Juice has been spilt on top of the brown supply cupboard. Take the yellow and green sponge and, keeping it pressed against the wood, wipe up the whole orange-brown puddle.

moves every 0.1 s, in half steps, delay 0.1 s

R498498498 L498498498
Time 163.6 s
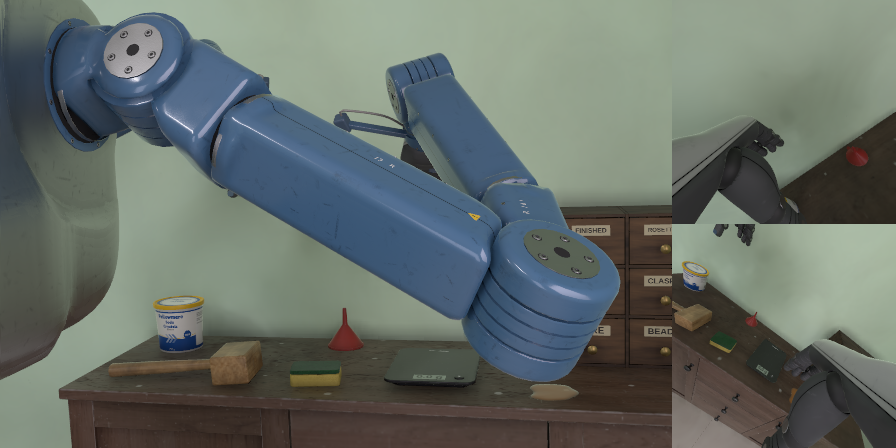C507 R531549548499600500524500597136t521485675i530648677m506649678r482650673l460647646e543541422 L451527664500600500477500403136t521516675i530351677m506351678r482350673l460353646e341509612

R491502509t500502501i500499500m500499500r500499500l500499501
R478510526t500507502i500497501m500498500r500496500l500497502
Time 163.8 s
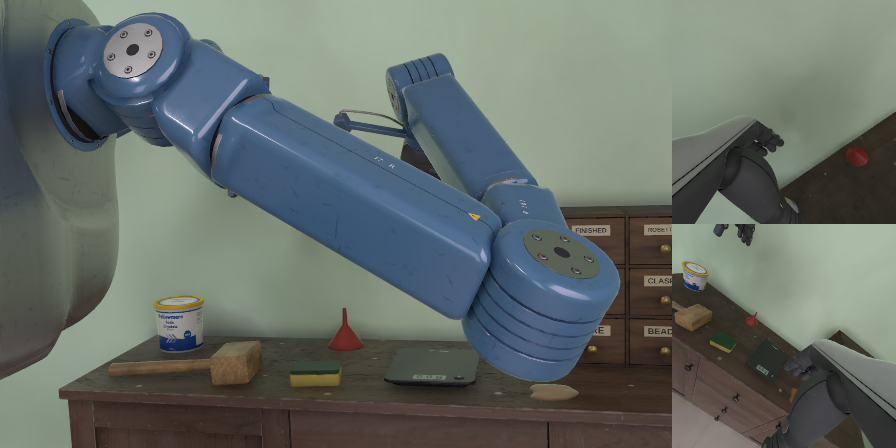C507 R531549548499600500524500597136t521485675i530648677m506649678r482650673l460647646e543541422 L451527664500600500477500403136t521516675i530351677m506351678r482350673l460353646e341509612

R464518547t500503501m500497500r500497500l500498501
R451528564500498498500t500502501i500497501m500499500r500500499l500501500
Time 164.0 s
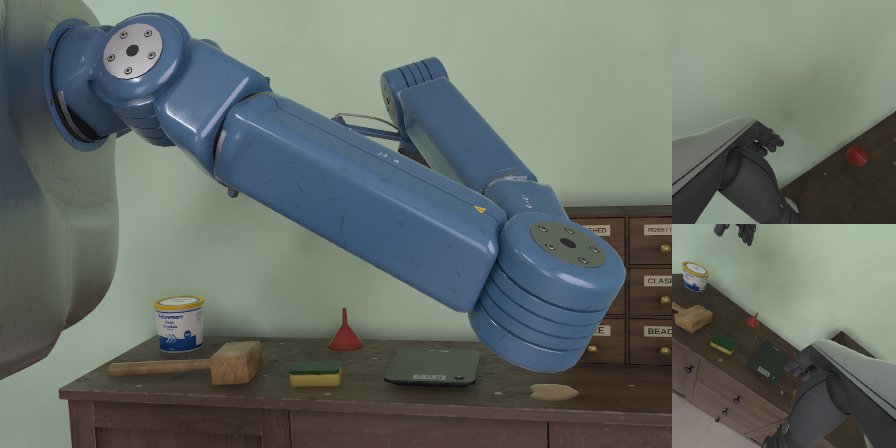C507 R528551551499600500524500597136t521489676i530647678m506648678r482647673l460645647e545539424 L451527664500600500477500403136t521516675i530351677m506351678r482350673l460353646e341509612

R444530573t500502500i500496500m500497500r500498500l500501500 L496498498
R444530571502498500500t500501500i500499500m500499500r500496500l500499501
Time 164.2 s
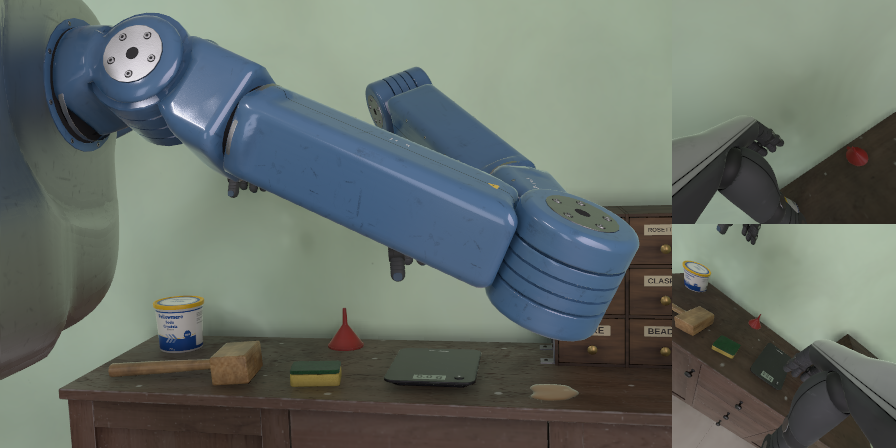C507 R524554558500600499523501597135t521489677i530644678m506647678r482647672l460645647e550534429 L451527664500600500477500403136t521516675i530351677m506351678r482350673l460353646e341509612

R451526563t500508502i500498501m500497500r500493500l500495503
R464518545504498502500t500501500i500498500r500498500l500499500
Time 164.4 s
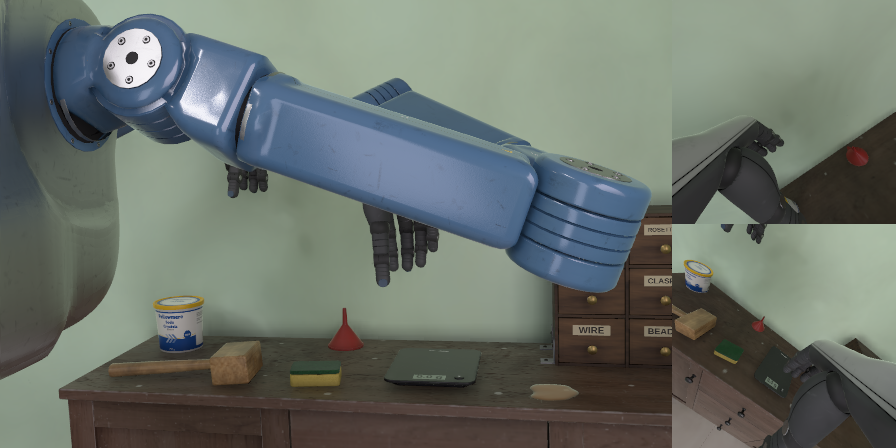C507 R518557566500600498522502597132t521491677i530644678m506645678r482644672l460643648e556525437 L451527664500600500477500403136t521516675i530351677m506351678r482350673l460353646e341509612

R473510533t500502500i500496500m500495500r500498500l500499501e525450534
R478508524t500499499m500495500l500499500e519450532
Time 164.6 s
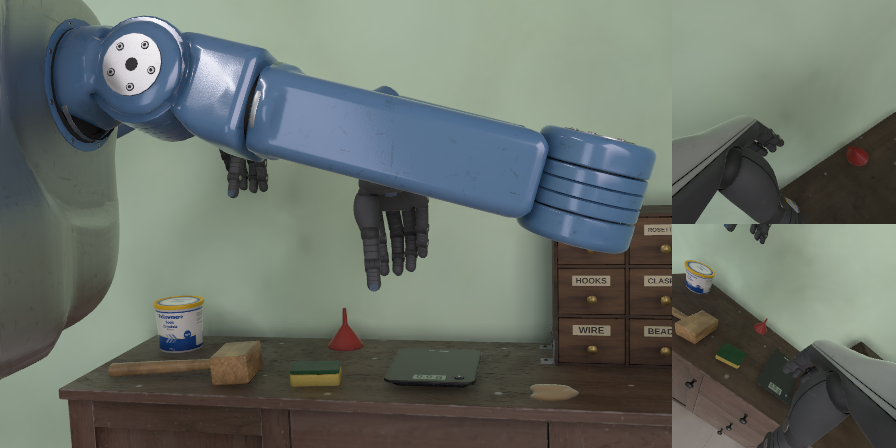C507 R515559570500600498522502598126t522494678i530640679m506644678r482642672l461640650e560517442 L451527664500600500477500403136t521516675i530351677m506351678r482350673l460353646e341509612

R480510522504500500500t500507501i500498500m500497500e511480533
R482510524t500498500i500501500l500504498e499530532
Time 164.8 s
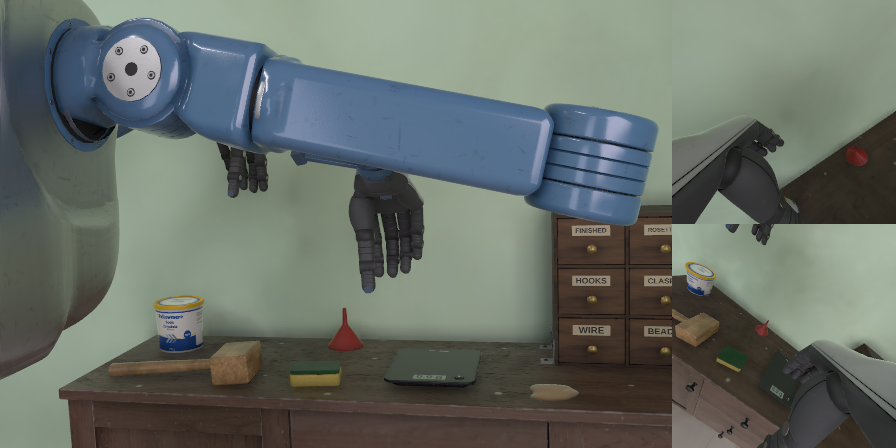C507 R513560573500600499522501598124t522494677i530640678m506640678r482641672l461640650e563512446 L451527664500600500477500403136t521516675i530351677m506351678r482350673l460353646e341509612

R478510526t500501500i500499500m500499500r500498500l500502500e487572537
R473514533t500508501i500495501m500496500r500497500l500498501e476600550
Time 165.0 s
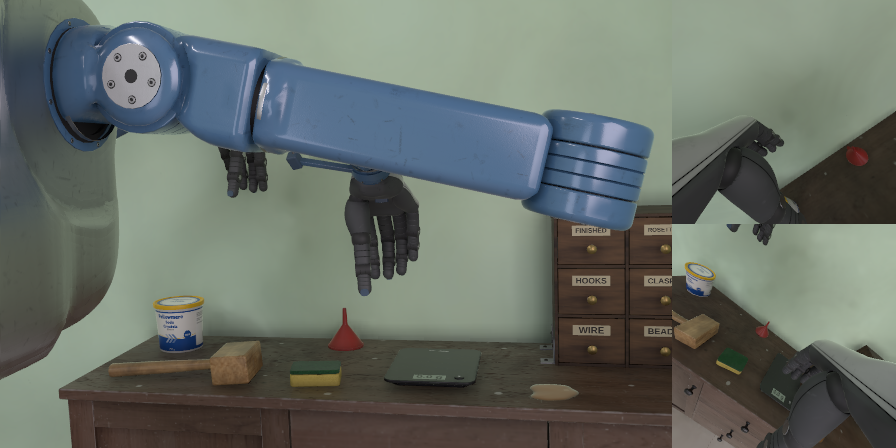C507 R512562575500600500522500598123t521495678i530640678m506640678r482640672l460643648e563513449 L450527664500600500477500403136t521516675i530351677m506351678r482350673l460353646e341509612

R465518541500498500500t500500499i500499500m500497500l500502499e472606567
R462520548t500497499m500499500r500498500l500502499
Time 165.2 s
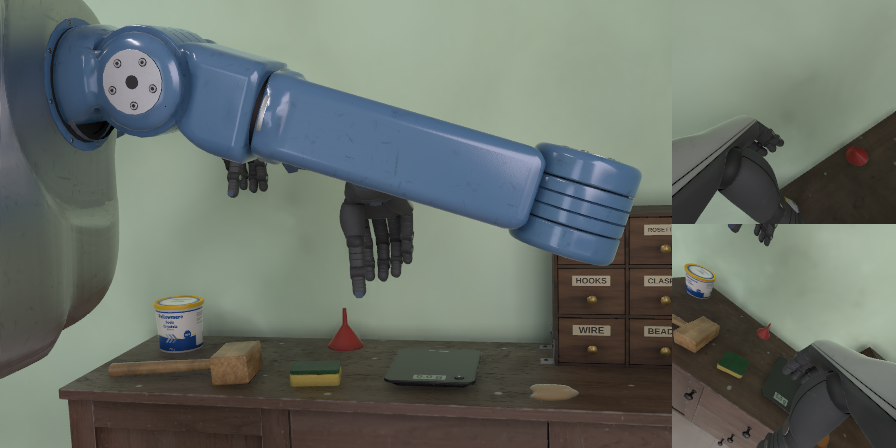C507 R509564579500600500522500598115t522500678i530636679m506637678r482638672l461638650e561522453 L451527664500600500477500403136t521516675i530351677m506351678r482350673l460353646e341509612

R457524558502498500500t500504500i500498500m500498500r500497500l500501499
R446530569502498500500t500499499i500501499l500497501
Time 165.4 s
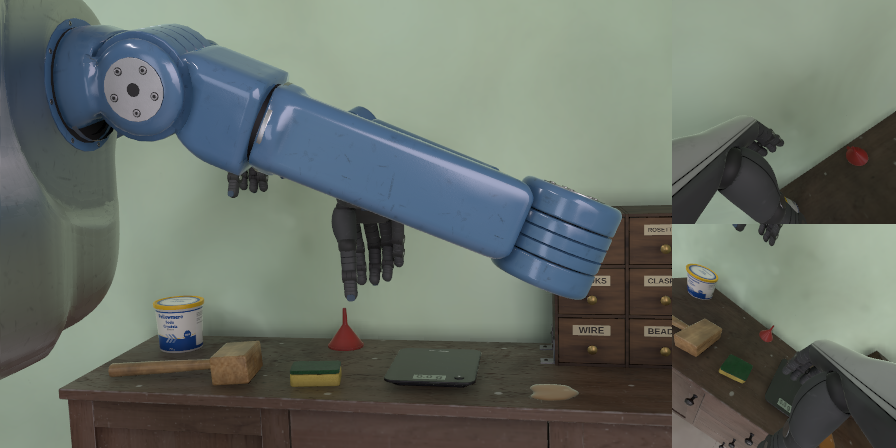C507 R505566584500600499521501598120t521496677i530638679m506637678r482637672l460642649e558532461 L451527664500600500477500403136t521516675i530351677m506351678r482350673l460353646e341509612

R440538576t500502499i500498499m500495500r500495500l500496502
R441544578502498498500t500501499i500497499m500495500l500497502
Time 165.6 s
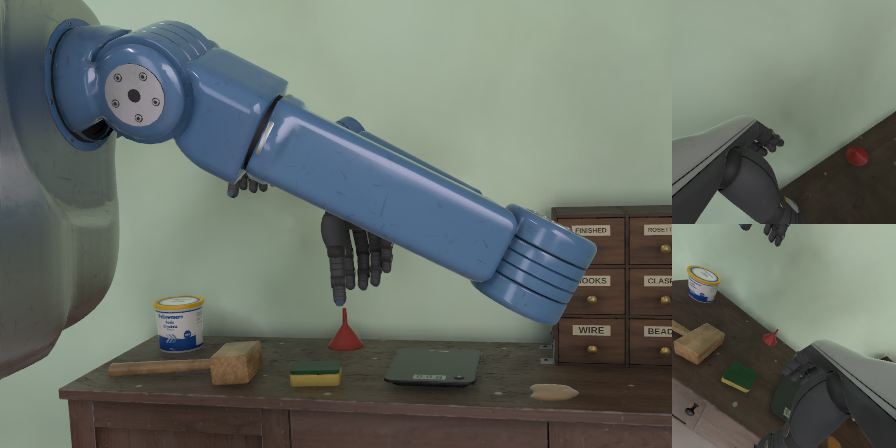C507 R499569592500600499520501598116t521499677i530637678m506635678r482635672l461639650e554541470 L450527664500600500477500403136t521516675i530351677m506351678r482350673l460353646e341509612

R444554573502496498500t500505500i500495500m500495500r500494500l500494503
R448560569502496500500t500506500i500494500m500495500
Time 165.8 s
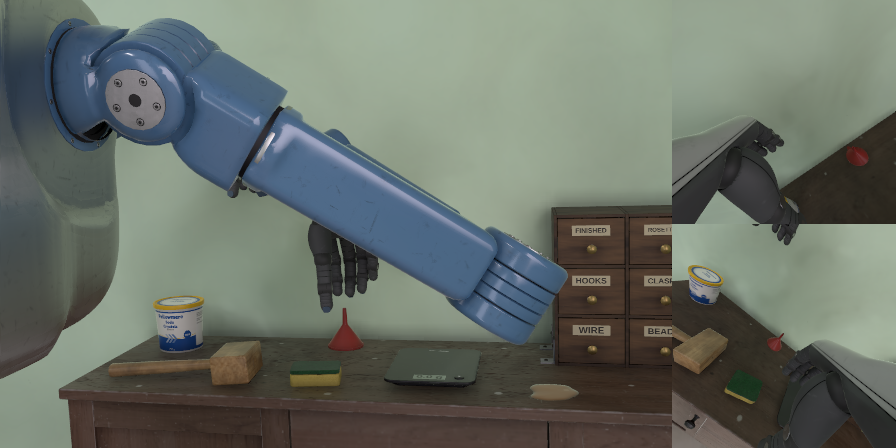C507 R494574600500600499519501598111t522500676i530634678m506631678r482632672l461637651e548549480 L450527664500600500477500403136t521516675i530351677m506351678r482350673l460353646e341509612

R453566562t500506500i500494500m500495500r500495500l500496502
R459570556t500505500i500494500m500496500l500496502
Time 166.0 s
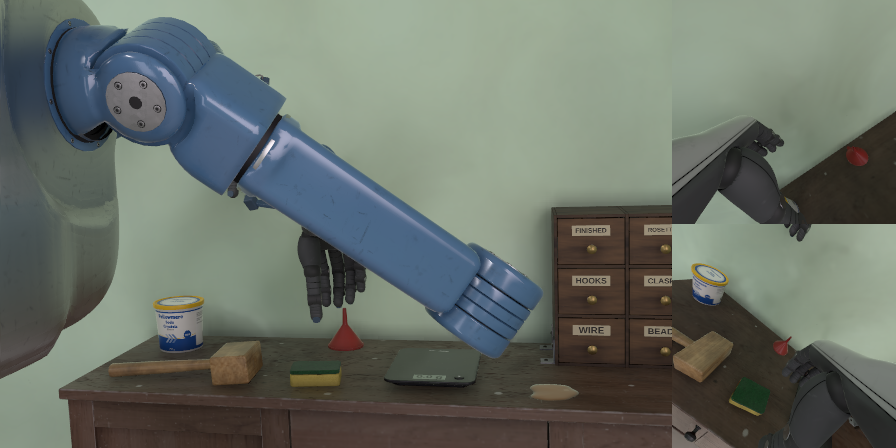C507 R489581607500600499518501598104t522504676i530630678m506628678r483629672l461634653e543554487 L451527664500600500477500403136t521516675i530351677m506351678r482350673l460353646e341509612

R467564541504498500500t500504500i500497500m500499500r500497500l500495502
R478548528t500513501i500493501m500496500
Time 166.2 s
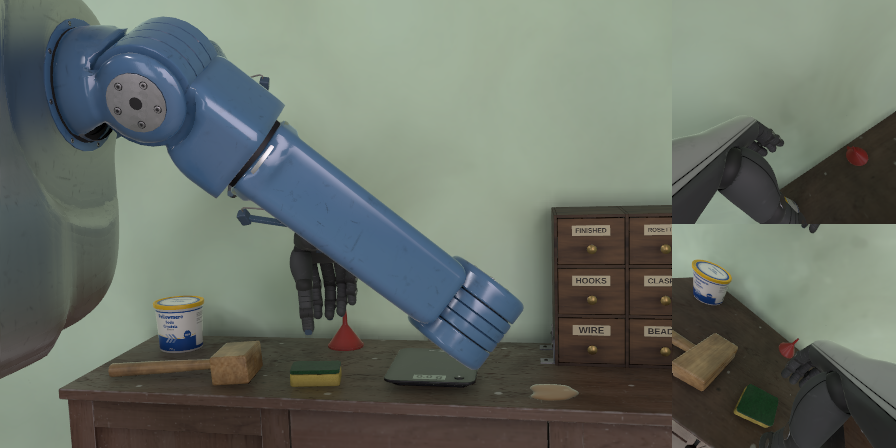C507 R484588613500600499518501598098t522507676i530627678m506626678r483627672l461631654e538559492 L451527664500600500477500403136t521516675i530351677m506351678r482350673l460353646e341509612

R489528513t500504500i500497500m500499500l500499500
Rt500498500i500499500m500499500
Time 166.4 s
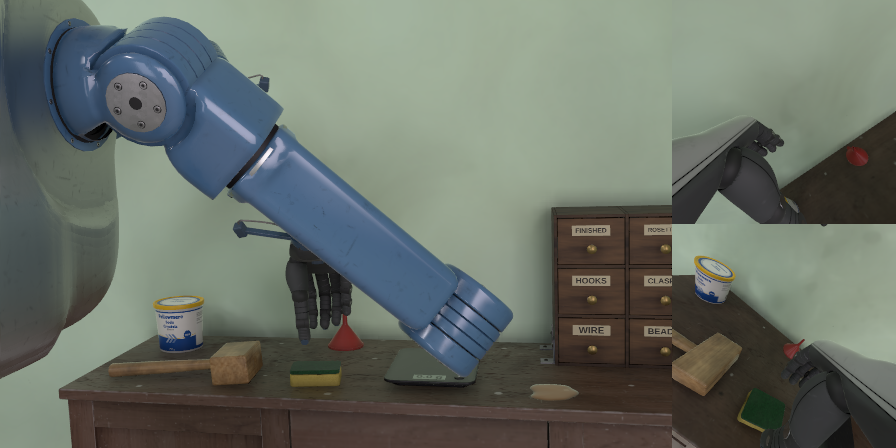C507 R482593616500600499517501599088t522514677i530623678m506624678r483625672l461628655e535562494 L451527664500600500477500403136t521516675i530351677m506351678r482350673l460353646e341509612

Ri500502500
R500498498
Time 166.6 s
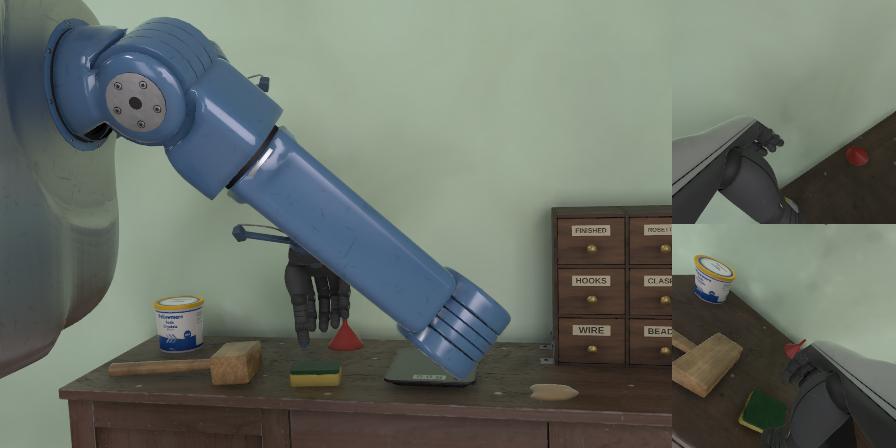C507 R482593616500600500517500599091t521511677i530623678m506624678r483625672l462624656e534563494 L451527664500600500477500403136t521516675i530351677m506351678r482350673l460353646e341509612

Rt500499500i501500500r500499500
R498508498500496500500t500501500i500499500r500497500l499502499
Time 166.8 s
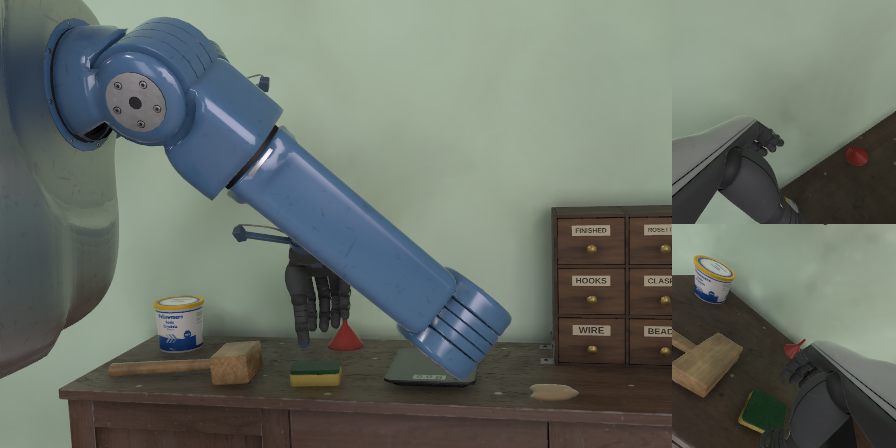C507 R482593616500600500517500599094t521509677i530624678m506624678r483625672l462623656e534563493 L451527664500600500477500403136t521516675i530351677m506351678r482350673l460353646e341509612

R496524496500490500500t500506500i500497500m500498500r500495500l499501499
R496540496500488500500t500501500i500499500r500498500l499504499
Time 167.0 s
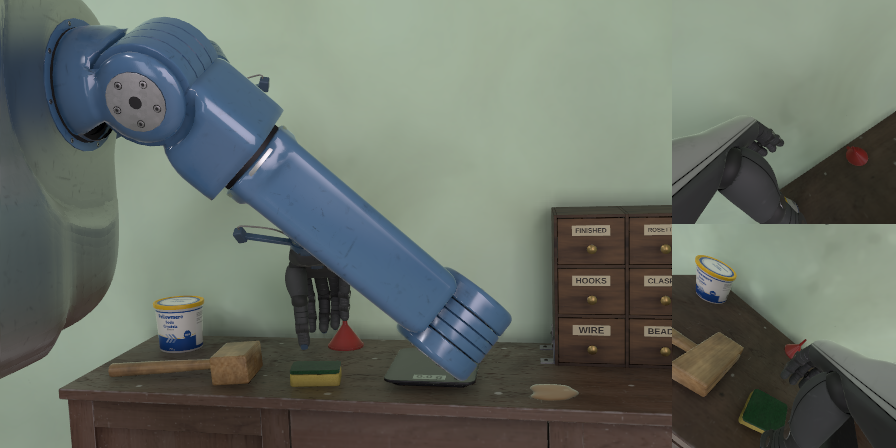C507 R482595616500600500515500599093t521510677i530623678m506624678r483623672l462622656e534563493 L451527664500600500477500403136t521516675i530351677m506351678r482350673l460353646e341509612

R496546496500486500500t500503500i500496500m500495500r500497500l499503498
R496548498500490500500t500504500i500495500m500495500r500496500
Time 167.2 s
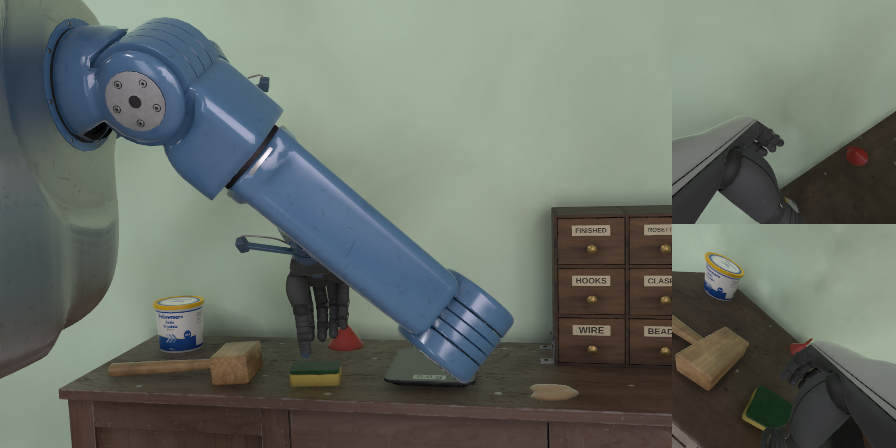C507 R482599616500600500510500599089t521512677i530622678m506622678r483621672l461623656e535563491 L451527664500600500477500403136t521516675i530351677m506351678r482350673l460353646e341509612

R498546498m500495500l500499499
R498540498502498500500t500504500i500496500m500496500r500497500l500496500
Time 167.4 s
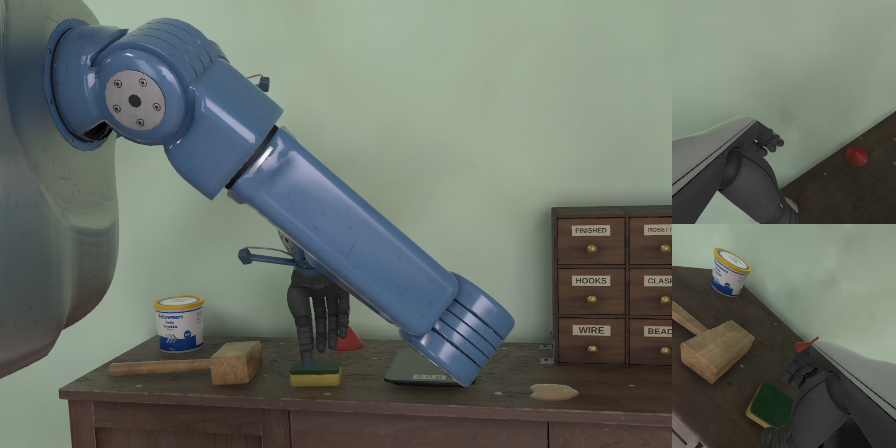C507 R482605616500600499507501600082t522515677i530618678m506619678r483619672l461623655e535564490 L451527664500600500477500403136t521516675i530351677m506351678r482350673l460353646e341509612

R498534498t500504500m500499500
R496522496t499500500i500499500m500499500l500499500
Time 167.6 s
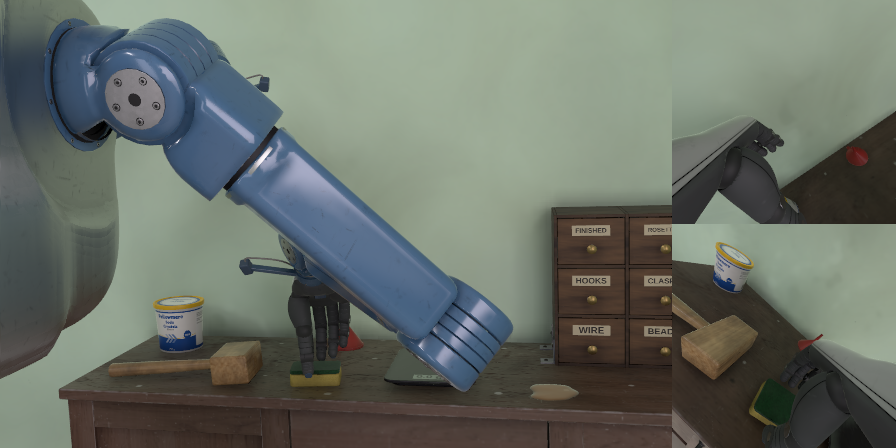C507 R482609616500600500506500600078t522517677i530616678m506616678r483617672l461620655e534565489 L451527664500600500477500403136t521516675i530351677m506351678r482350673l460353646e341509612

Rt500503500i500498500m500499500l500499500
R500498498t500499500i500499500
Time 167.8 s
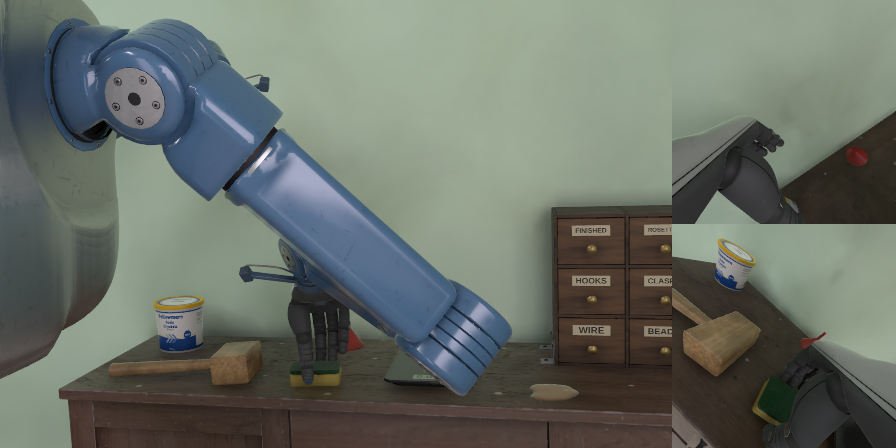C507 R482611616500600500506500600077t521518677i530616678m506616678r483617672l461620655e533566488 L451527664500600500477500403136t521516675i530351677m506351678r482350673l460353646e341509612

Rl499500500
Rt500502500i500497500m500497500r500496500l500498500
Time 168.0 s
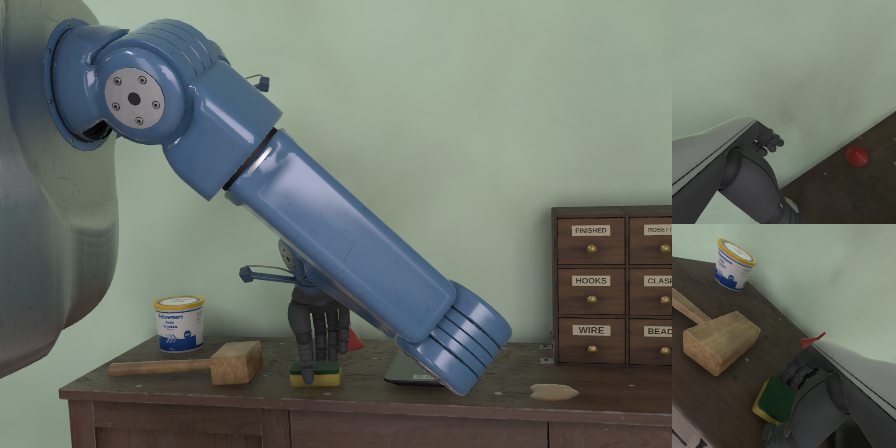C507 R482611616500600500506500600076t521518677i530615678m506616678r483617672l461619655e533566487 L451527664500600500477500403136t521516675i530351677m506351678r482350673l460353646e341509612

Rt500507500i500493500m500493500r500493500l500494500
Rt500510500i500491500m500490500r500490500l500491500
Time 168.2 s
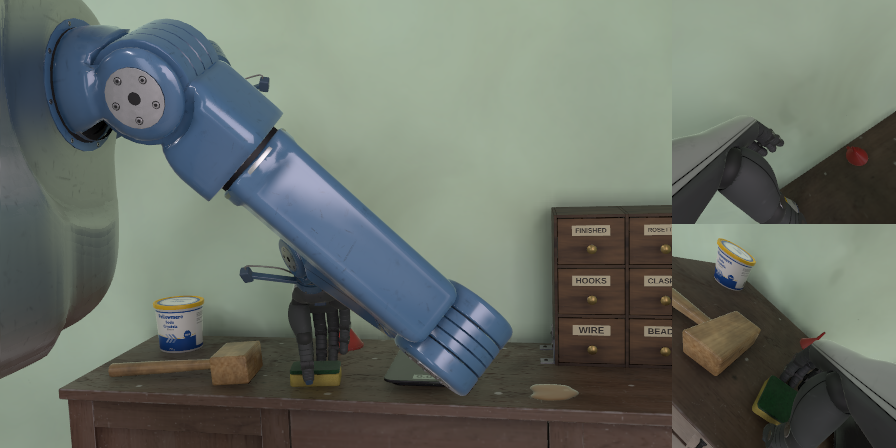C507 R482611616500600500506500600073t521519677i530613678m506614678r483614672l461618655e533566487 L451527664500600500477500403136t521516675i530351677m506351678r482350673l460353646e341509612

Rt500511500i500495500m500489500r500490500l500490500
Rt500503500i500495500m500495500r500495500l500496500
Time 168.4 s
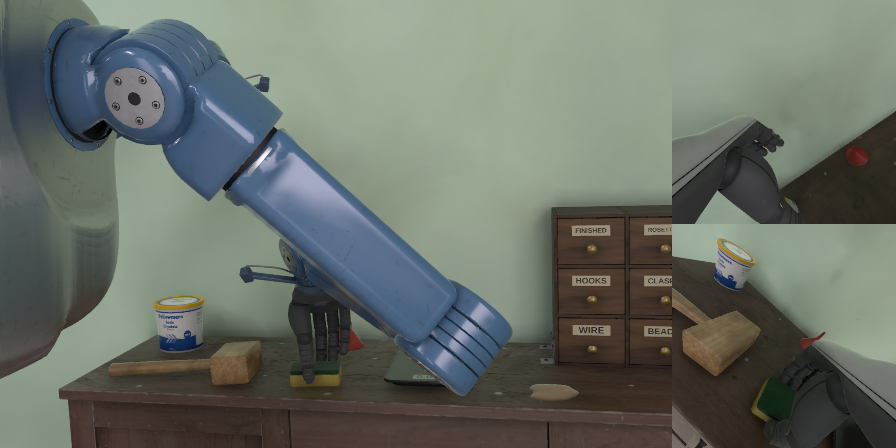C507 R482611616500600500506500600061t521525677i530607678m506607678r483608672l461611655e533566487 L451527664500600500477500403136t521516675i530351677m506351678r482350673l460353646e341509612

Rt500503500i500495500m500496500r500496500l500496500
Rt500504500
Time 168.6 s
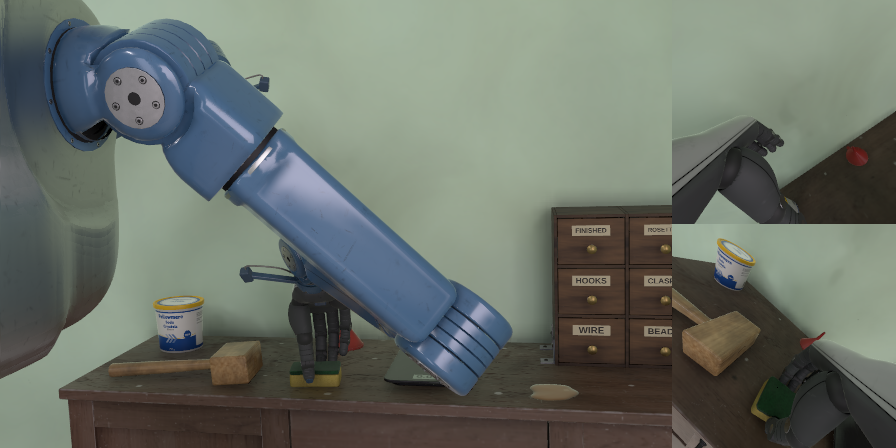C507 R482611616500600500506500600057t522526677i530605678m506604678r483605672l461608655e533566487 L451527664500600500477500403136t521516675i530351677m506351678r482350673l460353646e341509612

Rt500508499i500497499m500497499r500494500l500494500
Rt501515497i500493498m500495498r500494500l500494500
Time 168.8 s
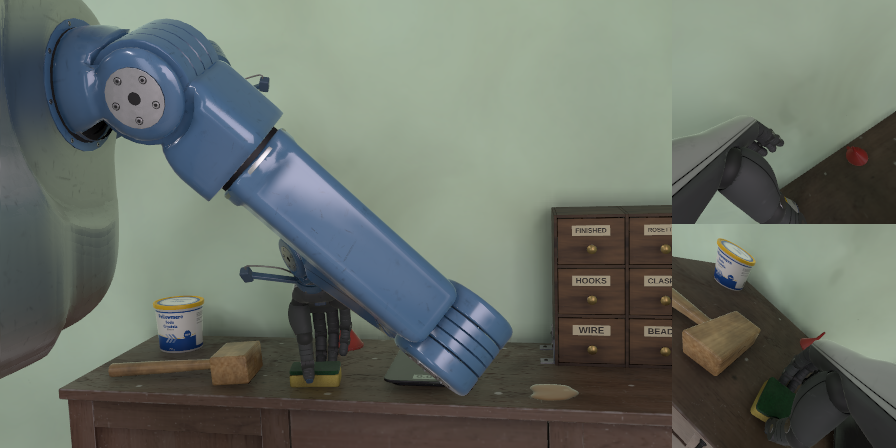C507 R482611616500600500506500600055t522527677i530604678m506603678r483603672l461606655e533566487 L451527664500600500477500403136t521516675i530351677m506351678r482350673l460353646e341509612

Rt501519496i500490498m500493498
Ri500492499
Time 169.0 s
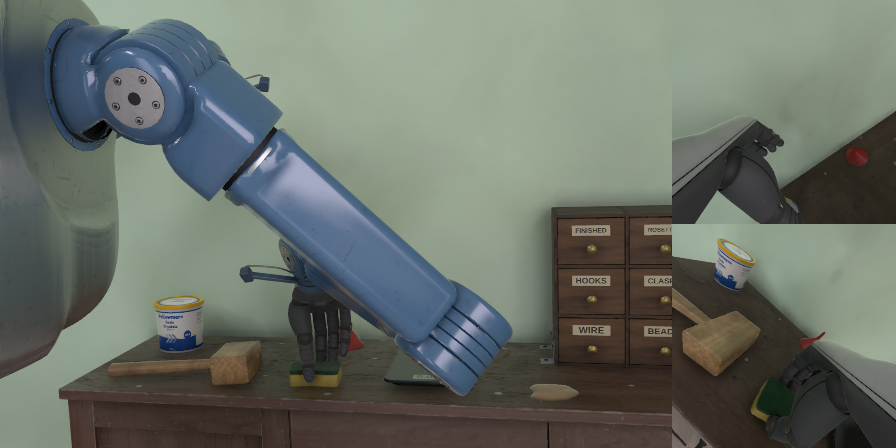C507 R482611616500600500506500600047t522532676i530601677m506601677r483599673l461601655e533566487 L451527664500600500477500403136t521516675i530351677m506351678r482350673l460353646e341509612

Rt500512498r500497500l500498500
Rt500507499m500497500r500496500l500497500
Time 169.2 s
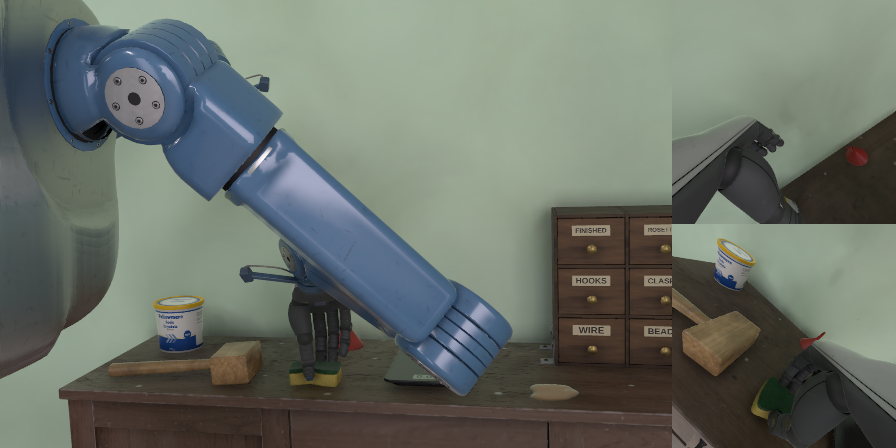C507 R482611616500600500506500600040t523537675i530598677m506599677r483598673l461600655e533566487 L451527664500600500477500403136t521516675i530351677m506351678r482350673l460353646e341509612

Rt499503500i500497500
Rt499501500i500498500r500497500l500498500
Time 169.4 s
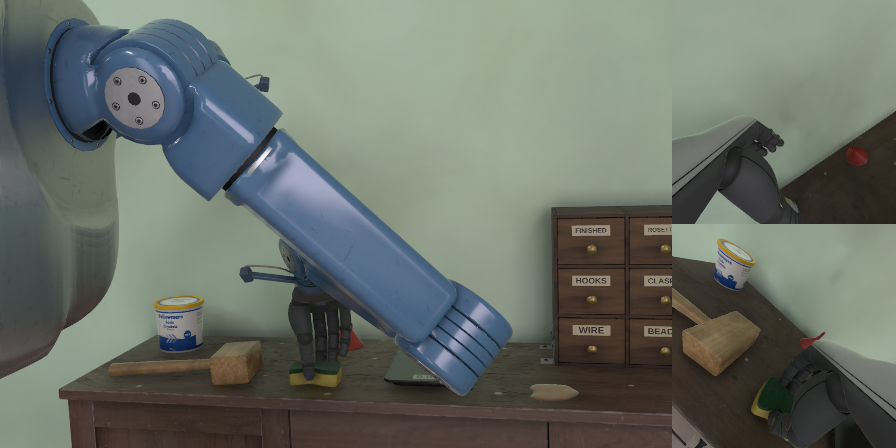C507 R482611616500600500506500600040t522537676i530598677m506599677r483597673l461598655e533566487 L451527664500600500477500403136t521516675i530351677m506351678r482350673l460353646e341509612

Rt499501500m500498500r500497500
Rt499501500i500499500l500498500
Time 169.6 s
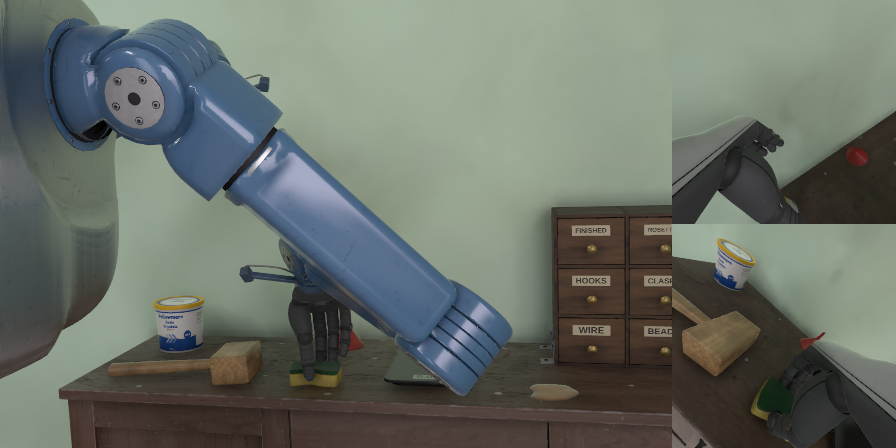C507 R482611616500600500506500600043t522535676i530599678m506598677r482596673l460597655e533566487 L451527664500600500477500403136t521516675i530351677m506351678r482350673l460353646e341509612

hold
R500484498500502500500t500502500
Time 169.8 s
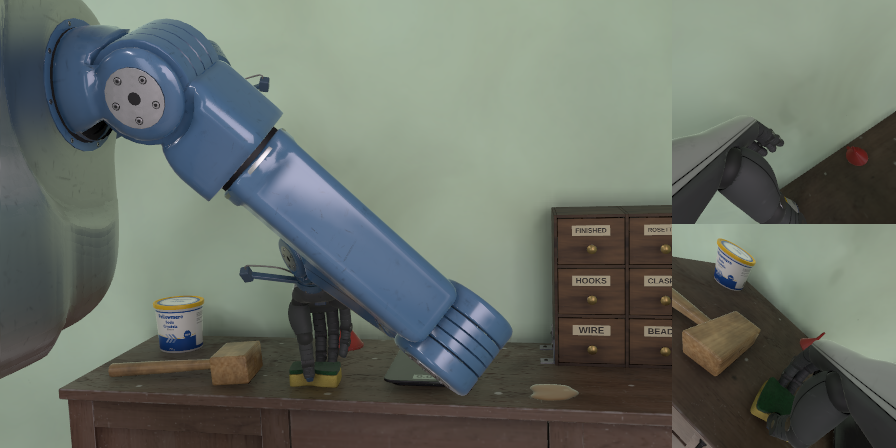C507 R482611616500600500506500600045t522533677i530599678m506598678r482595673l460596655e533566487 L451527664500600500477500403136t521516675i530351677m506351678r482350673l460353646e341509612

R504462498
R520440496500504500500t500503500i500499500
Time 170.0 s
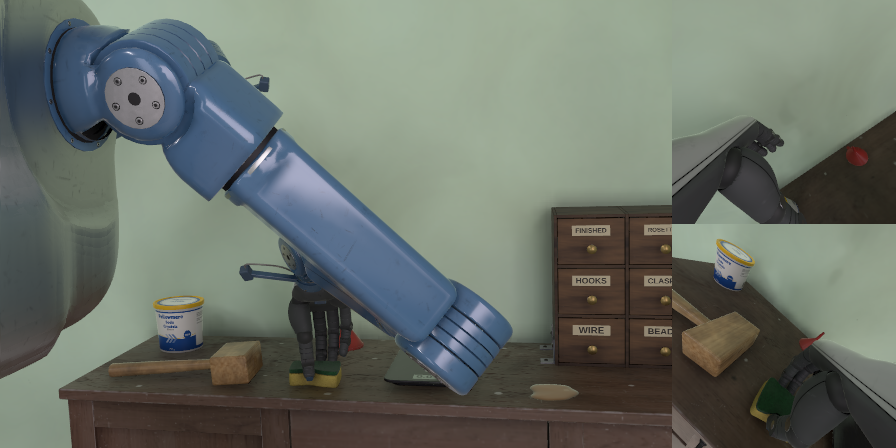C507 R482609616500600500507500600046t522531677i530599678m506598678r482595673l460596655e533566487 L451527664500600500477500403136t521516675i530351677m506351678r482350673l460353646e341509612

R536432493500506500500
R563446488500506500500r500498500e538460493
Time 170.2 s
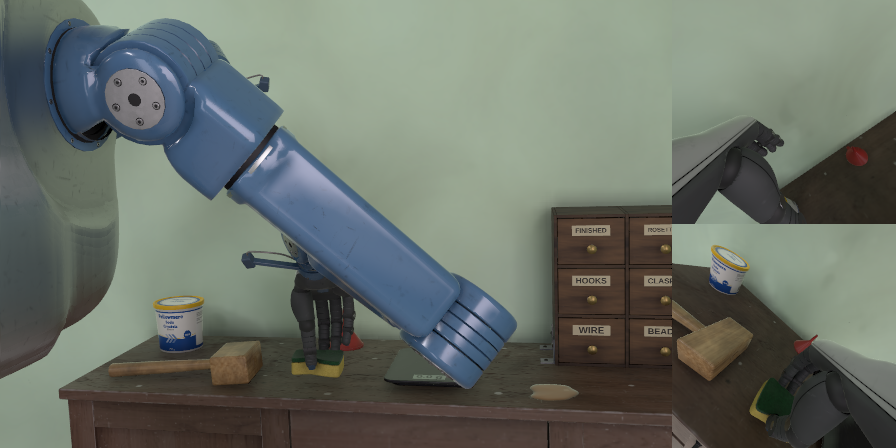C507 R485603615500600500508500600047t522530677i530600678m506598678r482595673l460596655e535564488 L451527664500600500477500403136t521516675i530351677m506351678r482350673l460353646e341509612

R587466484498506500500t499504499
R607484483498506500500
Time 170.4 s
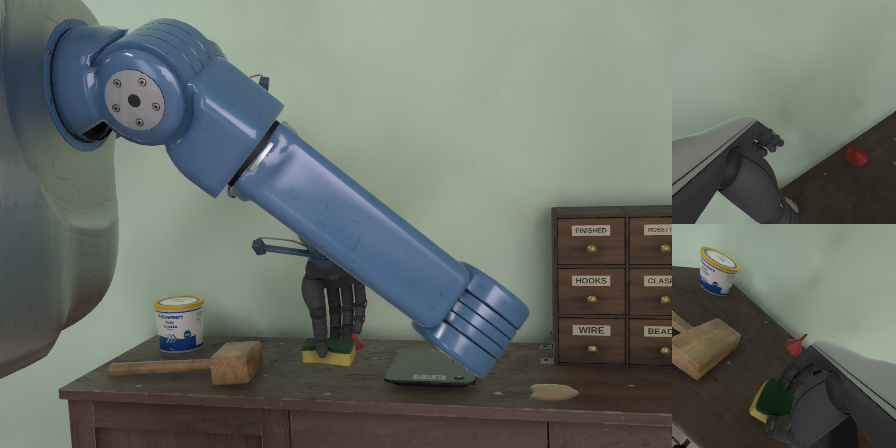C507 R492598614500600501511499599048t522530677i530600678m506598678r482594673l460596655e539560487 L450527664500600500477500403136t521516675i530351677m506351678r482350673l460353646e341509612

R611492480500506500500
R611496480500508500500
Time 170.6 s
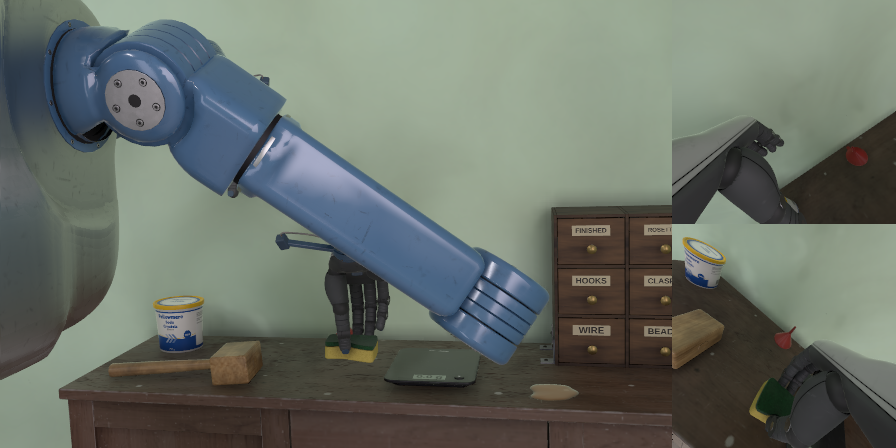C507 R503597613500600500513500599048t522530677i530600678m506598678r482594673l460596655e544555482 L451527664500600500477500403136t521516675i530351677m506351678r482350673l460353646e341509612

R611496480500508498500
R611496480500508498500
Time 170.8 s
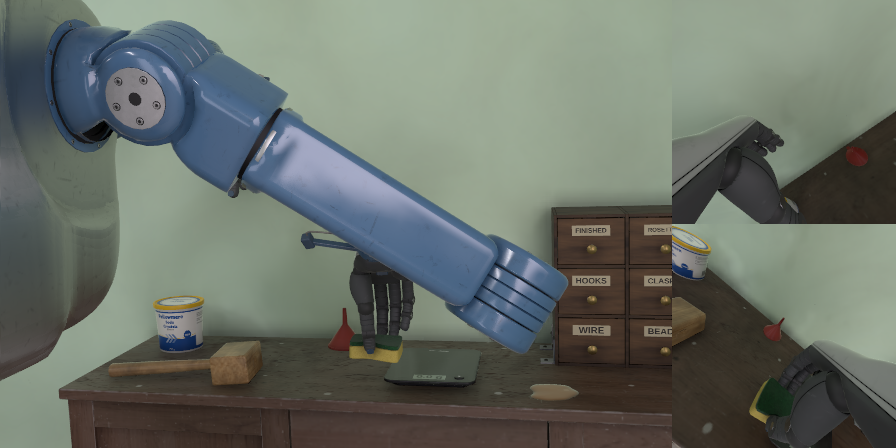C507 R514597611499600500515500599048t522530677i530600678m506598678r482594673l460596655e548550477 L451527664500600500477500403136t521516675i530351677m506351678r482350673l460353646e341509612

R611498480500506498500
R611496480502506498500
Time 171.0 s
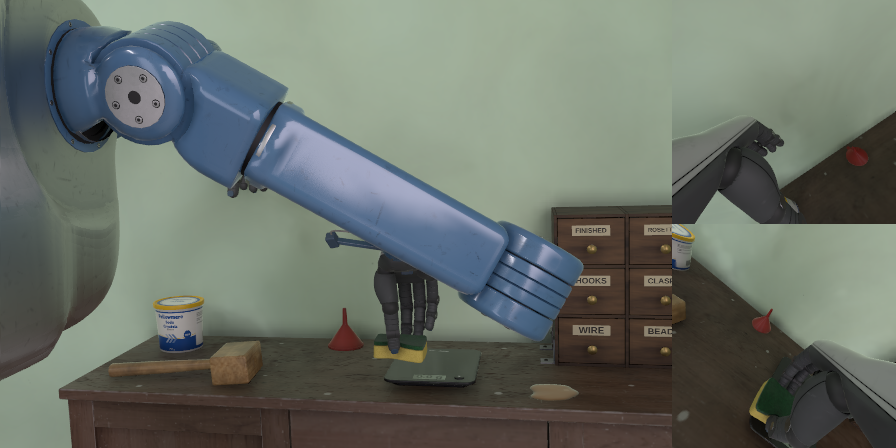C507 R529597609500600500518500598048t522530677i530600678m506598678r482594673l460596655e552543471 L451527664500600500477500403136t521516675i530351677m506351678r482350673l460353646e341509612

R611496480502508498500
R611496480500508500500
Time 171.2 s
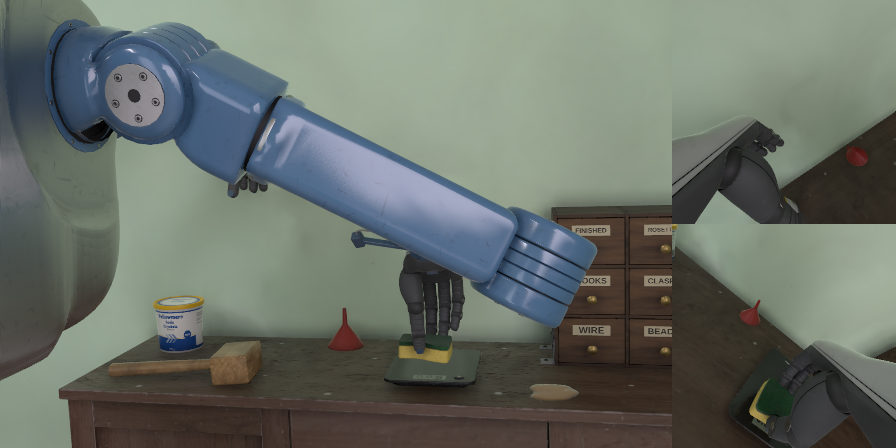C507 R537597608500600500519500598048t522530677i530600678m506598678r482594673l460596655e554541469 L451527664500600500477500403136t521516675i530351677m506351678r482350673l460353646e341509612

R609496480500508500500
R609496480500506498500
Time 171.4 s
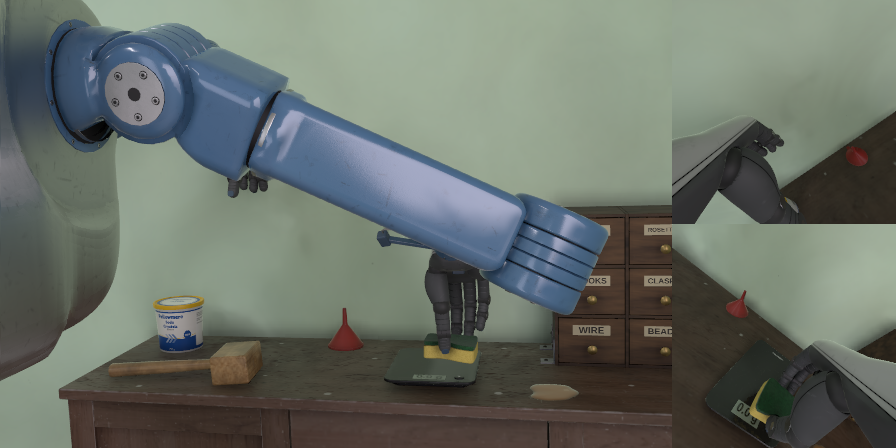C507 R549598606499600500522500598048t522529677i530600678m506598678r482594673l460596655e556537466 L451527664500600500477500403136t521516675i530351677m506351678r482350673l460353646e341509612

R609496480502506498500
R605504481500506498500
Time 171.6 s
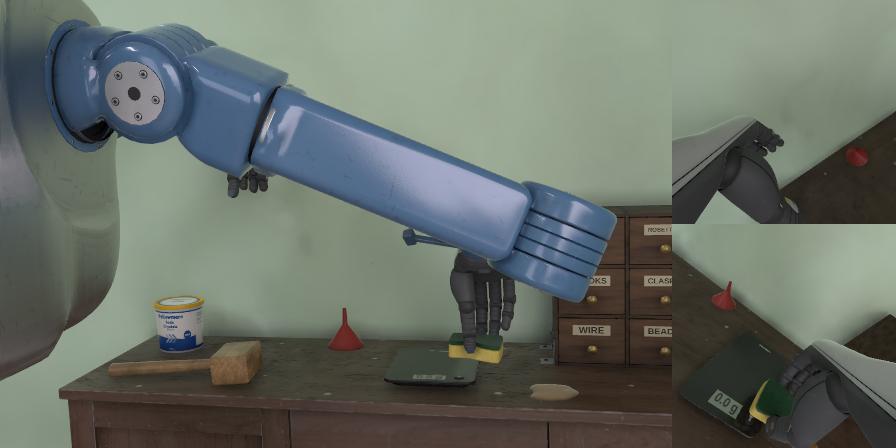C507 R560598604500600500524500597048t522529677i530600678m506598678r482594673l460596655e557533463 L451527664500600500477500403136t521516675i530351677m506351678r482350673l460353646e341509612

R601516481500506498500
R581524485
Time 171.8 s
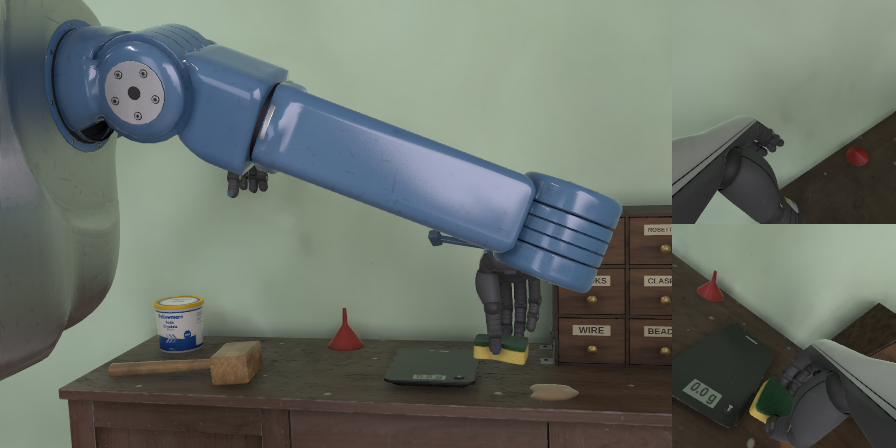C507 R571599602500600499526501597048t522529677i530600678m506598678r482594673l460596655e559530462 L451527664500600500477500403136t521516675i530351677m506351678r482350673l460353646e341509612

R555526489
R528518494
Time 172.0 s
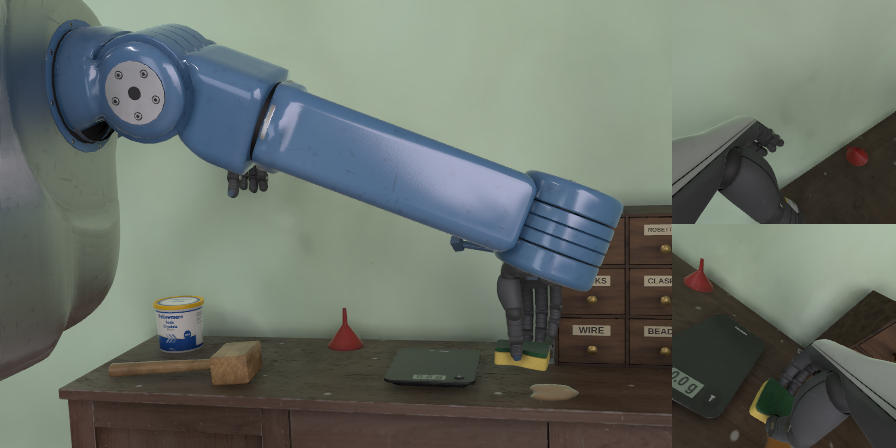C507 R580602601499600499527501596048t522529677i530600678m506598678r482594673l460596655e559530462 L451527664500600500477500403136t521516675i530351677m506351678r482350673l460353646e341509612

R508506495
hold
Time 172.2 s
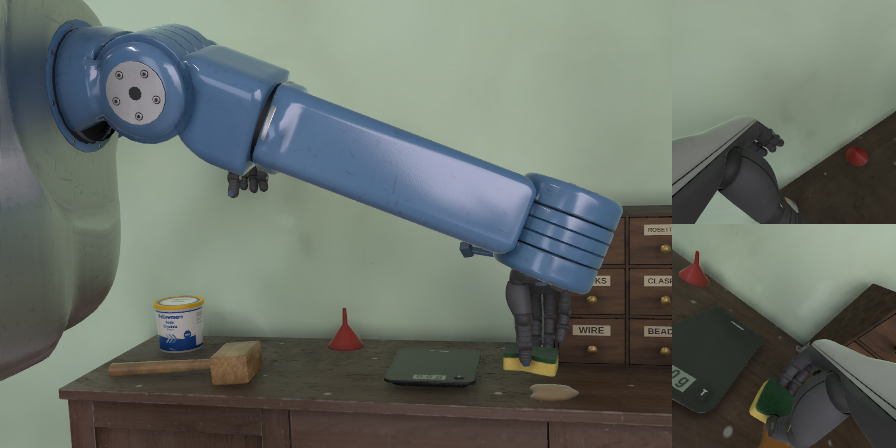C507 R582604601500600500527501596048t522529677i530600678m506598678r482594673l460596655e558531462 L451527664500600500477500403136t521516675i530351677m506351678r482350673l460353646e341509612

hold
hold
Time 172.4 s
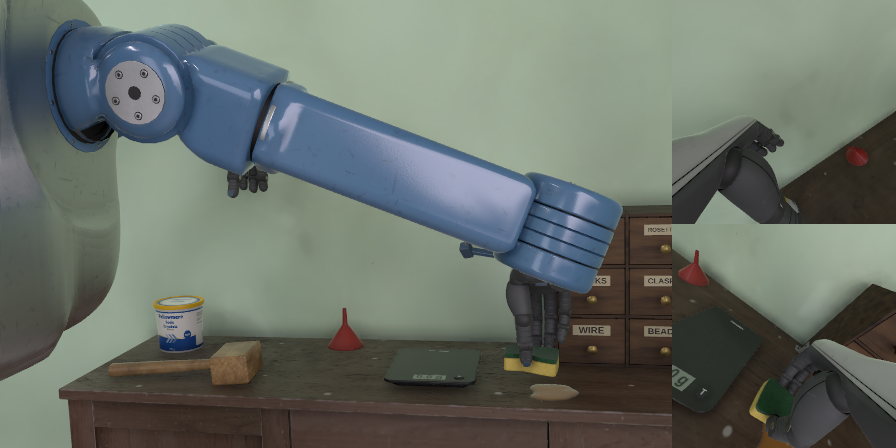C507 R582604601500600500527500596048t522529677i530600678m506598678r482594673l460596655e558531462 L451527664500600500477500403136t521516675i530351677m506351678r482350673l460353646e341509612

R498498498
hold
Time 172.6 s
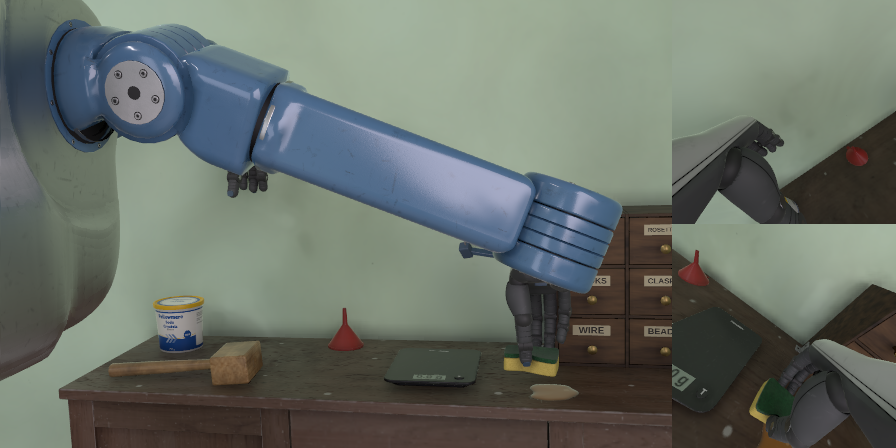C507 R582604601500600500527500596048t522529677i530600678m506598678r482594673l460596655e558531462 L451527664500600500477500403136t521516675i530351677m506351678r482350673l460353646e341509612

R496496498
hold
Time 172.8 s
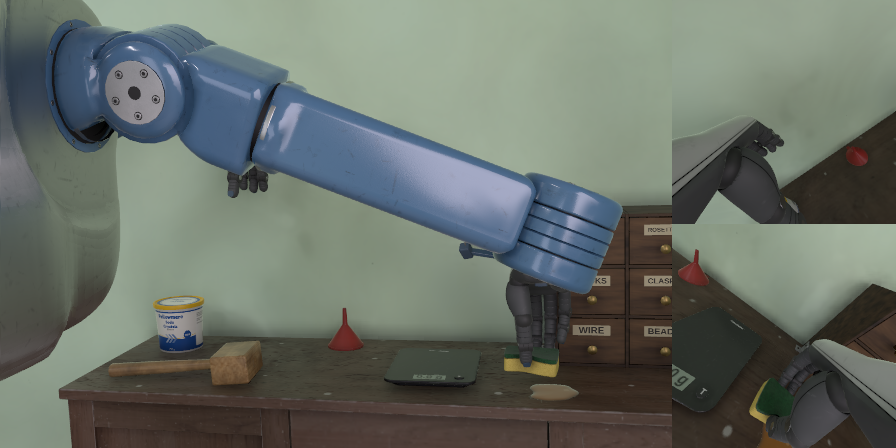C507 R582604601500600500527500596048t522529677i530600678m506598678r482594673l460596655e558531462 L451527664500600500477500403136t521516675i530351677m506351678r482350673l460353646e341509612

R496494496
hold
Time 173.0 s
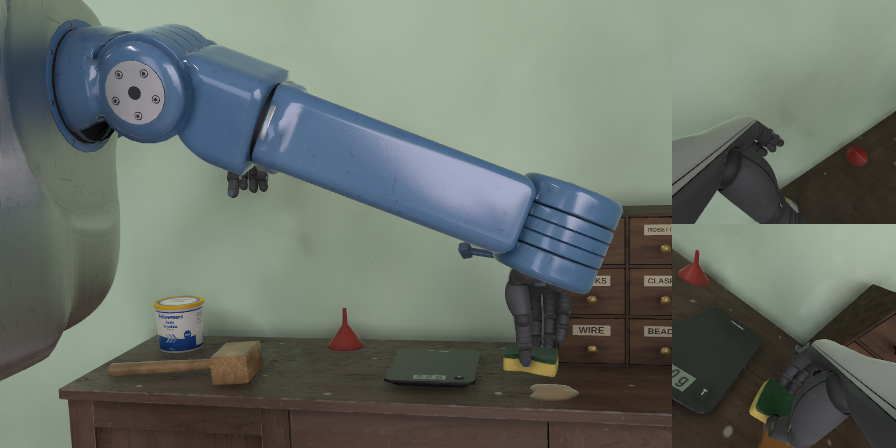C507 R582604601500600500527500596048t522529677i530600678m506598678r482594673l460596655e559531462 L451527664500600500477500403136t521516675i530351677m506351678r482350673l460353646e341509612

R498496498
R498500498
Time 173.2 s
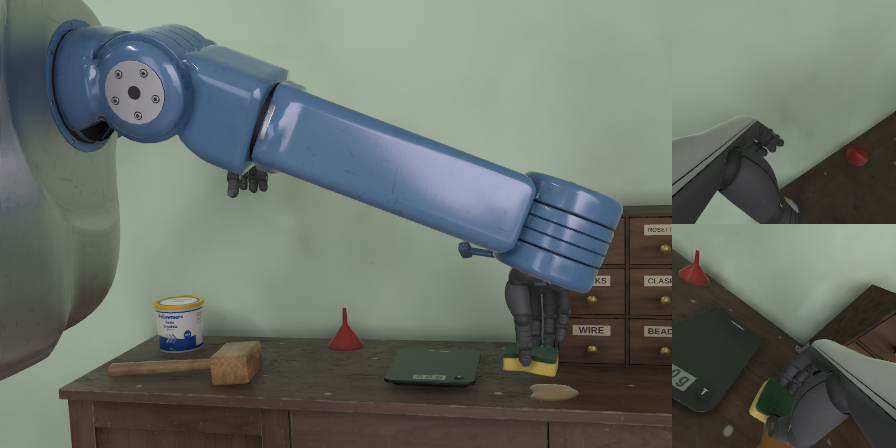C507 R582603600500600500527500596048t522529677i530600678m506598678r482594673l460596655e559530462 L451527664500600500477500403136t521516675i530351677m506351678r482350673l460353646e341509612

R498510498
R498520498
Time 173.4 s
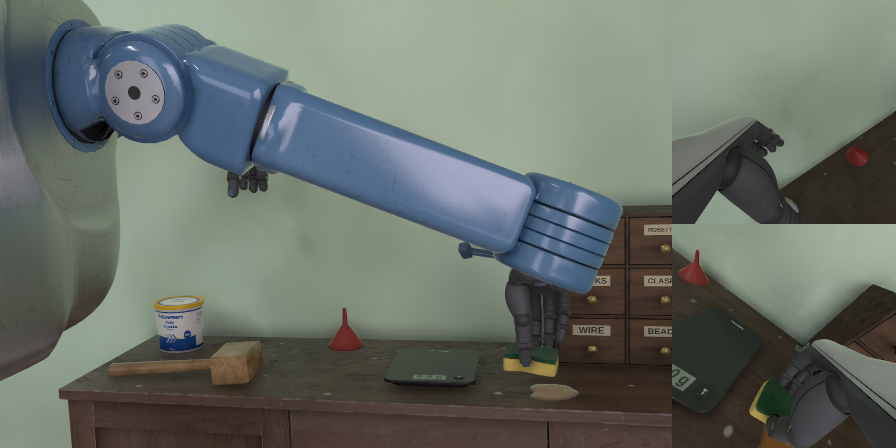C507 R582604601500600500527500596048t522529677i530600678m506598678r482594673l460596655e558531462 L451527664500600500477500403136t521516675i530351677m506351678r482350673l460353646e341509612

R498528498
R498530498
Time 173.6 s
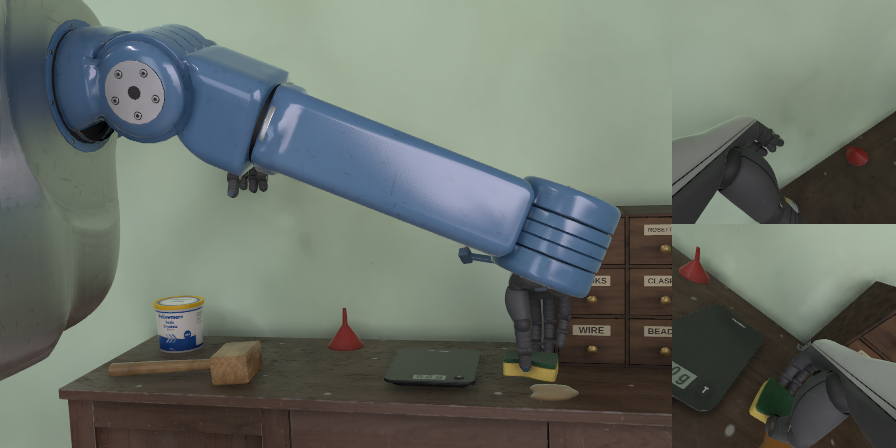C507 R582607601500600500527500596048t522529677i530600678m506598678r482594673l460596655e558532462 L451527664500600500477500403136t521516675i530351677m506351678r482350673l460353646e341509612

R498528498
R495520492
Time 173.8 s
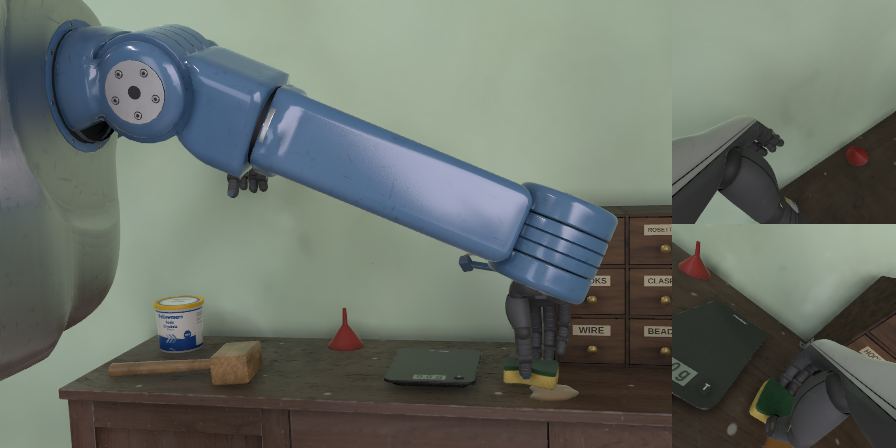C507 R582610601500600499527500596048t522529677i530600678m506598678r482594673l460596655e557533462 L451527664500600500477500403136t521516675i530351677m506351678r482350673l460353646e341509612

R492510475
R486504455
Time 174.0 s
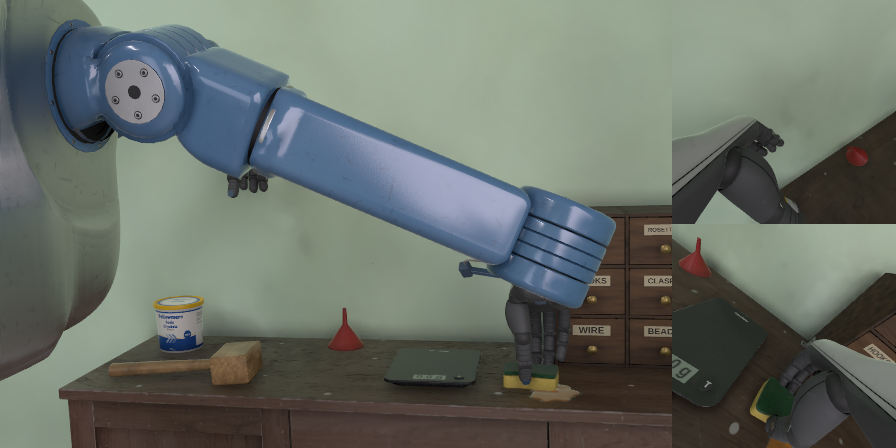C507 R582612600500600500527500596048t522530677i530600678m506598678r482594673l460596655e557535462 L451527664500600500477500403136t521516675i530351677m506351678r482350673l460353646e341509612

R481502441
R480500437
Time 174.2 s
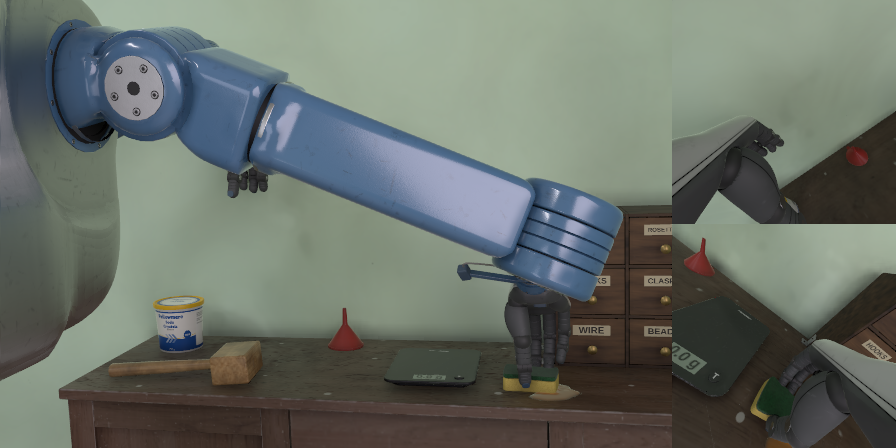C507 R580612596501600500527500596048t522530677i530600678m506598678r482594673l460596655e558532459 L451527664500600500477500403136t521516675i530351677m506351678r482350673l460353646e341509612

R480500435e514446459
R484500435e515440463
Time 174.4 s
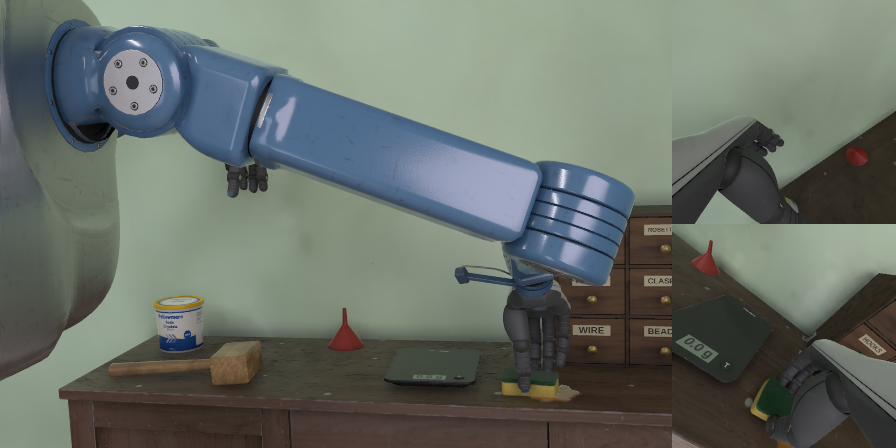C507 R579612589501600500527499596048t522530677i530600678m506598678r482594673l460596655e559527453 L451527664500600500477500403136t521516675i530351677m506351678r482350673l460353646e341509612

R490500437e513440467
R503500444
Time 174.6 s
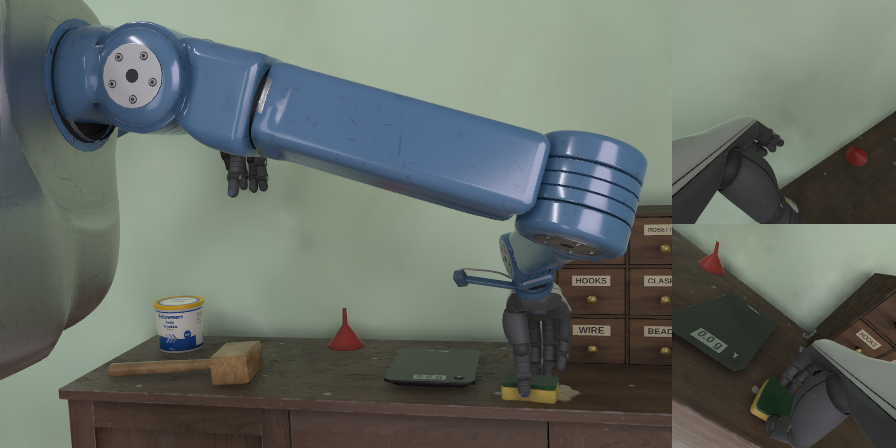C507 R577612583501600501527499596048t522530677i530600678m506598678r482594673l460596655e561520448 L451527664500600500477500403136t521516675i530351677m506351678r482350673l460353646e341509612

R526500458
R544500476
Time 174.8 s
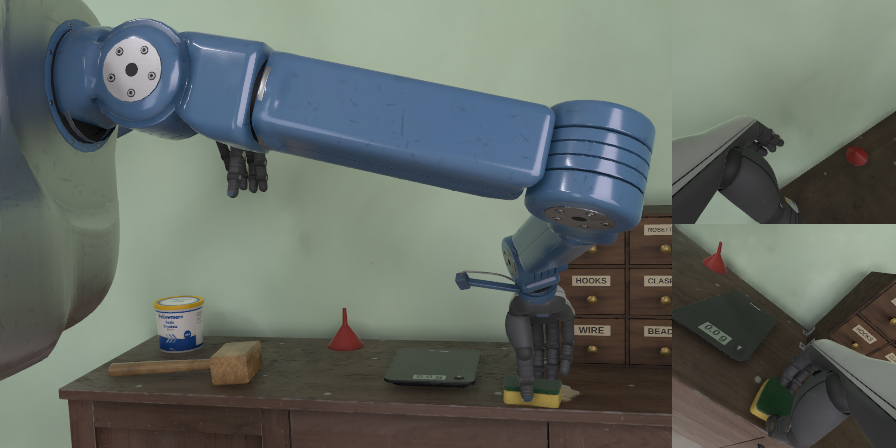C507 R578612579501600501527499596048t522530677i530600678m506598678r482594673l460596655e562513445 L450527664500600500477500403136t521516675i530351677m506351678r482350673l460353646e341509612

R545500508
R533500535
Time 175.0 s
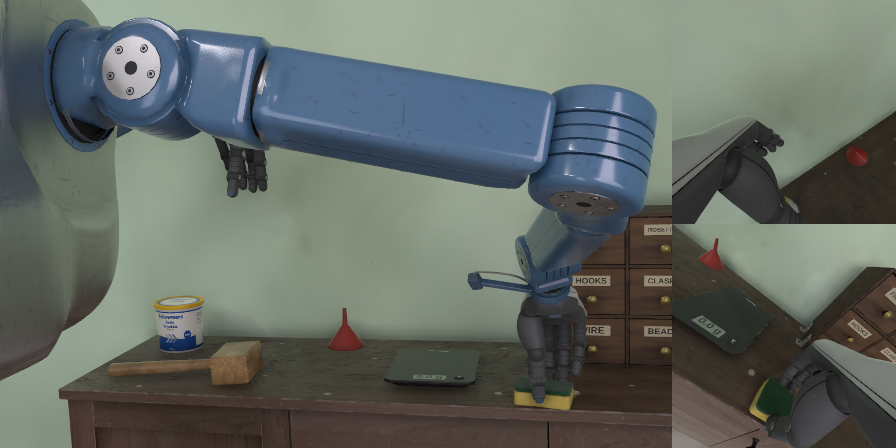C507 R583612577500600500527500596048t522530677i530600678m506598678r482594673l460596655e563509445 L450527664500600500477500403136t521516675i530351677m506351678r482350673l460353646e341509612

R523498552m500499500
R515496557
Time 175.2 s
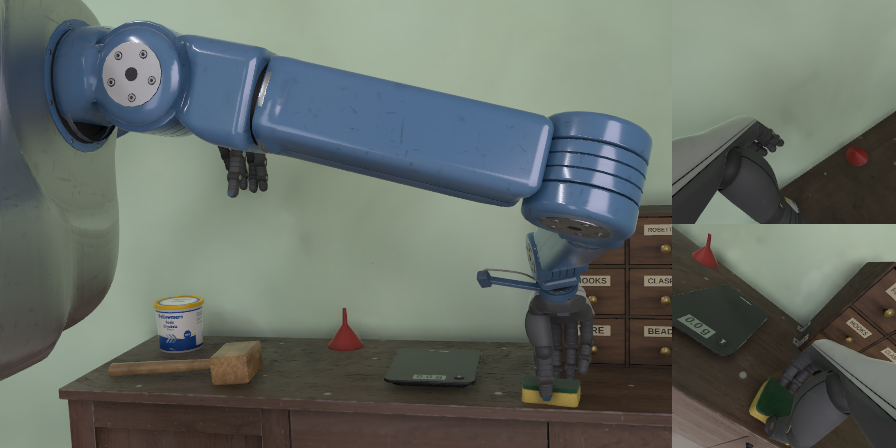C507 R587613582500600499527501596048t522529677i530600678m506598678r482594673l460596655e562515447 L451527664500600500477500403136t521516675i530351677m506351678r482350673l460353646e341509612

R513498559
R513498557
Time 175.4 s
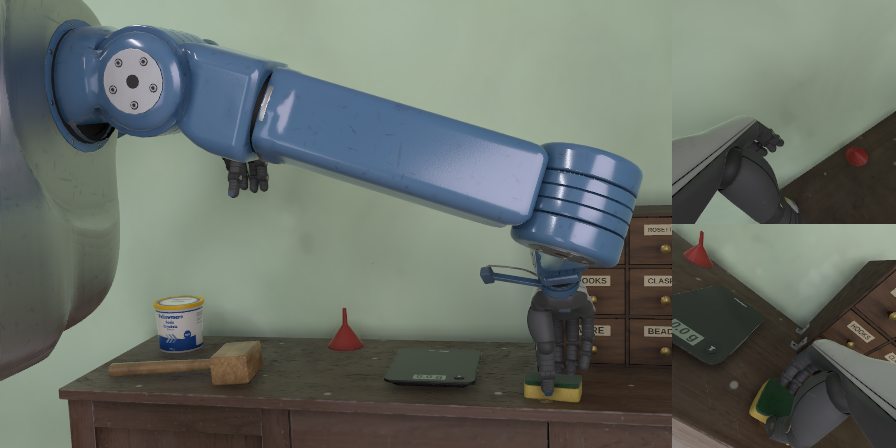C507 R589613589499600499527501596049t522529677i530600678m506598678r482594673l460596655e560526454 L451527664500600500477500403136t521516675i530351677m506351678r482350673l460353646e341509612

R513498551
R508494541
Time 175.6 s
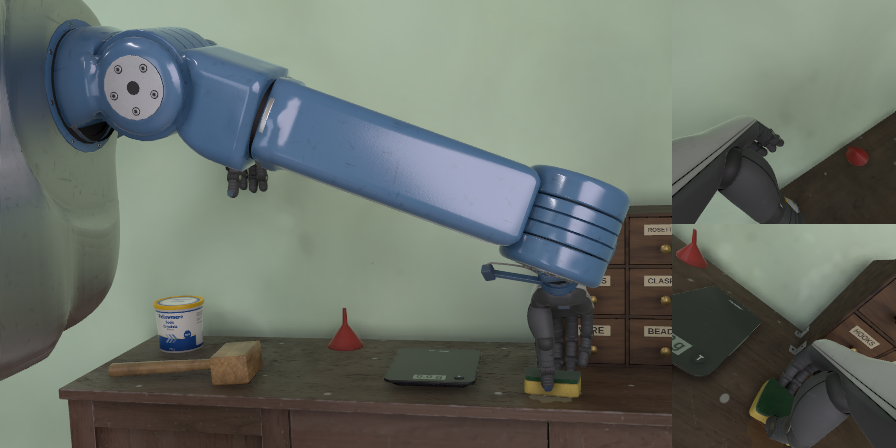C507 R590612594500600499527501596049t522529677i530600678m506598678r482594673l460596655e559528457 L450527664500600500477500403136t521516675i530351677m506351678r482350673l460353646e341509612

R500478524
R493458509
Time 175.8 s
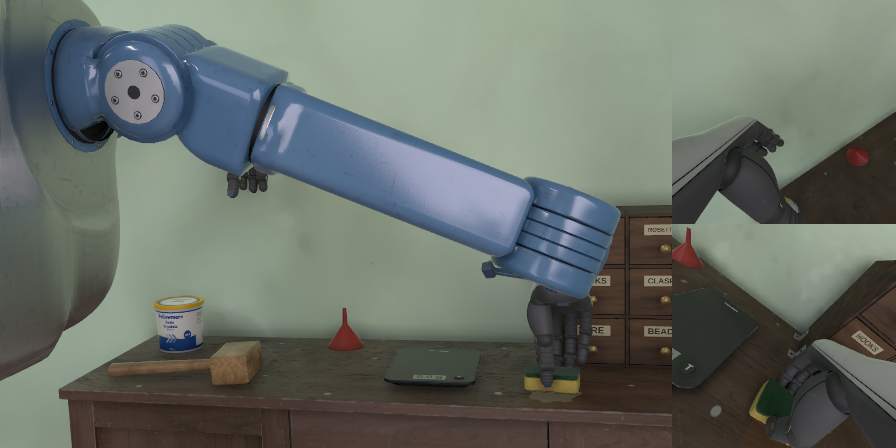C507 R591612598500600499527501596049t522529677i530600678m506598678r482594673l460596655e558532462 L450527664500600500477500403136t521516675i530351677m506351678r482350673l460353646e341509612

R486438499
R482430498
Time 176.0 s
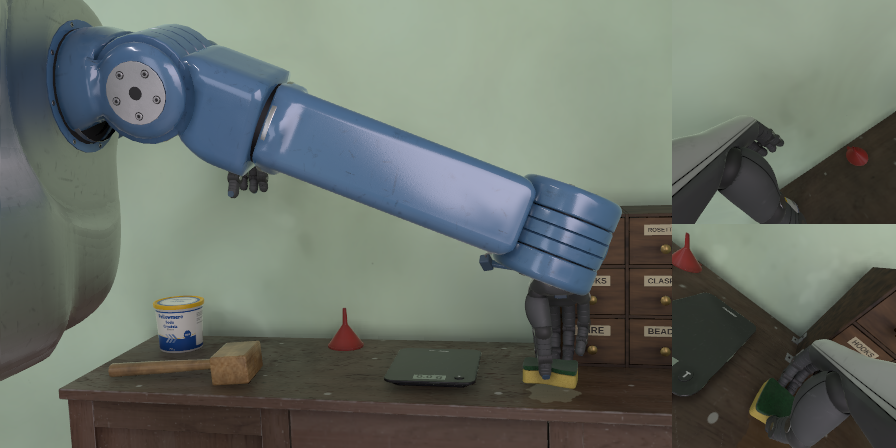C507 R590608598500600499527501596049t522529677i530600678m506598678r482594673l460596655e558531462 L451527664500600500477500403136t521516675i530351677m506351678r482350673l460353646e341509612

R484440499502500500500
R488458501
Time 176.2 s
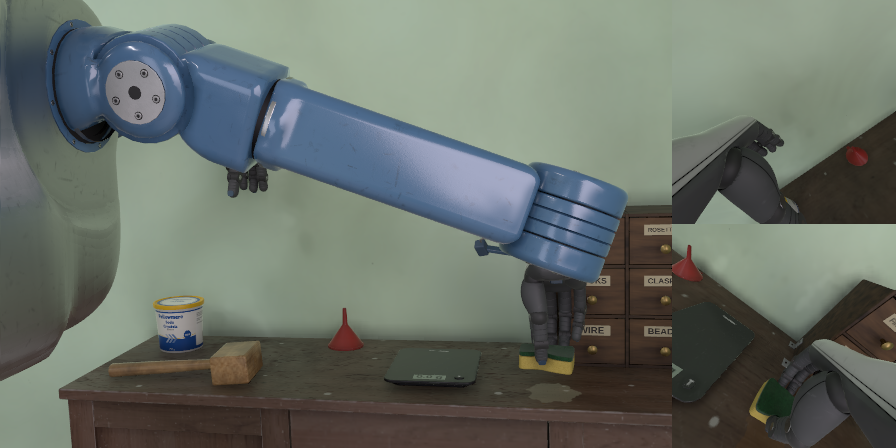C507 R588601598501600500527500596049t522529677i530600678m506598678r482594673l460596655e560528461 L451527664500600500477500403136t521516675i530351677m506351678r482350673l460353646e341509612

R492480501
R498490498
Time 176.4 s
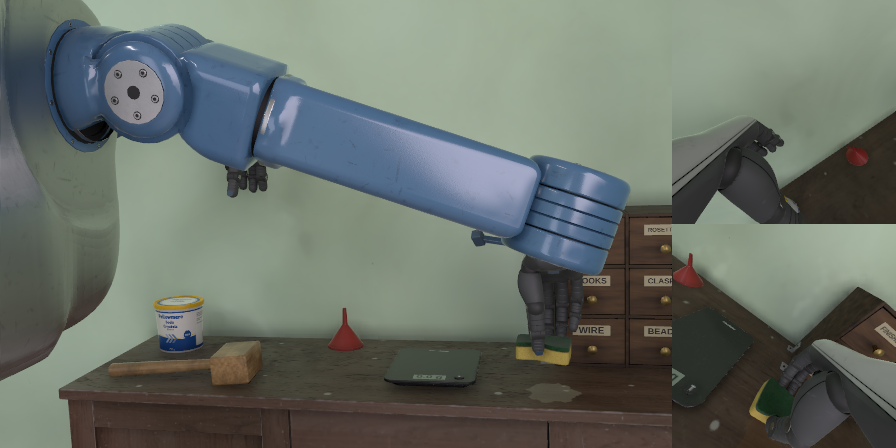C507 R587598599501600500527499596048t522529677i530600678m506598678r482594673l460596655e560526460 L450527664500600500477500403136t521516675i530351677m506351678r482350673l460353646e341509612

hold
hold
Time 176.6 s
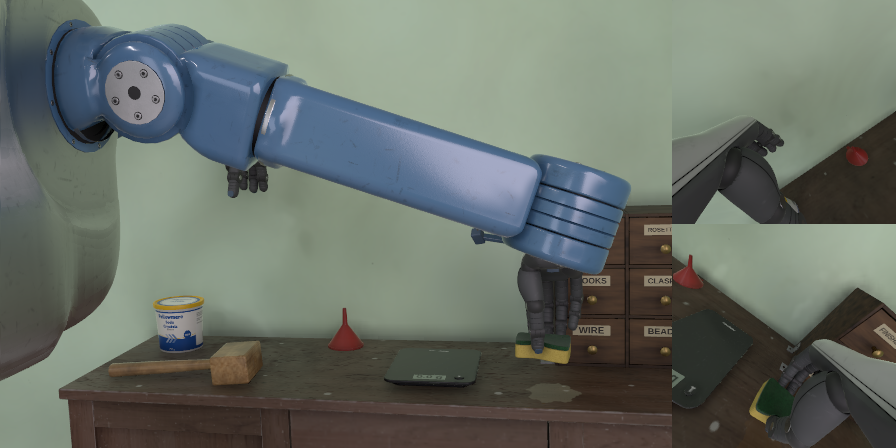C507 R587597599500600500527500596048t522529677i530600678m506598678r482594673l460596655e560525460 L451527664500600500477500403136t521516675i530351677m506351678r482350673l460353646e341509612

hold
hold
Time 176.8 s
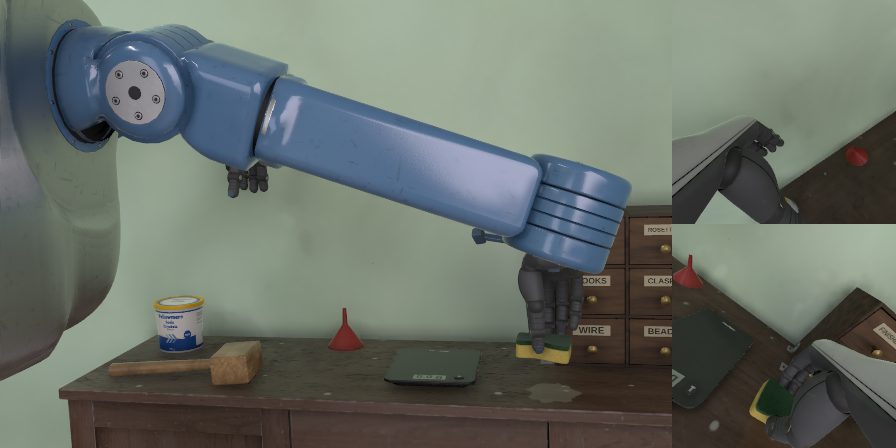C507 R587597599500600500527500596048t522529677i530600678m506598678r482594673l460596655e560525460 L451527664500600500477500403136t521516675i530351677m506351678r482350673l460353646e341509612

hold
R498494498
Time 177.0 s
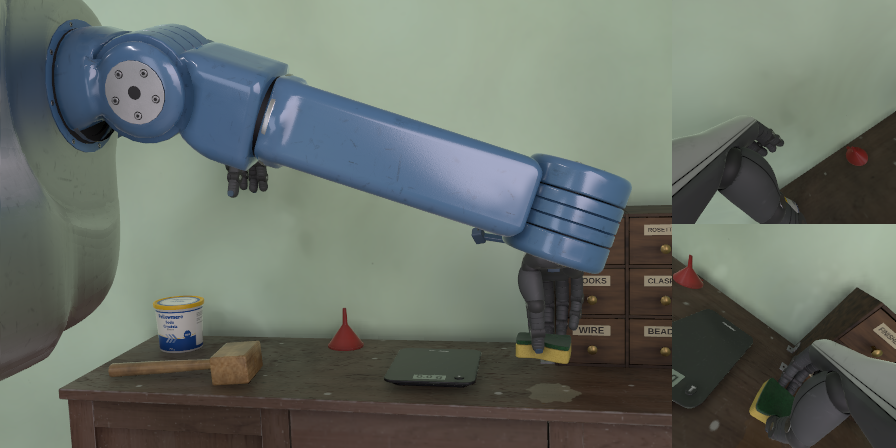C507 R587597599500600500527500596048t522529677i530600678m506598678r482594673l460596655e560525460 L451527664500600500477500403136t521516675i530351677m506351678r482350673l460353646e341509612

hold
hold
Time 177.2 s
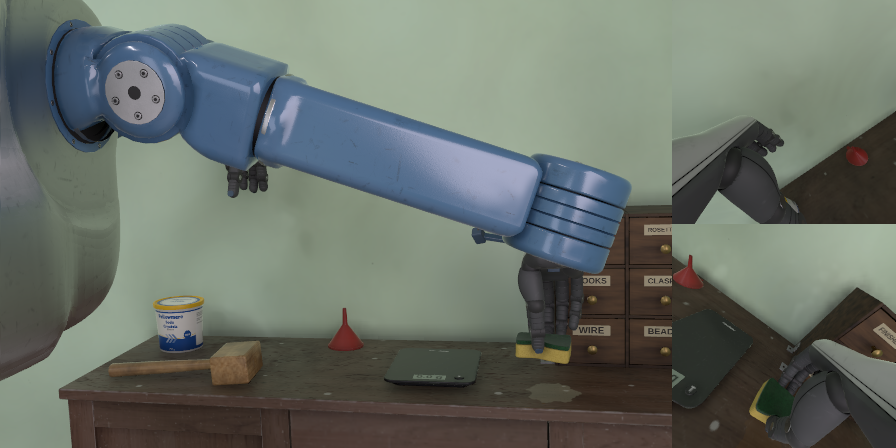C507 R587597599500600500527500596048t522529677i530600678m506598678r482594673l460596655e560525460 L451527664500600500477500403136t521516675i530351677m506351678r482350673l460353646e341509612

hold
R474496500
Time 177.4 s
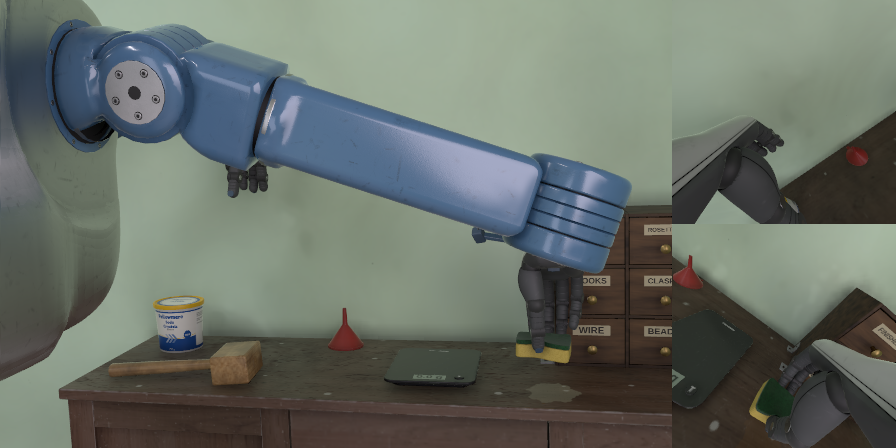C507 R587597599500600500527500596048t522529677i530600678m506598678r482594673l460596655e561525460 L451527664500600500477500403136t521516675i530351677m506351678r482350673l460353646e341509612

R446498507500498500500
R415498512500494500500
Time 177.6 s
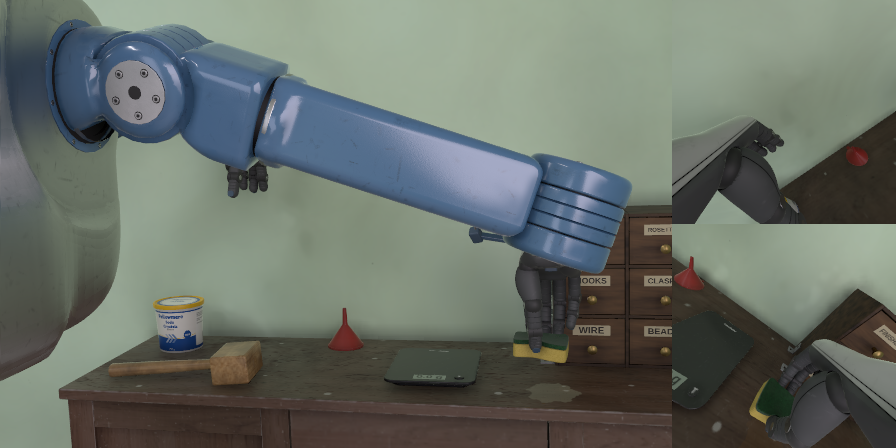C507 R585597599500600500527500596048t522529677i530600678m506598678r482594673l460596655e561525460 L451527664500600500477500403136t521516675i530351677m506351678r482350673l460353646e341509612

R397498515500494500500
R387498516500494500500
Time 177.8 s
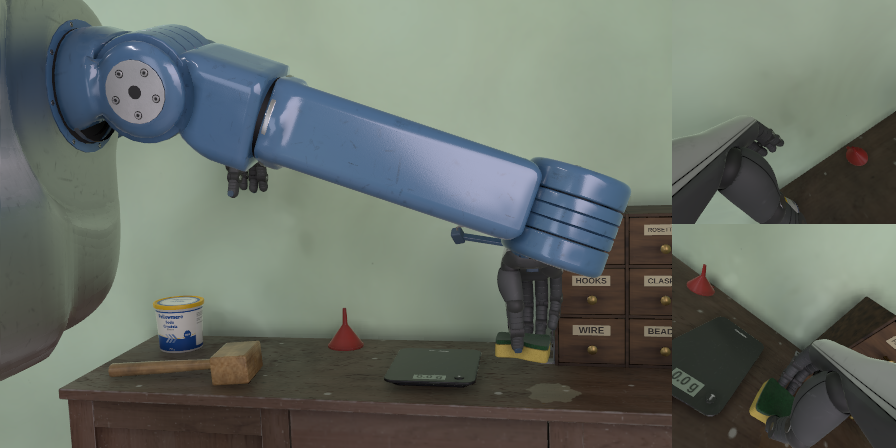C507 R576597600500600500525500597048t522529677i530600678m506598678r482594673l460596655e560526460 L451527664500600500477500403136t521516675i530351677m506351678r482350673l460353646e341509612

R385498516498492500500
R385498518498492500500
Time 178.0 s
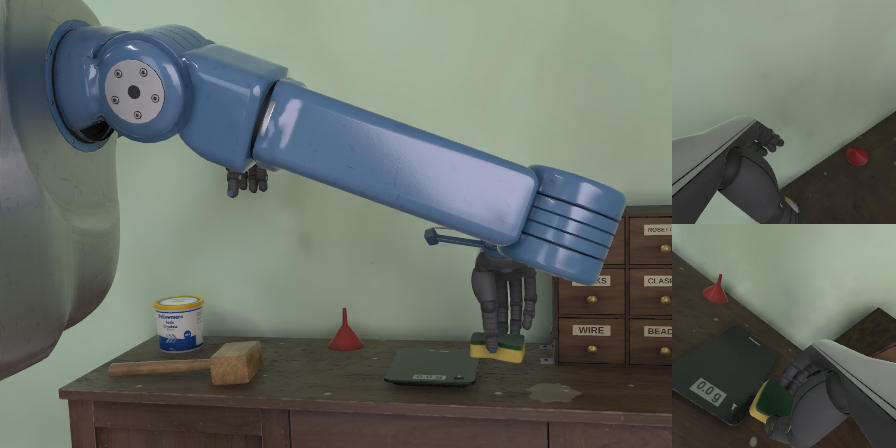C507 R561597603501600500522500598048t522529677i530600678m506598678r482594673l460596655e559530461 L450527664500600500477500403136t521516675i530351677m506351678r482350673l460353646e341509612

R385498518500492502500
R385498518500494502500
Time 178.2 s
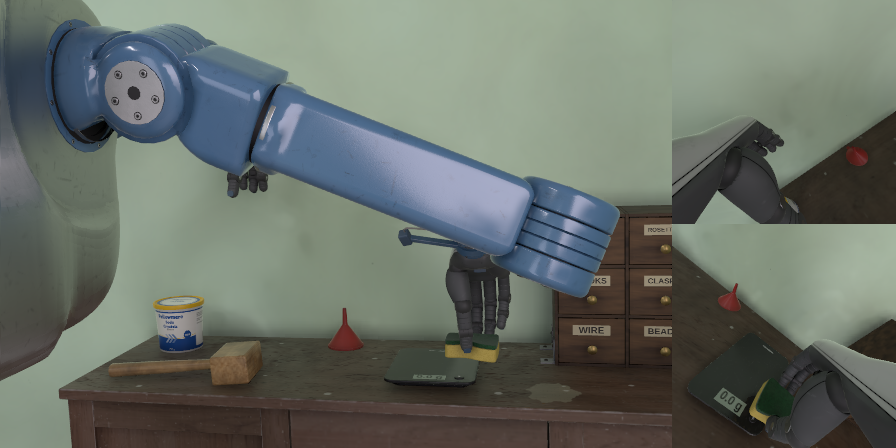C507 R553597604501600500520500598048t522529677i530600678m506598678r482594673l460596655e558532462 L451527664500600500477500403136t521516675i530351677m506351678r482350673l460353646e341509612

R387496518500494502500
R385498518500492500500
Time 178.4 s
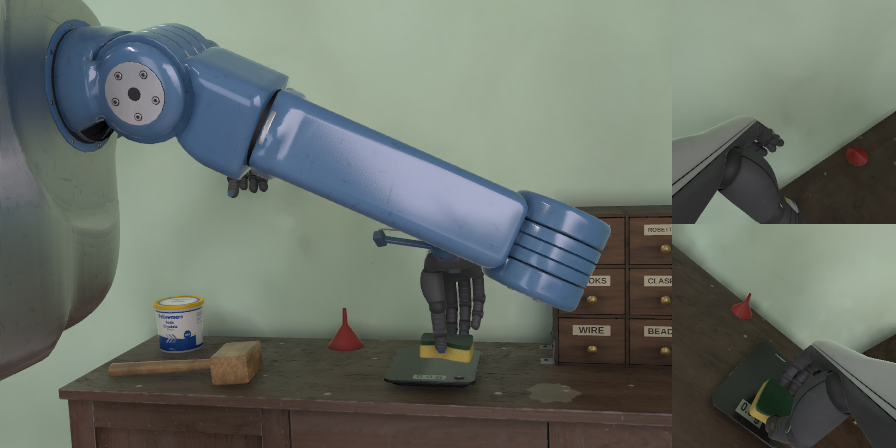C507 R541597606500600500518500598048t522529677i530600678m506598678r482594673l460596655e556536465 L451527664500600500477500403136t521516675i530351677m506351678r482350673l460353646e341509612

R383498518500492500500
R383498516500492502500
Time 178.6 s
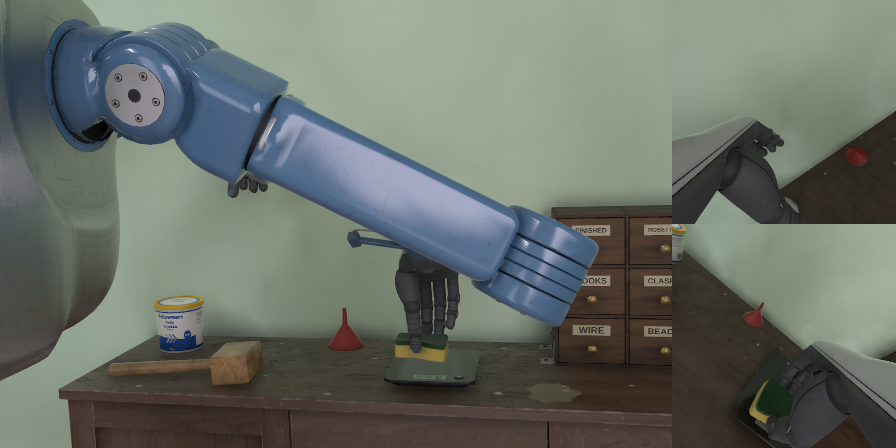C507 R527597608501600500515500599048t522529677i530600678m506598678r482594673l460596655e552543470 L451527664500600500477500403136t521516675i530351677m506351678r482350673l460353646e341509612

R385498518500494502500
R387500518498494500500
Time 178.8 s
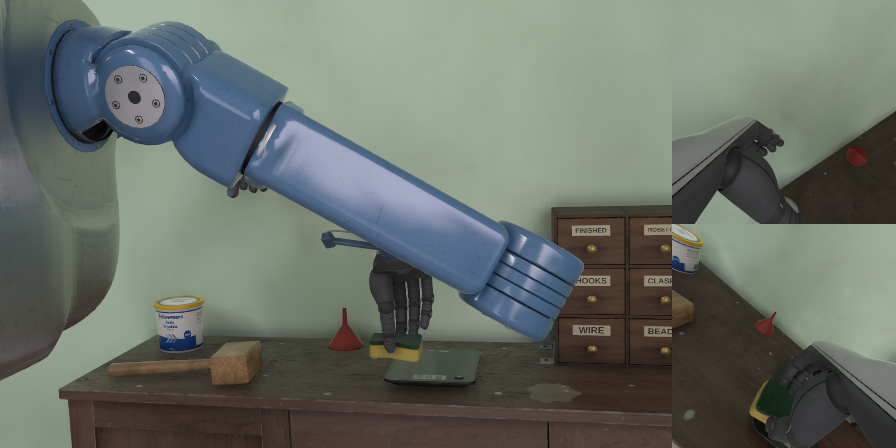C507 R515597610500600500513500599048t522529677i530600678m506598678r482594673l460596655e549548475 L451527664500600500477500403136t521516675i530351677m506351678r482350673l460353646e341509612

R385498518500492500500e463544559
R385498516500492502500
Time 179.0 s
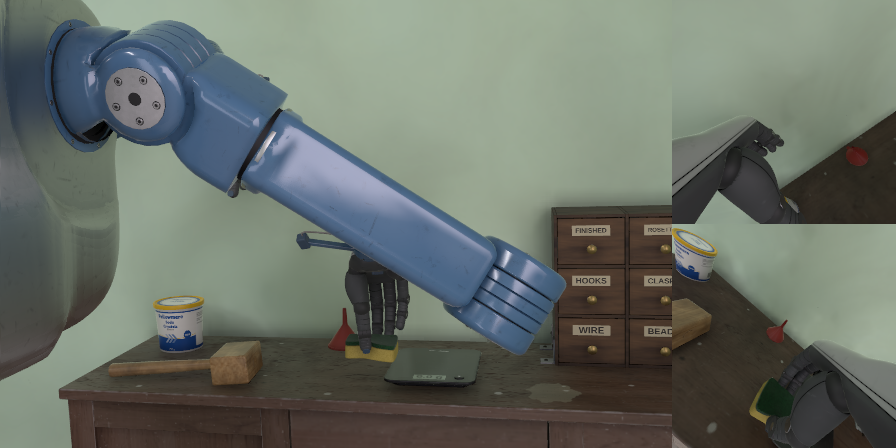C507 R507597612501600500512500599048t522529677i530600678m506598678r482594673l460596655e547551478 L451527664500600500477500403136t521516675i530351677m506351678r482350673l460353646e341509612

R387500516500492502500
R403520515
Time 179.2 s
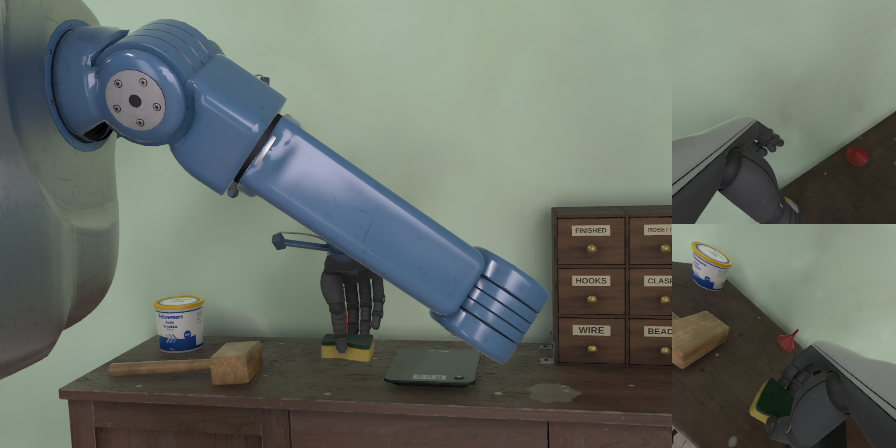C507 R495597613500600500509500600048t522529677i530600678m506598678r482594673l460596655e544555483 L451527664500600500477500403136t521516675i530351677m506351678r482350673l460353646e341509612

R427538512500496500500
R456552504
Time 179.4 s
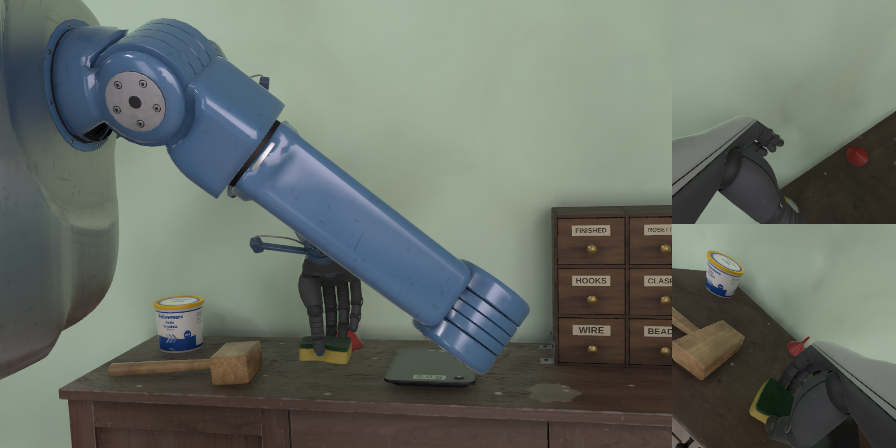C507 R486599615500600500507500600048t522529677i530600678m506598678r482594673l460596655e539560488 L450527664500600500477500403136t521516675i530351677m506351678r482350673l460353646e341509612

R476550500
R492542499
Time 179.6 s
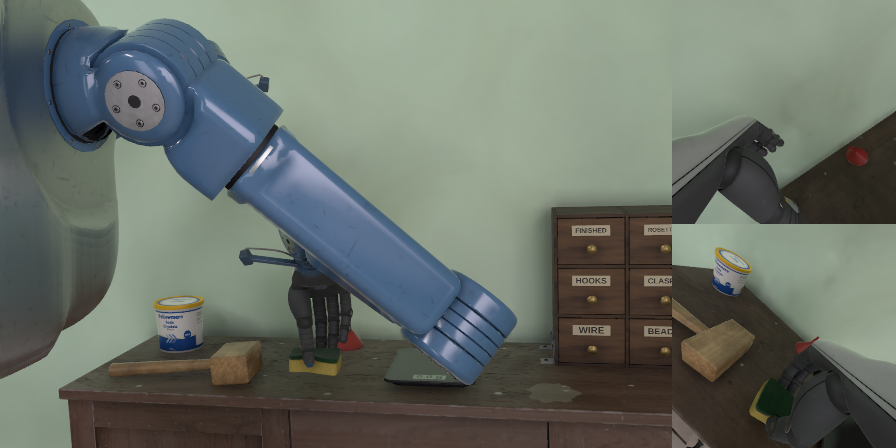C507 R482605615500600499506501600048t522529677i530600678m506598678r482594673l460596655e535563489 L450527664500600500477500403136t521516675i530351677m506351678r482350673l460353646e341509612

R498532498
R498516498
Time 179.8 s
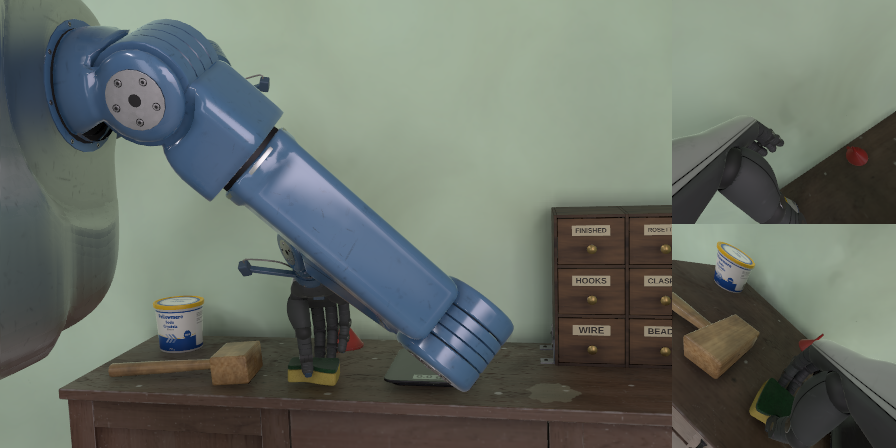C507 R481609616500600500506500600048t522529677i530600678m506598678r482594673l460596655e534565489 L451527664500600500477500403136t521516675i530351677m506351678r482350673l460353646e341509612

hold
R498498498
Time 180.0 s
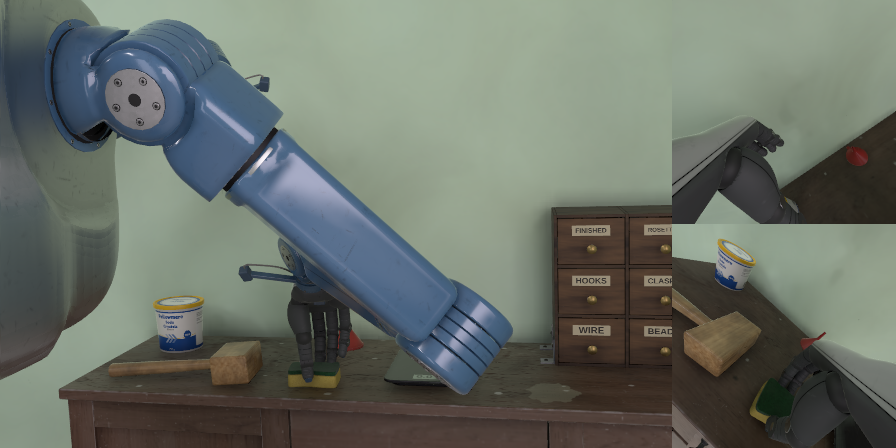C507 R481611616500600500506500600048t522529677i530600678m506598678r482594673l460596655e534566488 L451527664500600500477500403136t521516675i530351677m506351678r482350673l460353646e341509612

hold
hold
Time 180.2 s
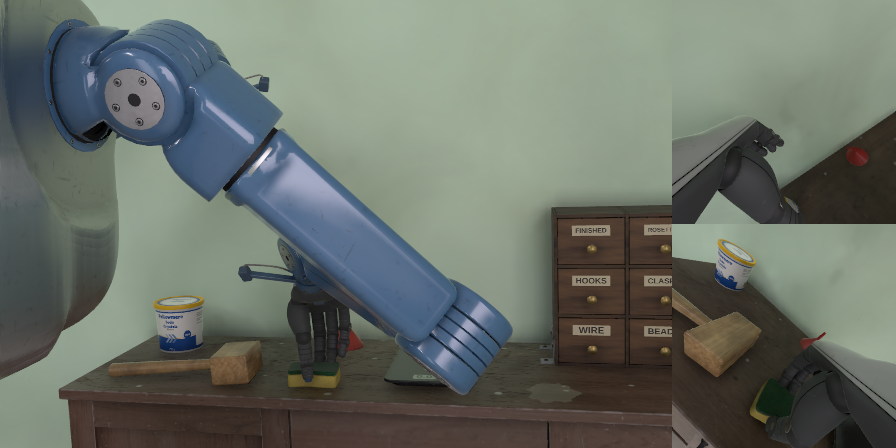C507 R481611616500600500506500600048t522529677i530600678m506598678r482594673l460596655e534566488 L450527664500600500477500403136t521516675i530351677m506351678r482350673l460353646e341509612

hold
hold
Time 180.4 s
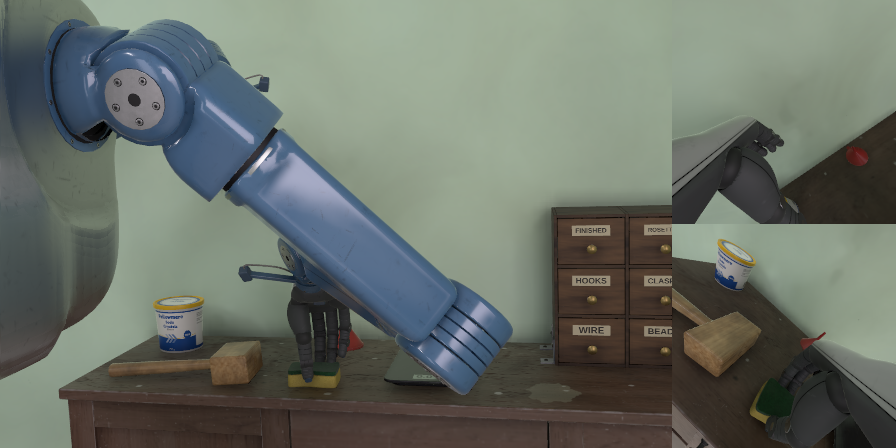C507 R481611616500600500506500600048t522529677i530600678m506598678r482594673l460596655e534566488 L451527664500600500477500403136t521516675i530351677m506351678r482350673l460353646e341509612

R500500498
hold
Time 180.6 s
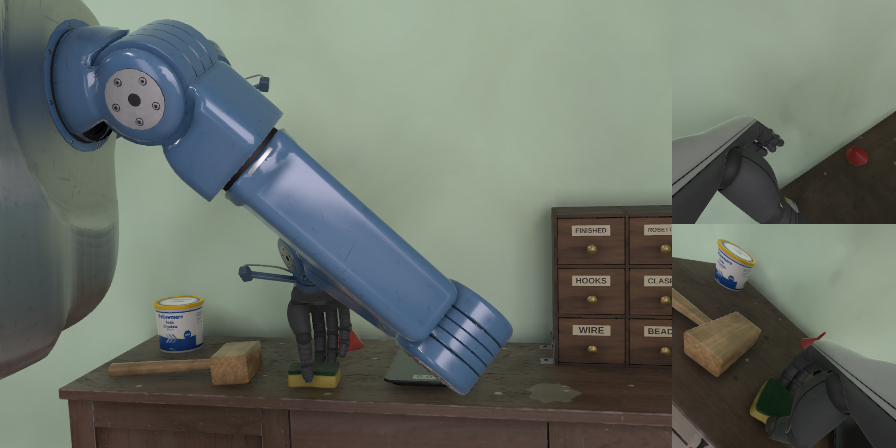C507 R481611616500600500506500600048t522529677i530600678m506598678r482594673l460596655e534566488 L451527664500600500477500403136t521516675i530351677m506351678r482350673l460353646e341509612

hold
hold
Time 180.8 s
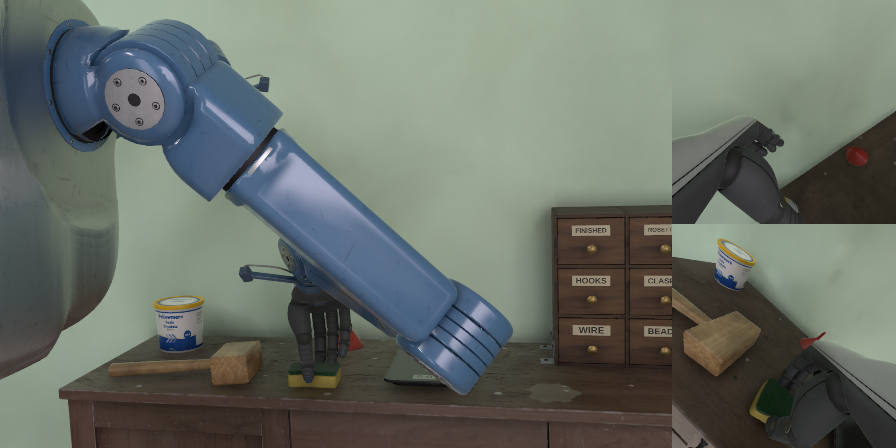C507 R481611616500600500506500600048t522529677i530600678m506598678r482594673l460596655e534566488 L451527664500600500477500403136t521516675i530351677m506351678r482350673l460353646e341509612

Rt500503500i500500499m500501500r500501500l500502500
Rt500497500i500507500m500507500r500510500l500511501
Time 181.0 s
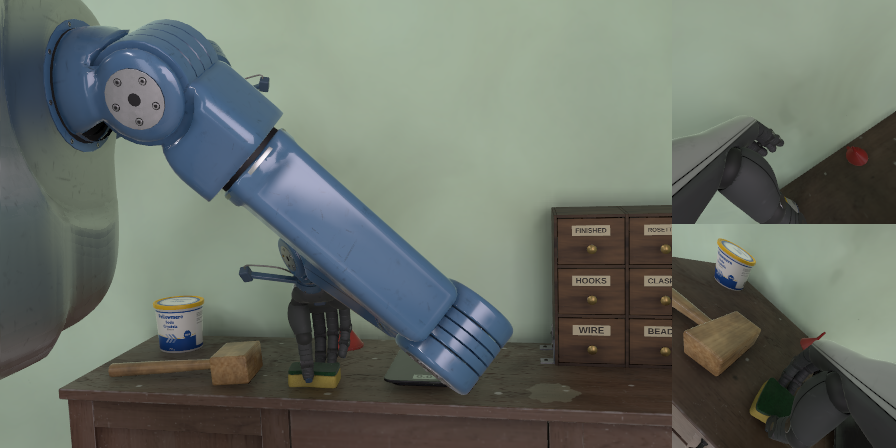C507 R482611616500600500506500600049t522529677i530600678m506598678r482594673l460596655e534566488 L451527664500600500477500403136t521516675i530351677m506351678r482350673l460353646e341509612

Rt499490500i500513500m500515500r500513500l501516500
Rt499489499i500514500m500515499r500518499l501519499
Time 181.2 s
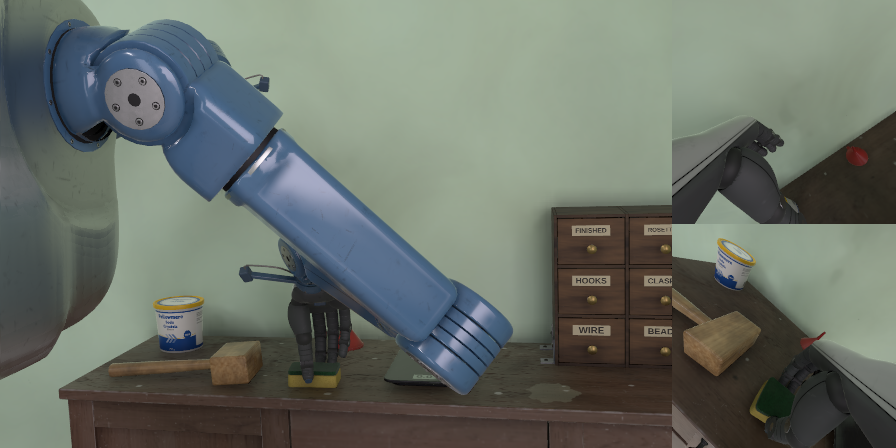C507 R482611615500600500506500600056t522526677i530605678m506603678r482600673l460603656e534566488 L451527664500600500477500403136t521516675i530351677m506351678r482350673l460353646e341509612

Rt499490499m500511500r500515499
Rt500496500m500504500r500509499l500508500
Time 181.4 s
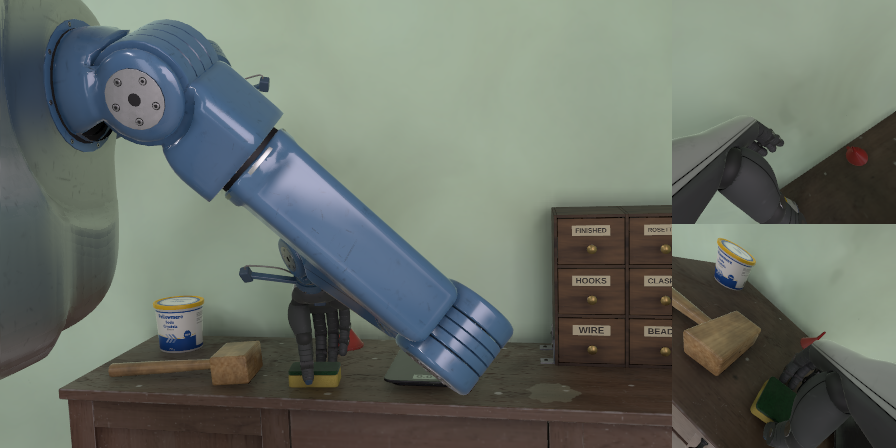C507 R482611615500600500506500600074t521519677i530614678m506614678r482611673l461615655e534566487 L451527664500600500477500403136t521516675i530351677m506351678r482350673l460353646e341509612

Rr500503500
Rl500501500
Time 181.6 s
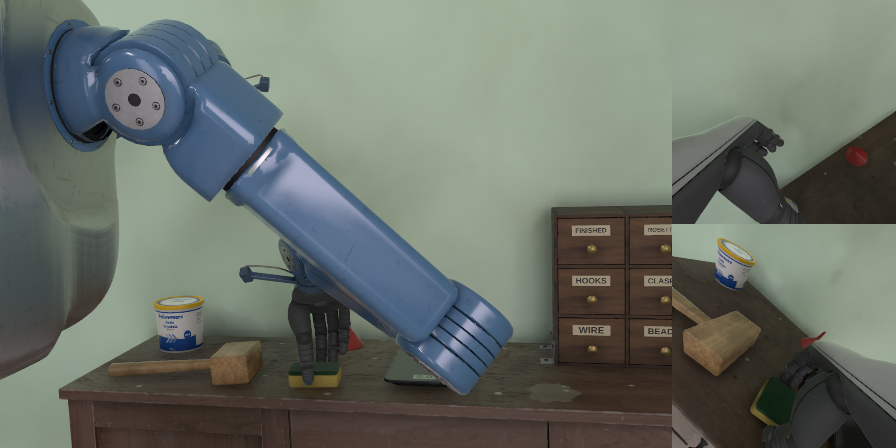C507 R482611616500600500506500600079t521516677i530616678m506616678r482617672l461620655e534566487 L451527664500600500477500403136t521516675i530351677m506351678r482350673l460353646e341509612

R498486500t500499500i500502500m500502500r500502500l500502500
R498468500
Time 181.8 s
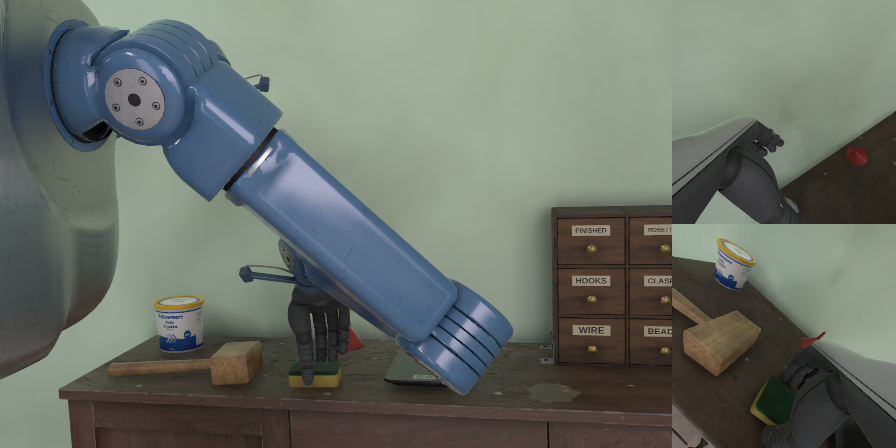C507 R482611615500600500506500600079t521516677i530616678m506616678r482617673l461620655e534566487 L451527664500600500477500403136t521516675i530351677m506351678r482350673l460353646e341509612

R496448498t500497500i500503500m500503500r500503500l500503500
R493436493t500496500i500504500m500504500r500504500l500503500
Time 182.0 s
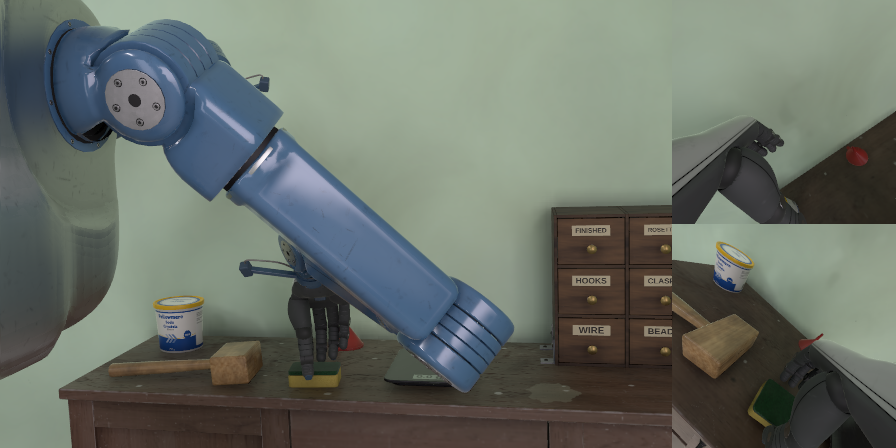C507 R482608616500600500507500600081t521515677i530618678m506618678r482619672l461622655e534565488 L451527664500600500477500403136t521516675i530351677m506351678r482350673l460353646e341509612

R492428481i500503500m500503500r500503500l500502500
R489426467t500495500i500505500m500505500r500505500l501500500
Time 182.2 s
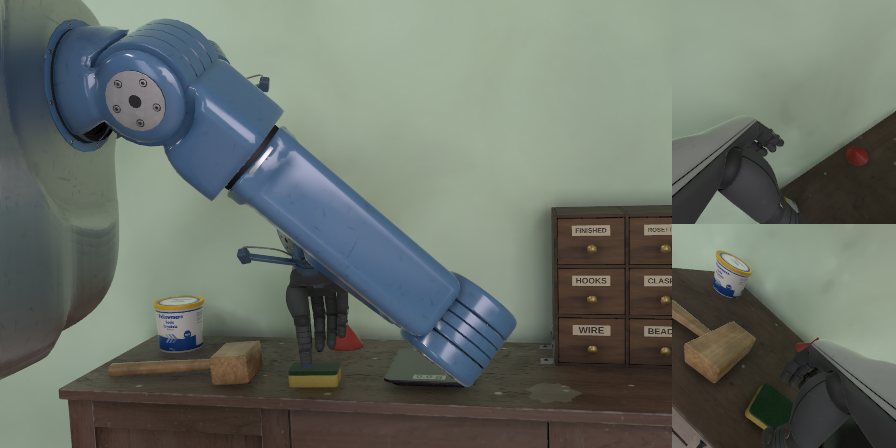C507 R481601615500600500507500600086t521513677i530621678m506621678r482621673l461625655e535564489 L451527664500600500477500403136t521516675i530351677m506351678r482350673l460353646e341509612

R486430453t500497500i500502500m500502500r500502500l500502500e522476496
R481436445t500495500i500505500m500505500r500505500l501502500e521476492
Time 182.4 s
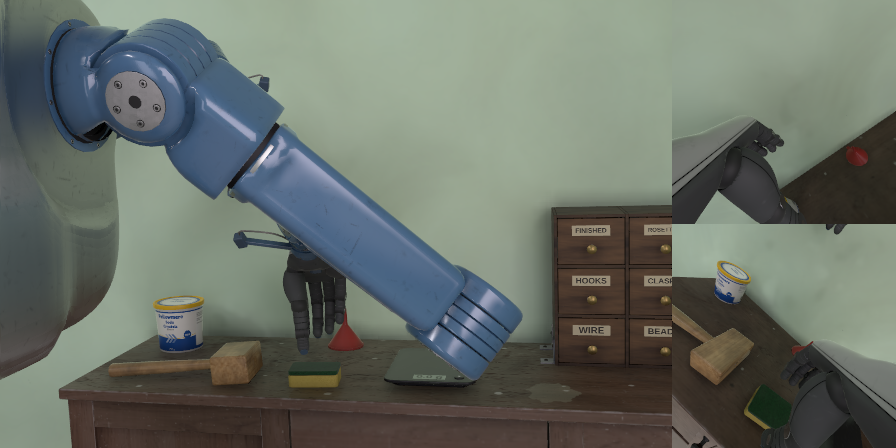C507 R480594611500600501507499600091t521510677i530623678m506623678r482624673l461624655e537562489 L451527664500600500477500403136t521516675i530351677m506351678r482350673l460353646e341509612

R483448447t500498500i500502500m500502500r500502500l500502500
R486462459t500495500i500505500m500505500r500505500l500505498
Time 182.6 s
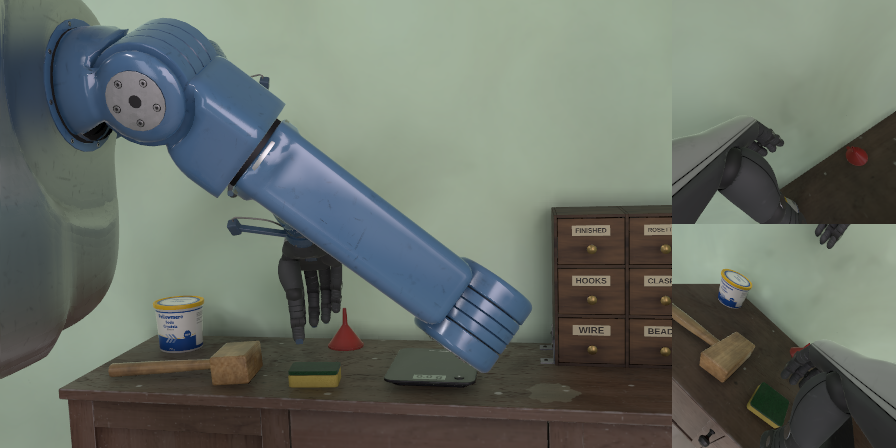C507 R479587605500600501507499600096t521508677i530625678m506625678r482626673l461627655e540559487 L451527664500600500477500403136t521516675i530351677m506351678r482350673l460353646e341509612

R492478475t500495500i500505500m500505500r500505500l499506498
Rt500495500
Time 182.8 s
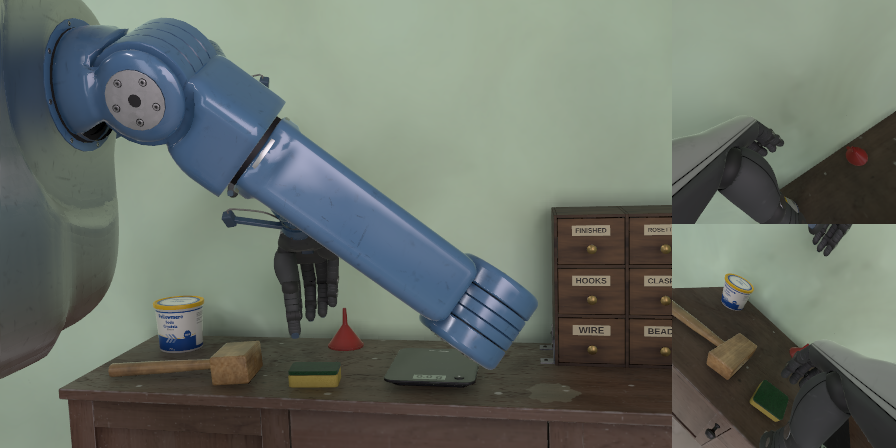C507 R478584602500600501507499600100t521506677i530628678m506627678r482628673l462627655e541557486 L451527664500600500477500403136t521516675i530351677m506351678r482350673l460353646e341509612

hold
hold
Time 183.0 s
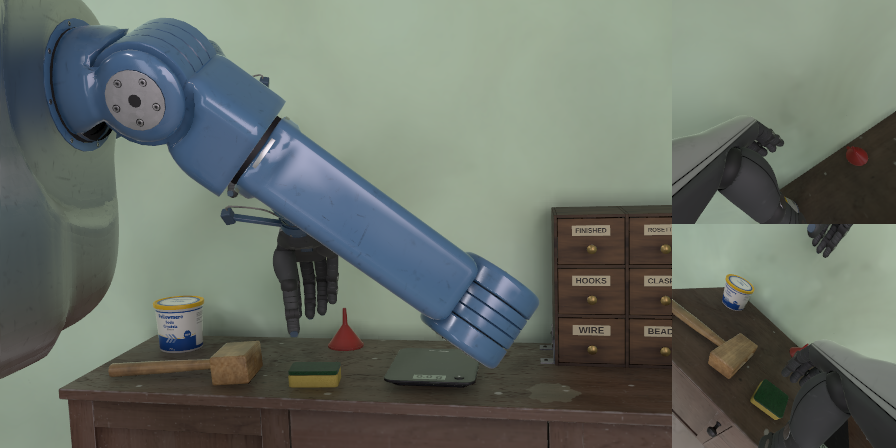C507 R478584601500600500507500600106t521503677i530630678m505630678r482631673l461632653e541557486 L451527664500600500477500403136t521516675i530351677m506351678r482350673l460353646e341509612

hold
hold
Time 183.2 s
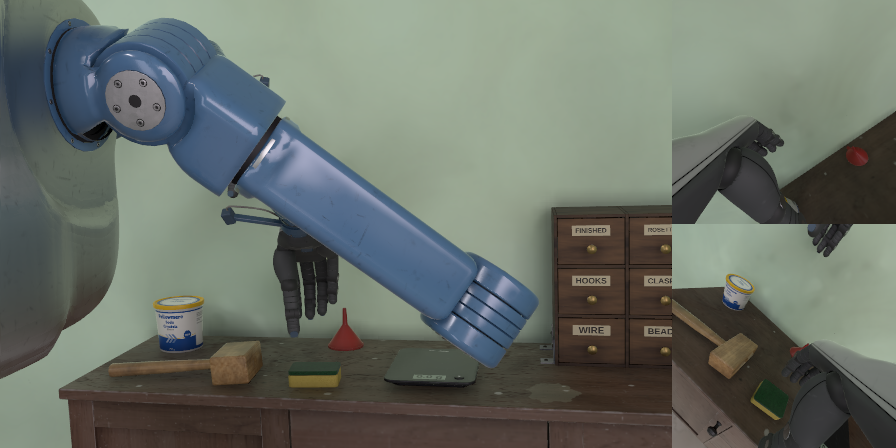C507 R478584601500600500506500600107t521502677i530630678m505630678r482631673l460633653e541557486 L451527664500600500477500403136t521516675i530351677m506351678r482350673l460353646e341509612

hold
hold
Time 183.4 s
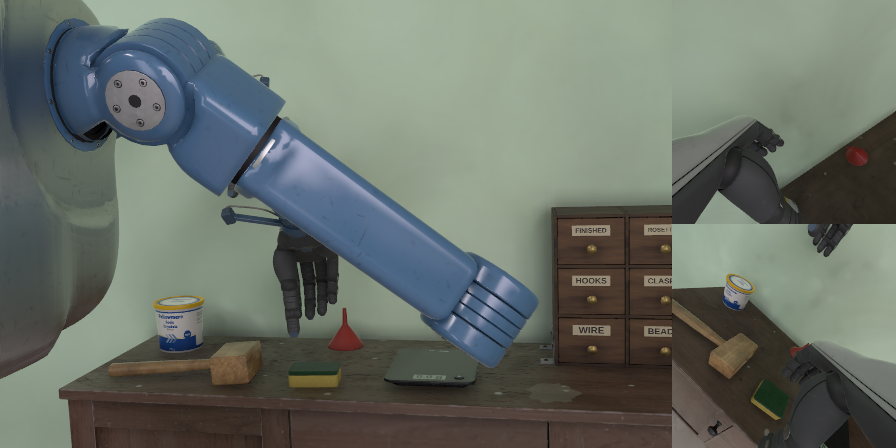C507 R478584601500600500506500600107t521502677i530630678m505630678r482631673l460633653e541557486 L451527664500600500477500403136t521516675i530351677m506351678r482350673l460353646e341509612

hold
hold
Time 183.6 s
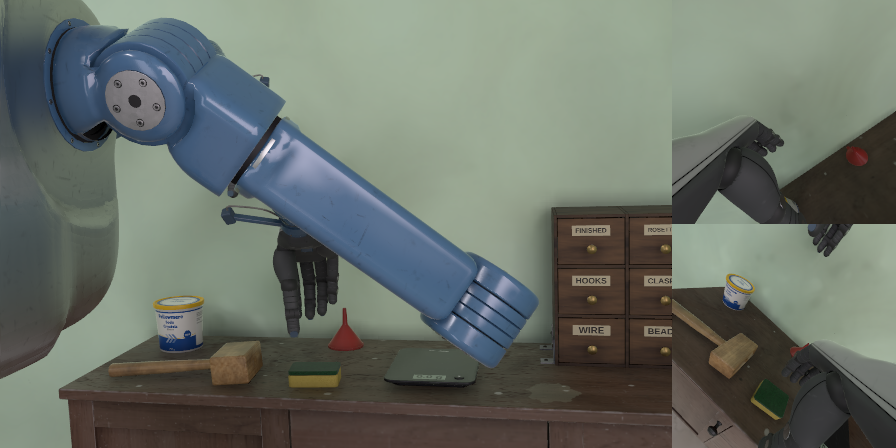C507 R478584601500600500506500600107t521502677i530630678m505630678r482631673l460633653e541557486 L451527664500600500477500403136t521516675i530351677m506351678r482350673l460353646e341509612

hold
hold
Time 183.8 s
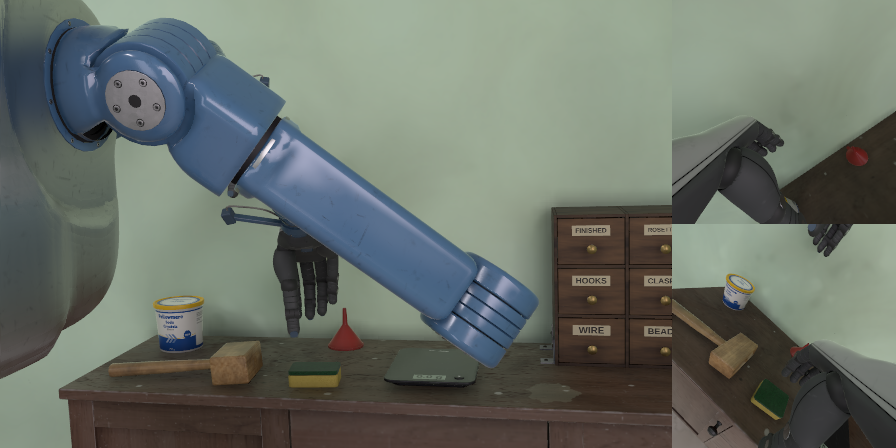C507 R478584601500600500506500600107t521502677i530630678m505630678r482631673l460633653e541557486 L451527664500600500477500403136t521516675i530351677m506351678r482350673l460353646e341509612

hold
hold
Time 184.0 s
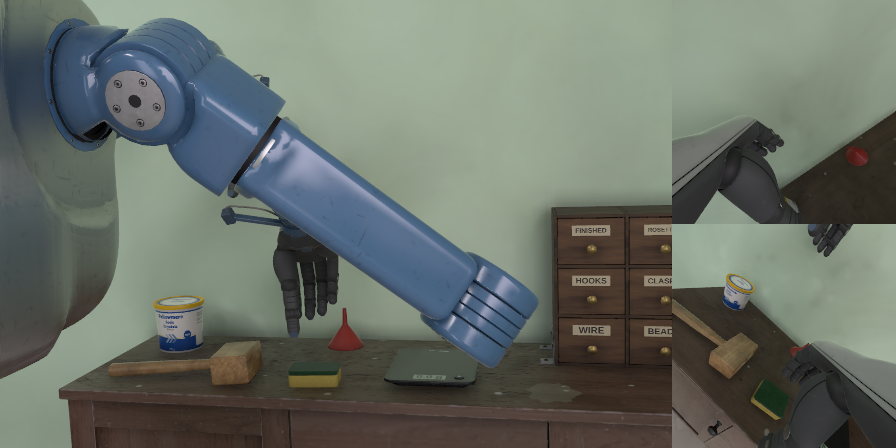C507 R478584601500600500506500600107t521502677i530630678m505630678r482631673l460633653e541557486 L451527664500600500477500403136t521516675i530351677m506351678r482350673l460353646e341509612

hold
hold
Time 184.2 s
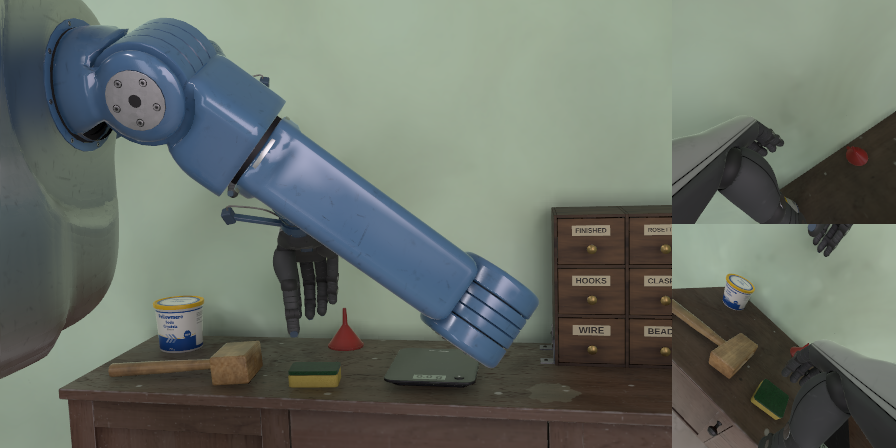C507 R478584601500600500506500600107t521502677i530630678m505630678r482631673l460633653e541557486 L451527664500600500477500403136t521516675i530351677m506351678r482350673l460353646e341509612

hold
hold
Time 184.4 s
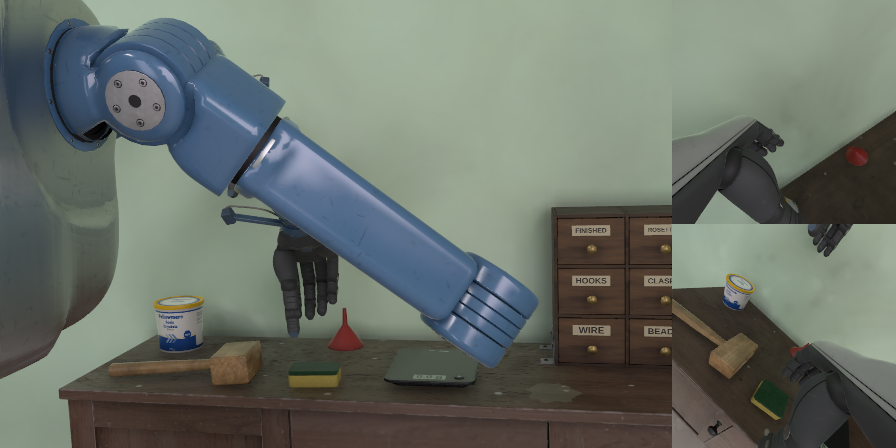C507 R478584601500600500506500600107t521502677i530630678m505630678r482631673l460633653e541557486 L451527664500600500477500403136t521516675i530351677m506351678r482350673l460353646e341509612

done
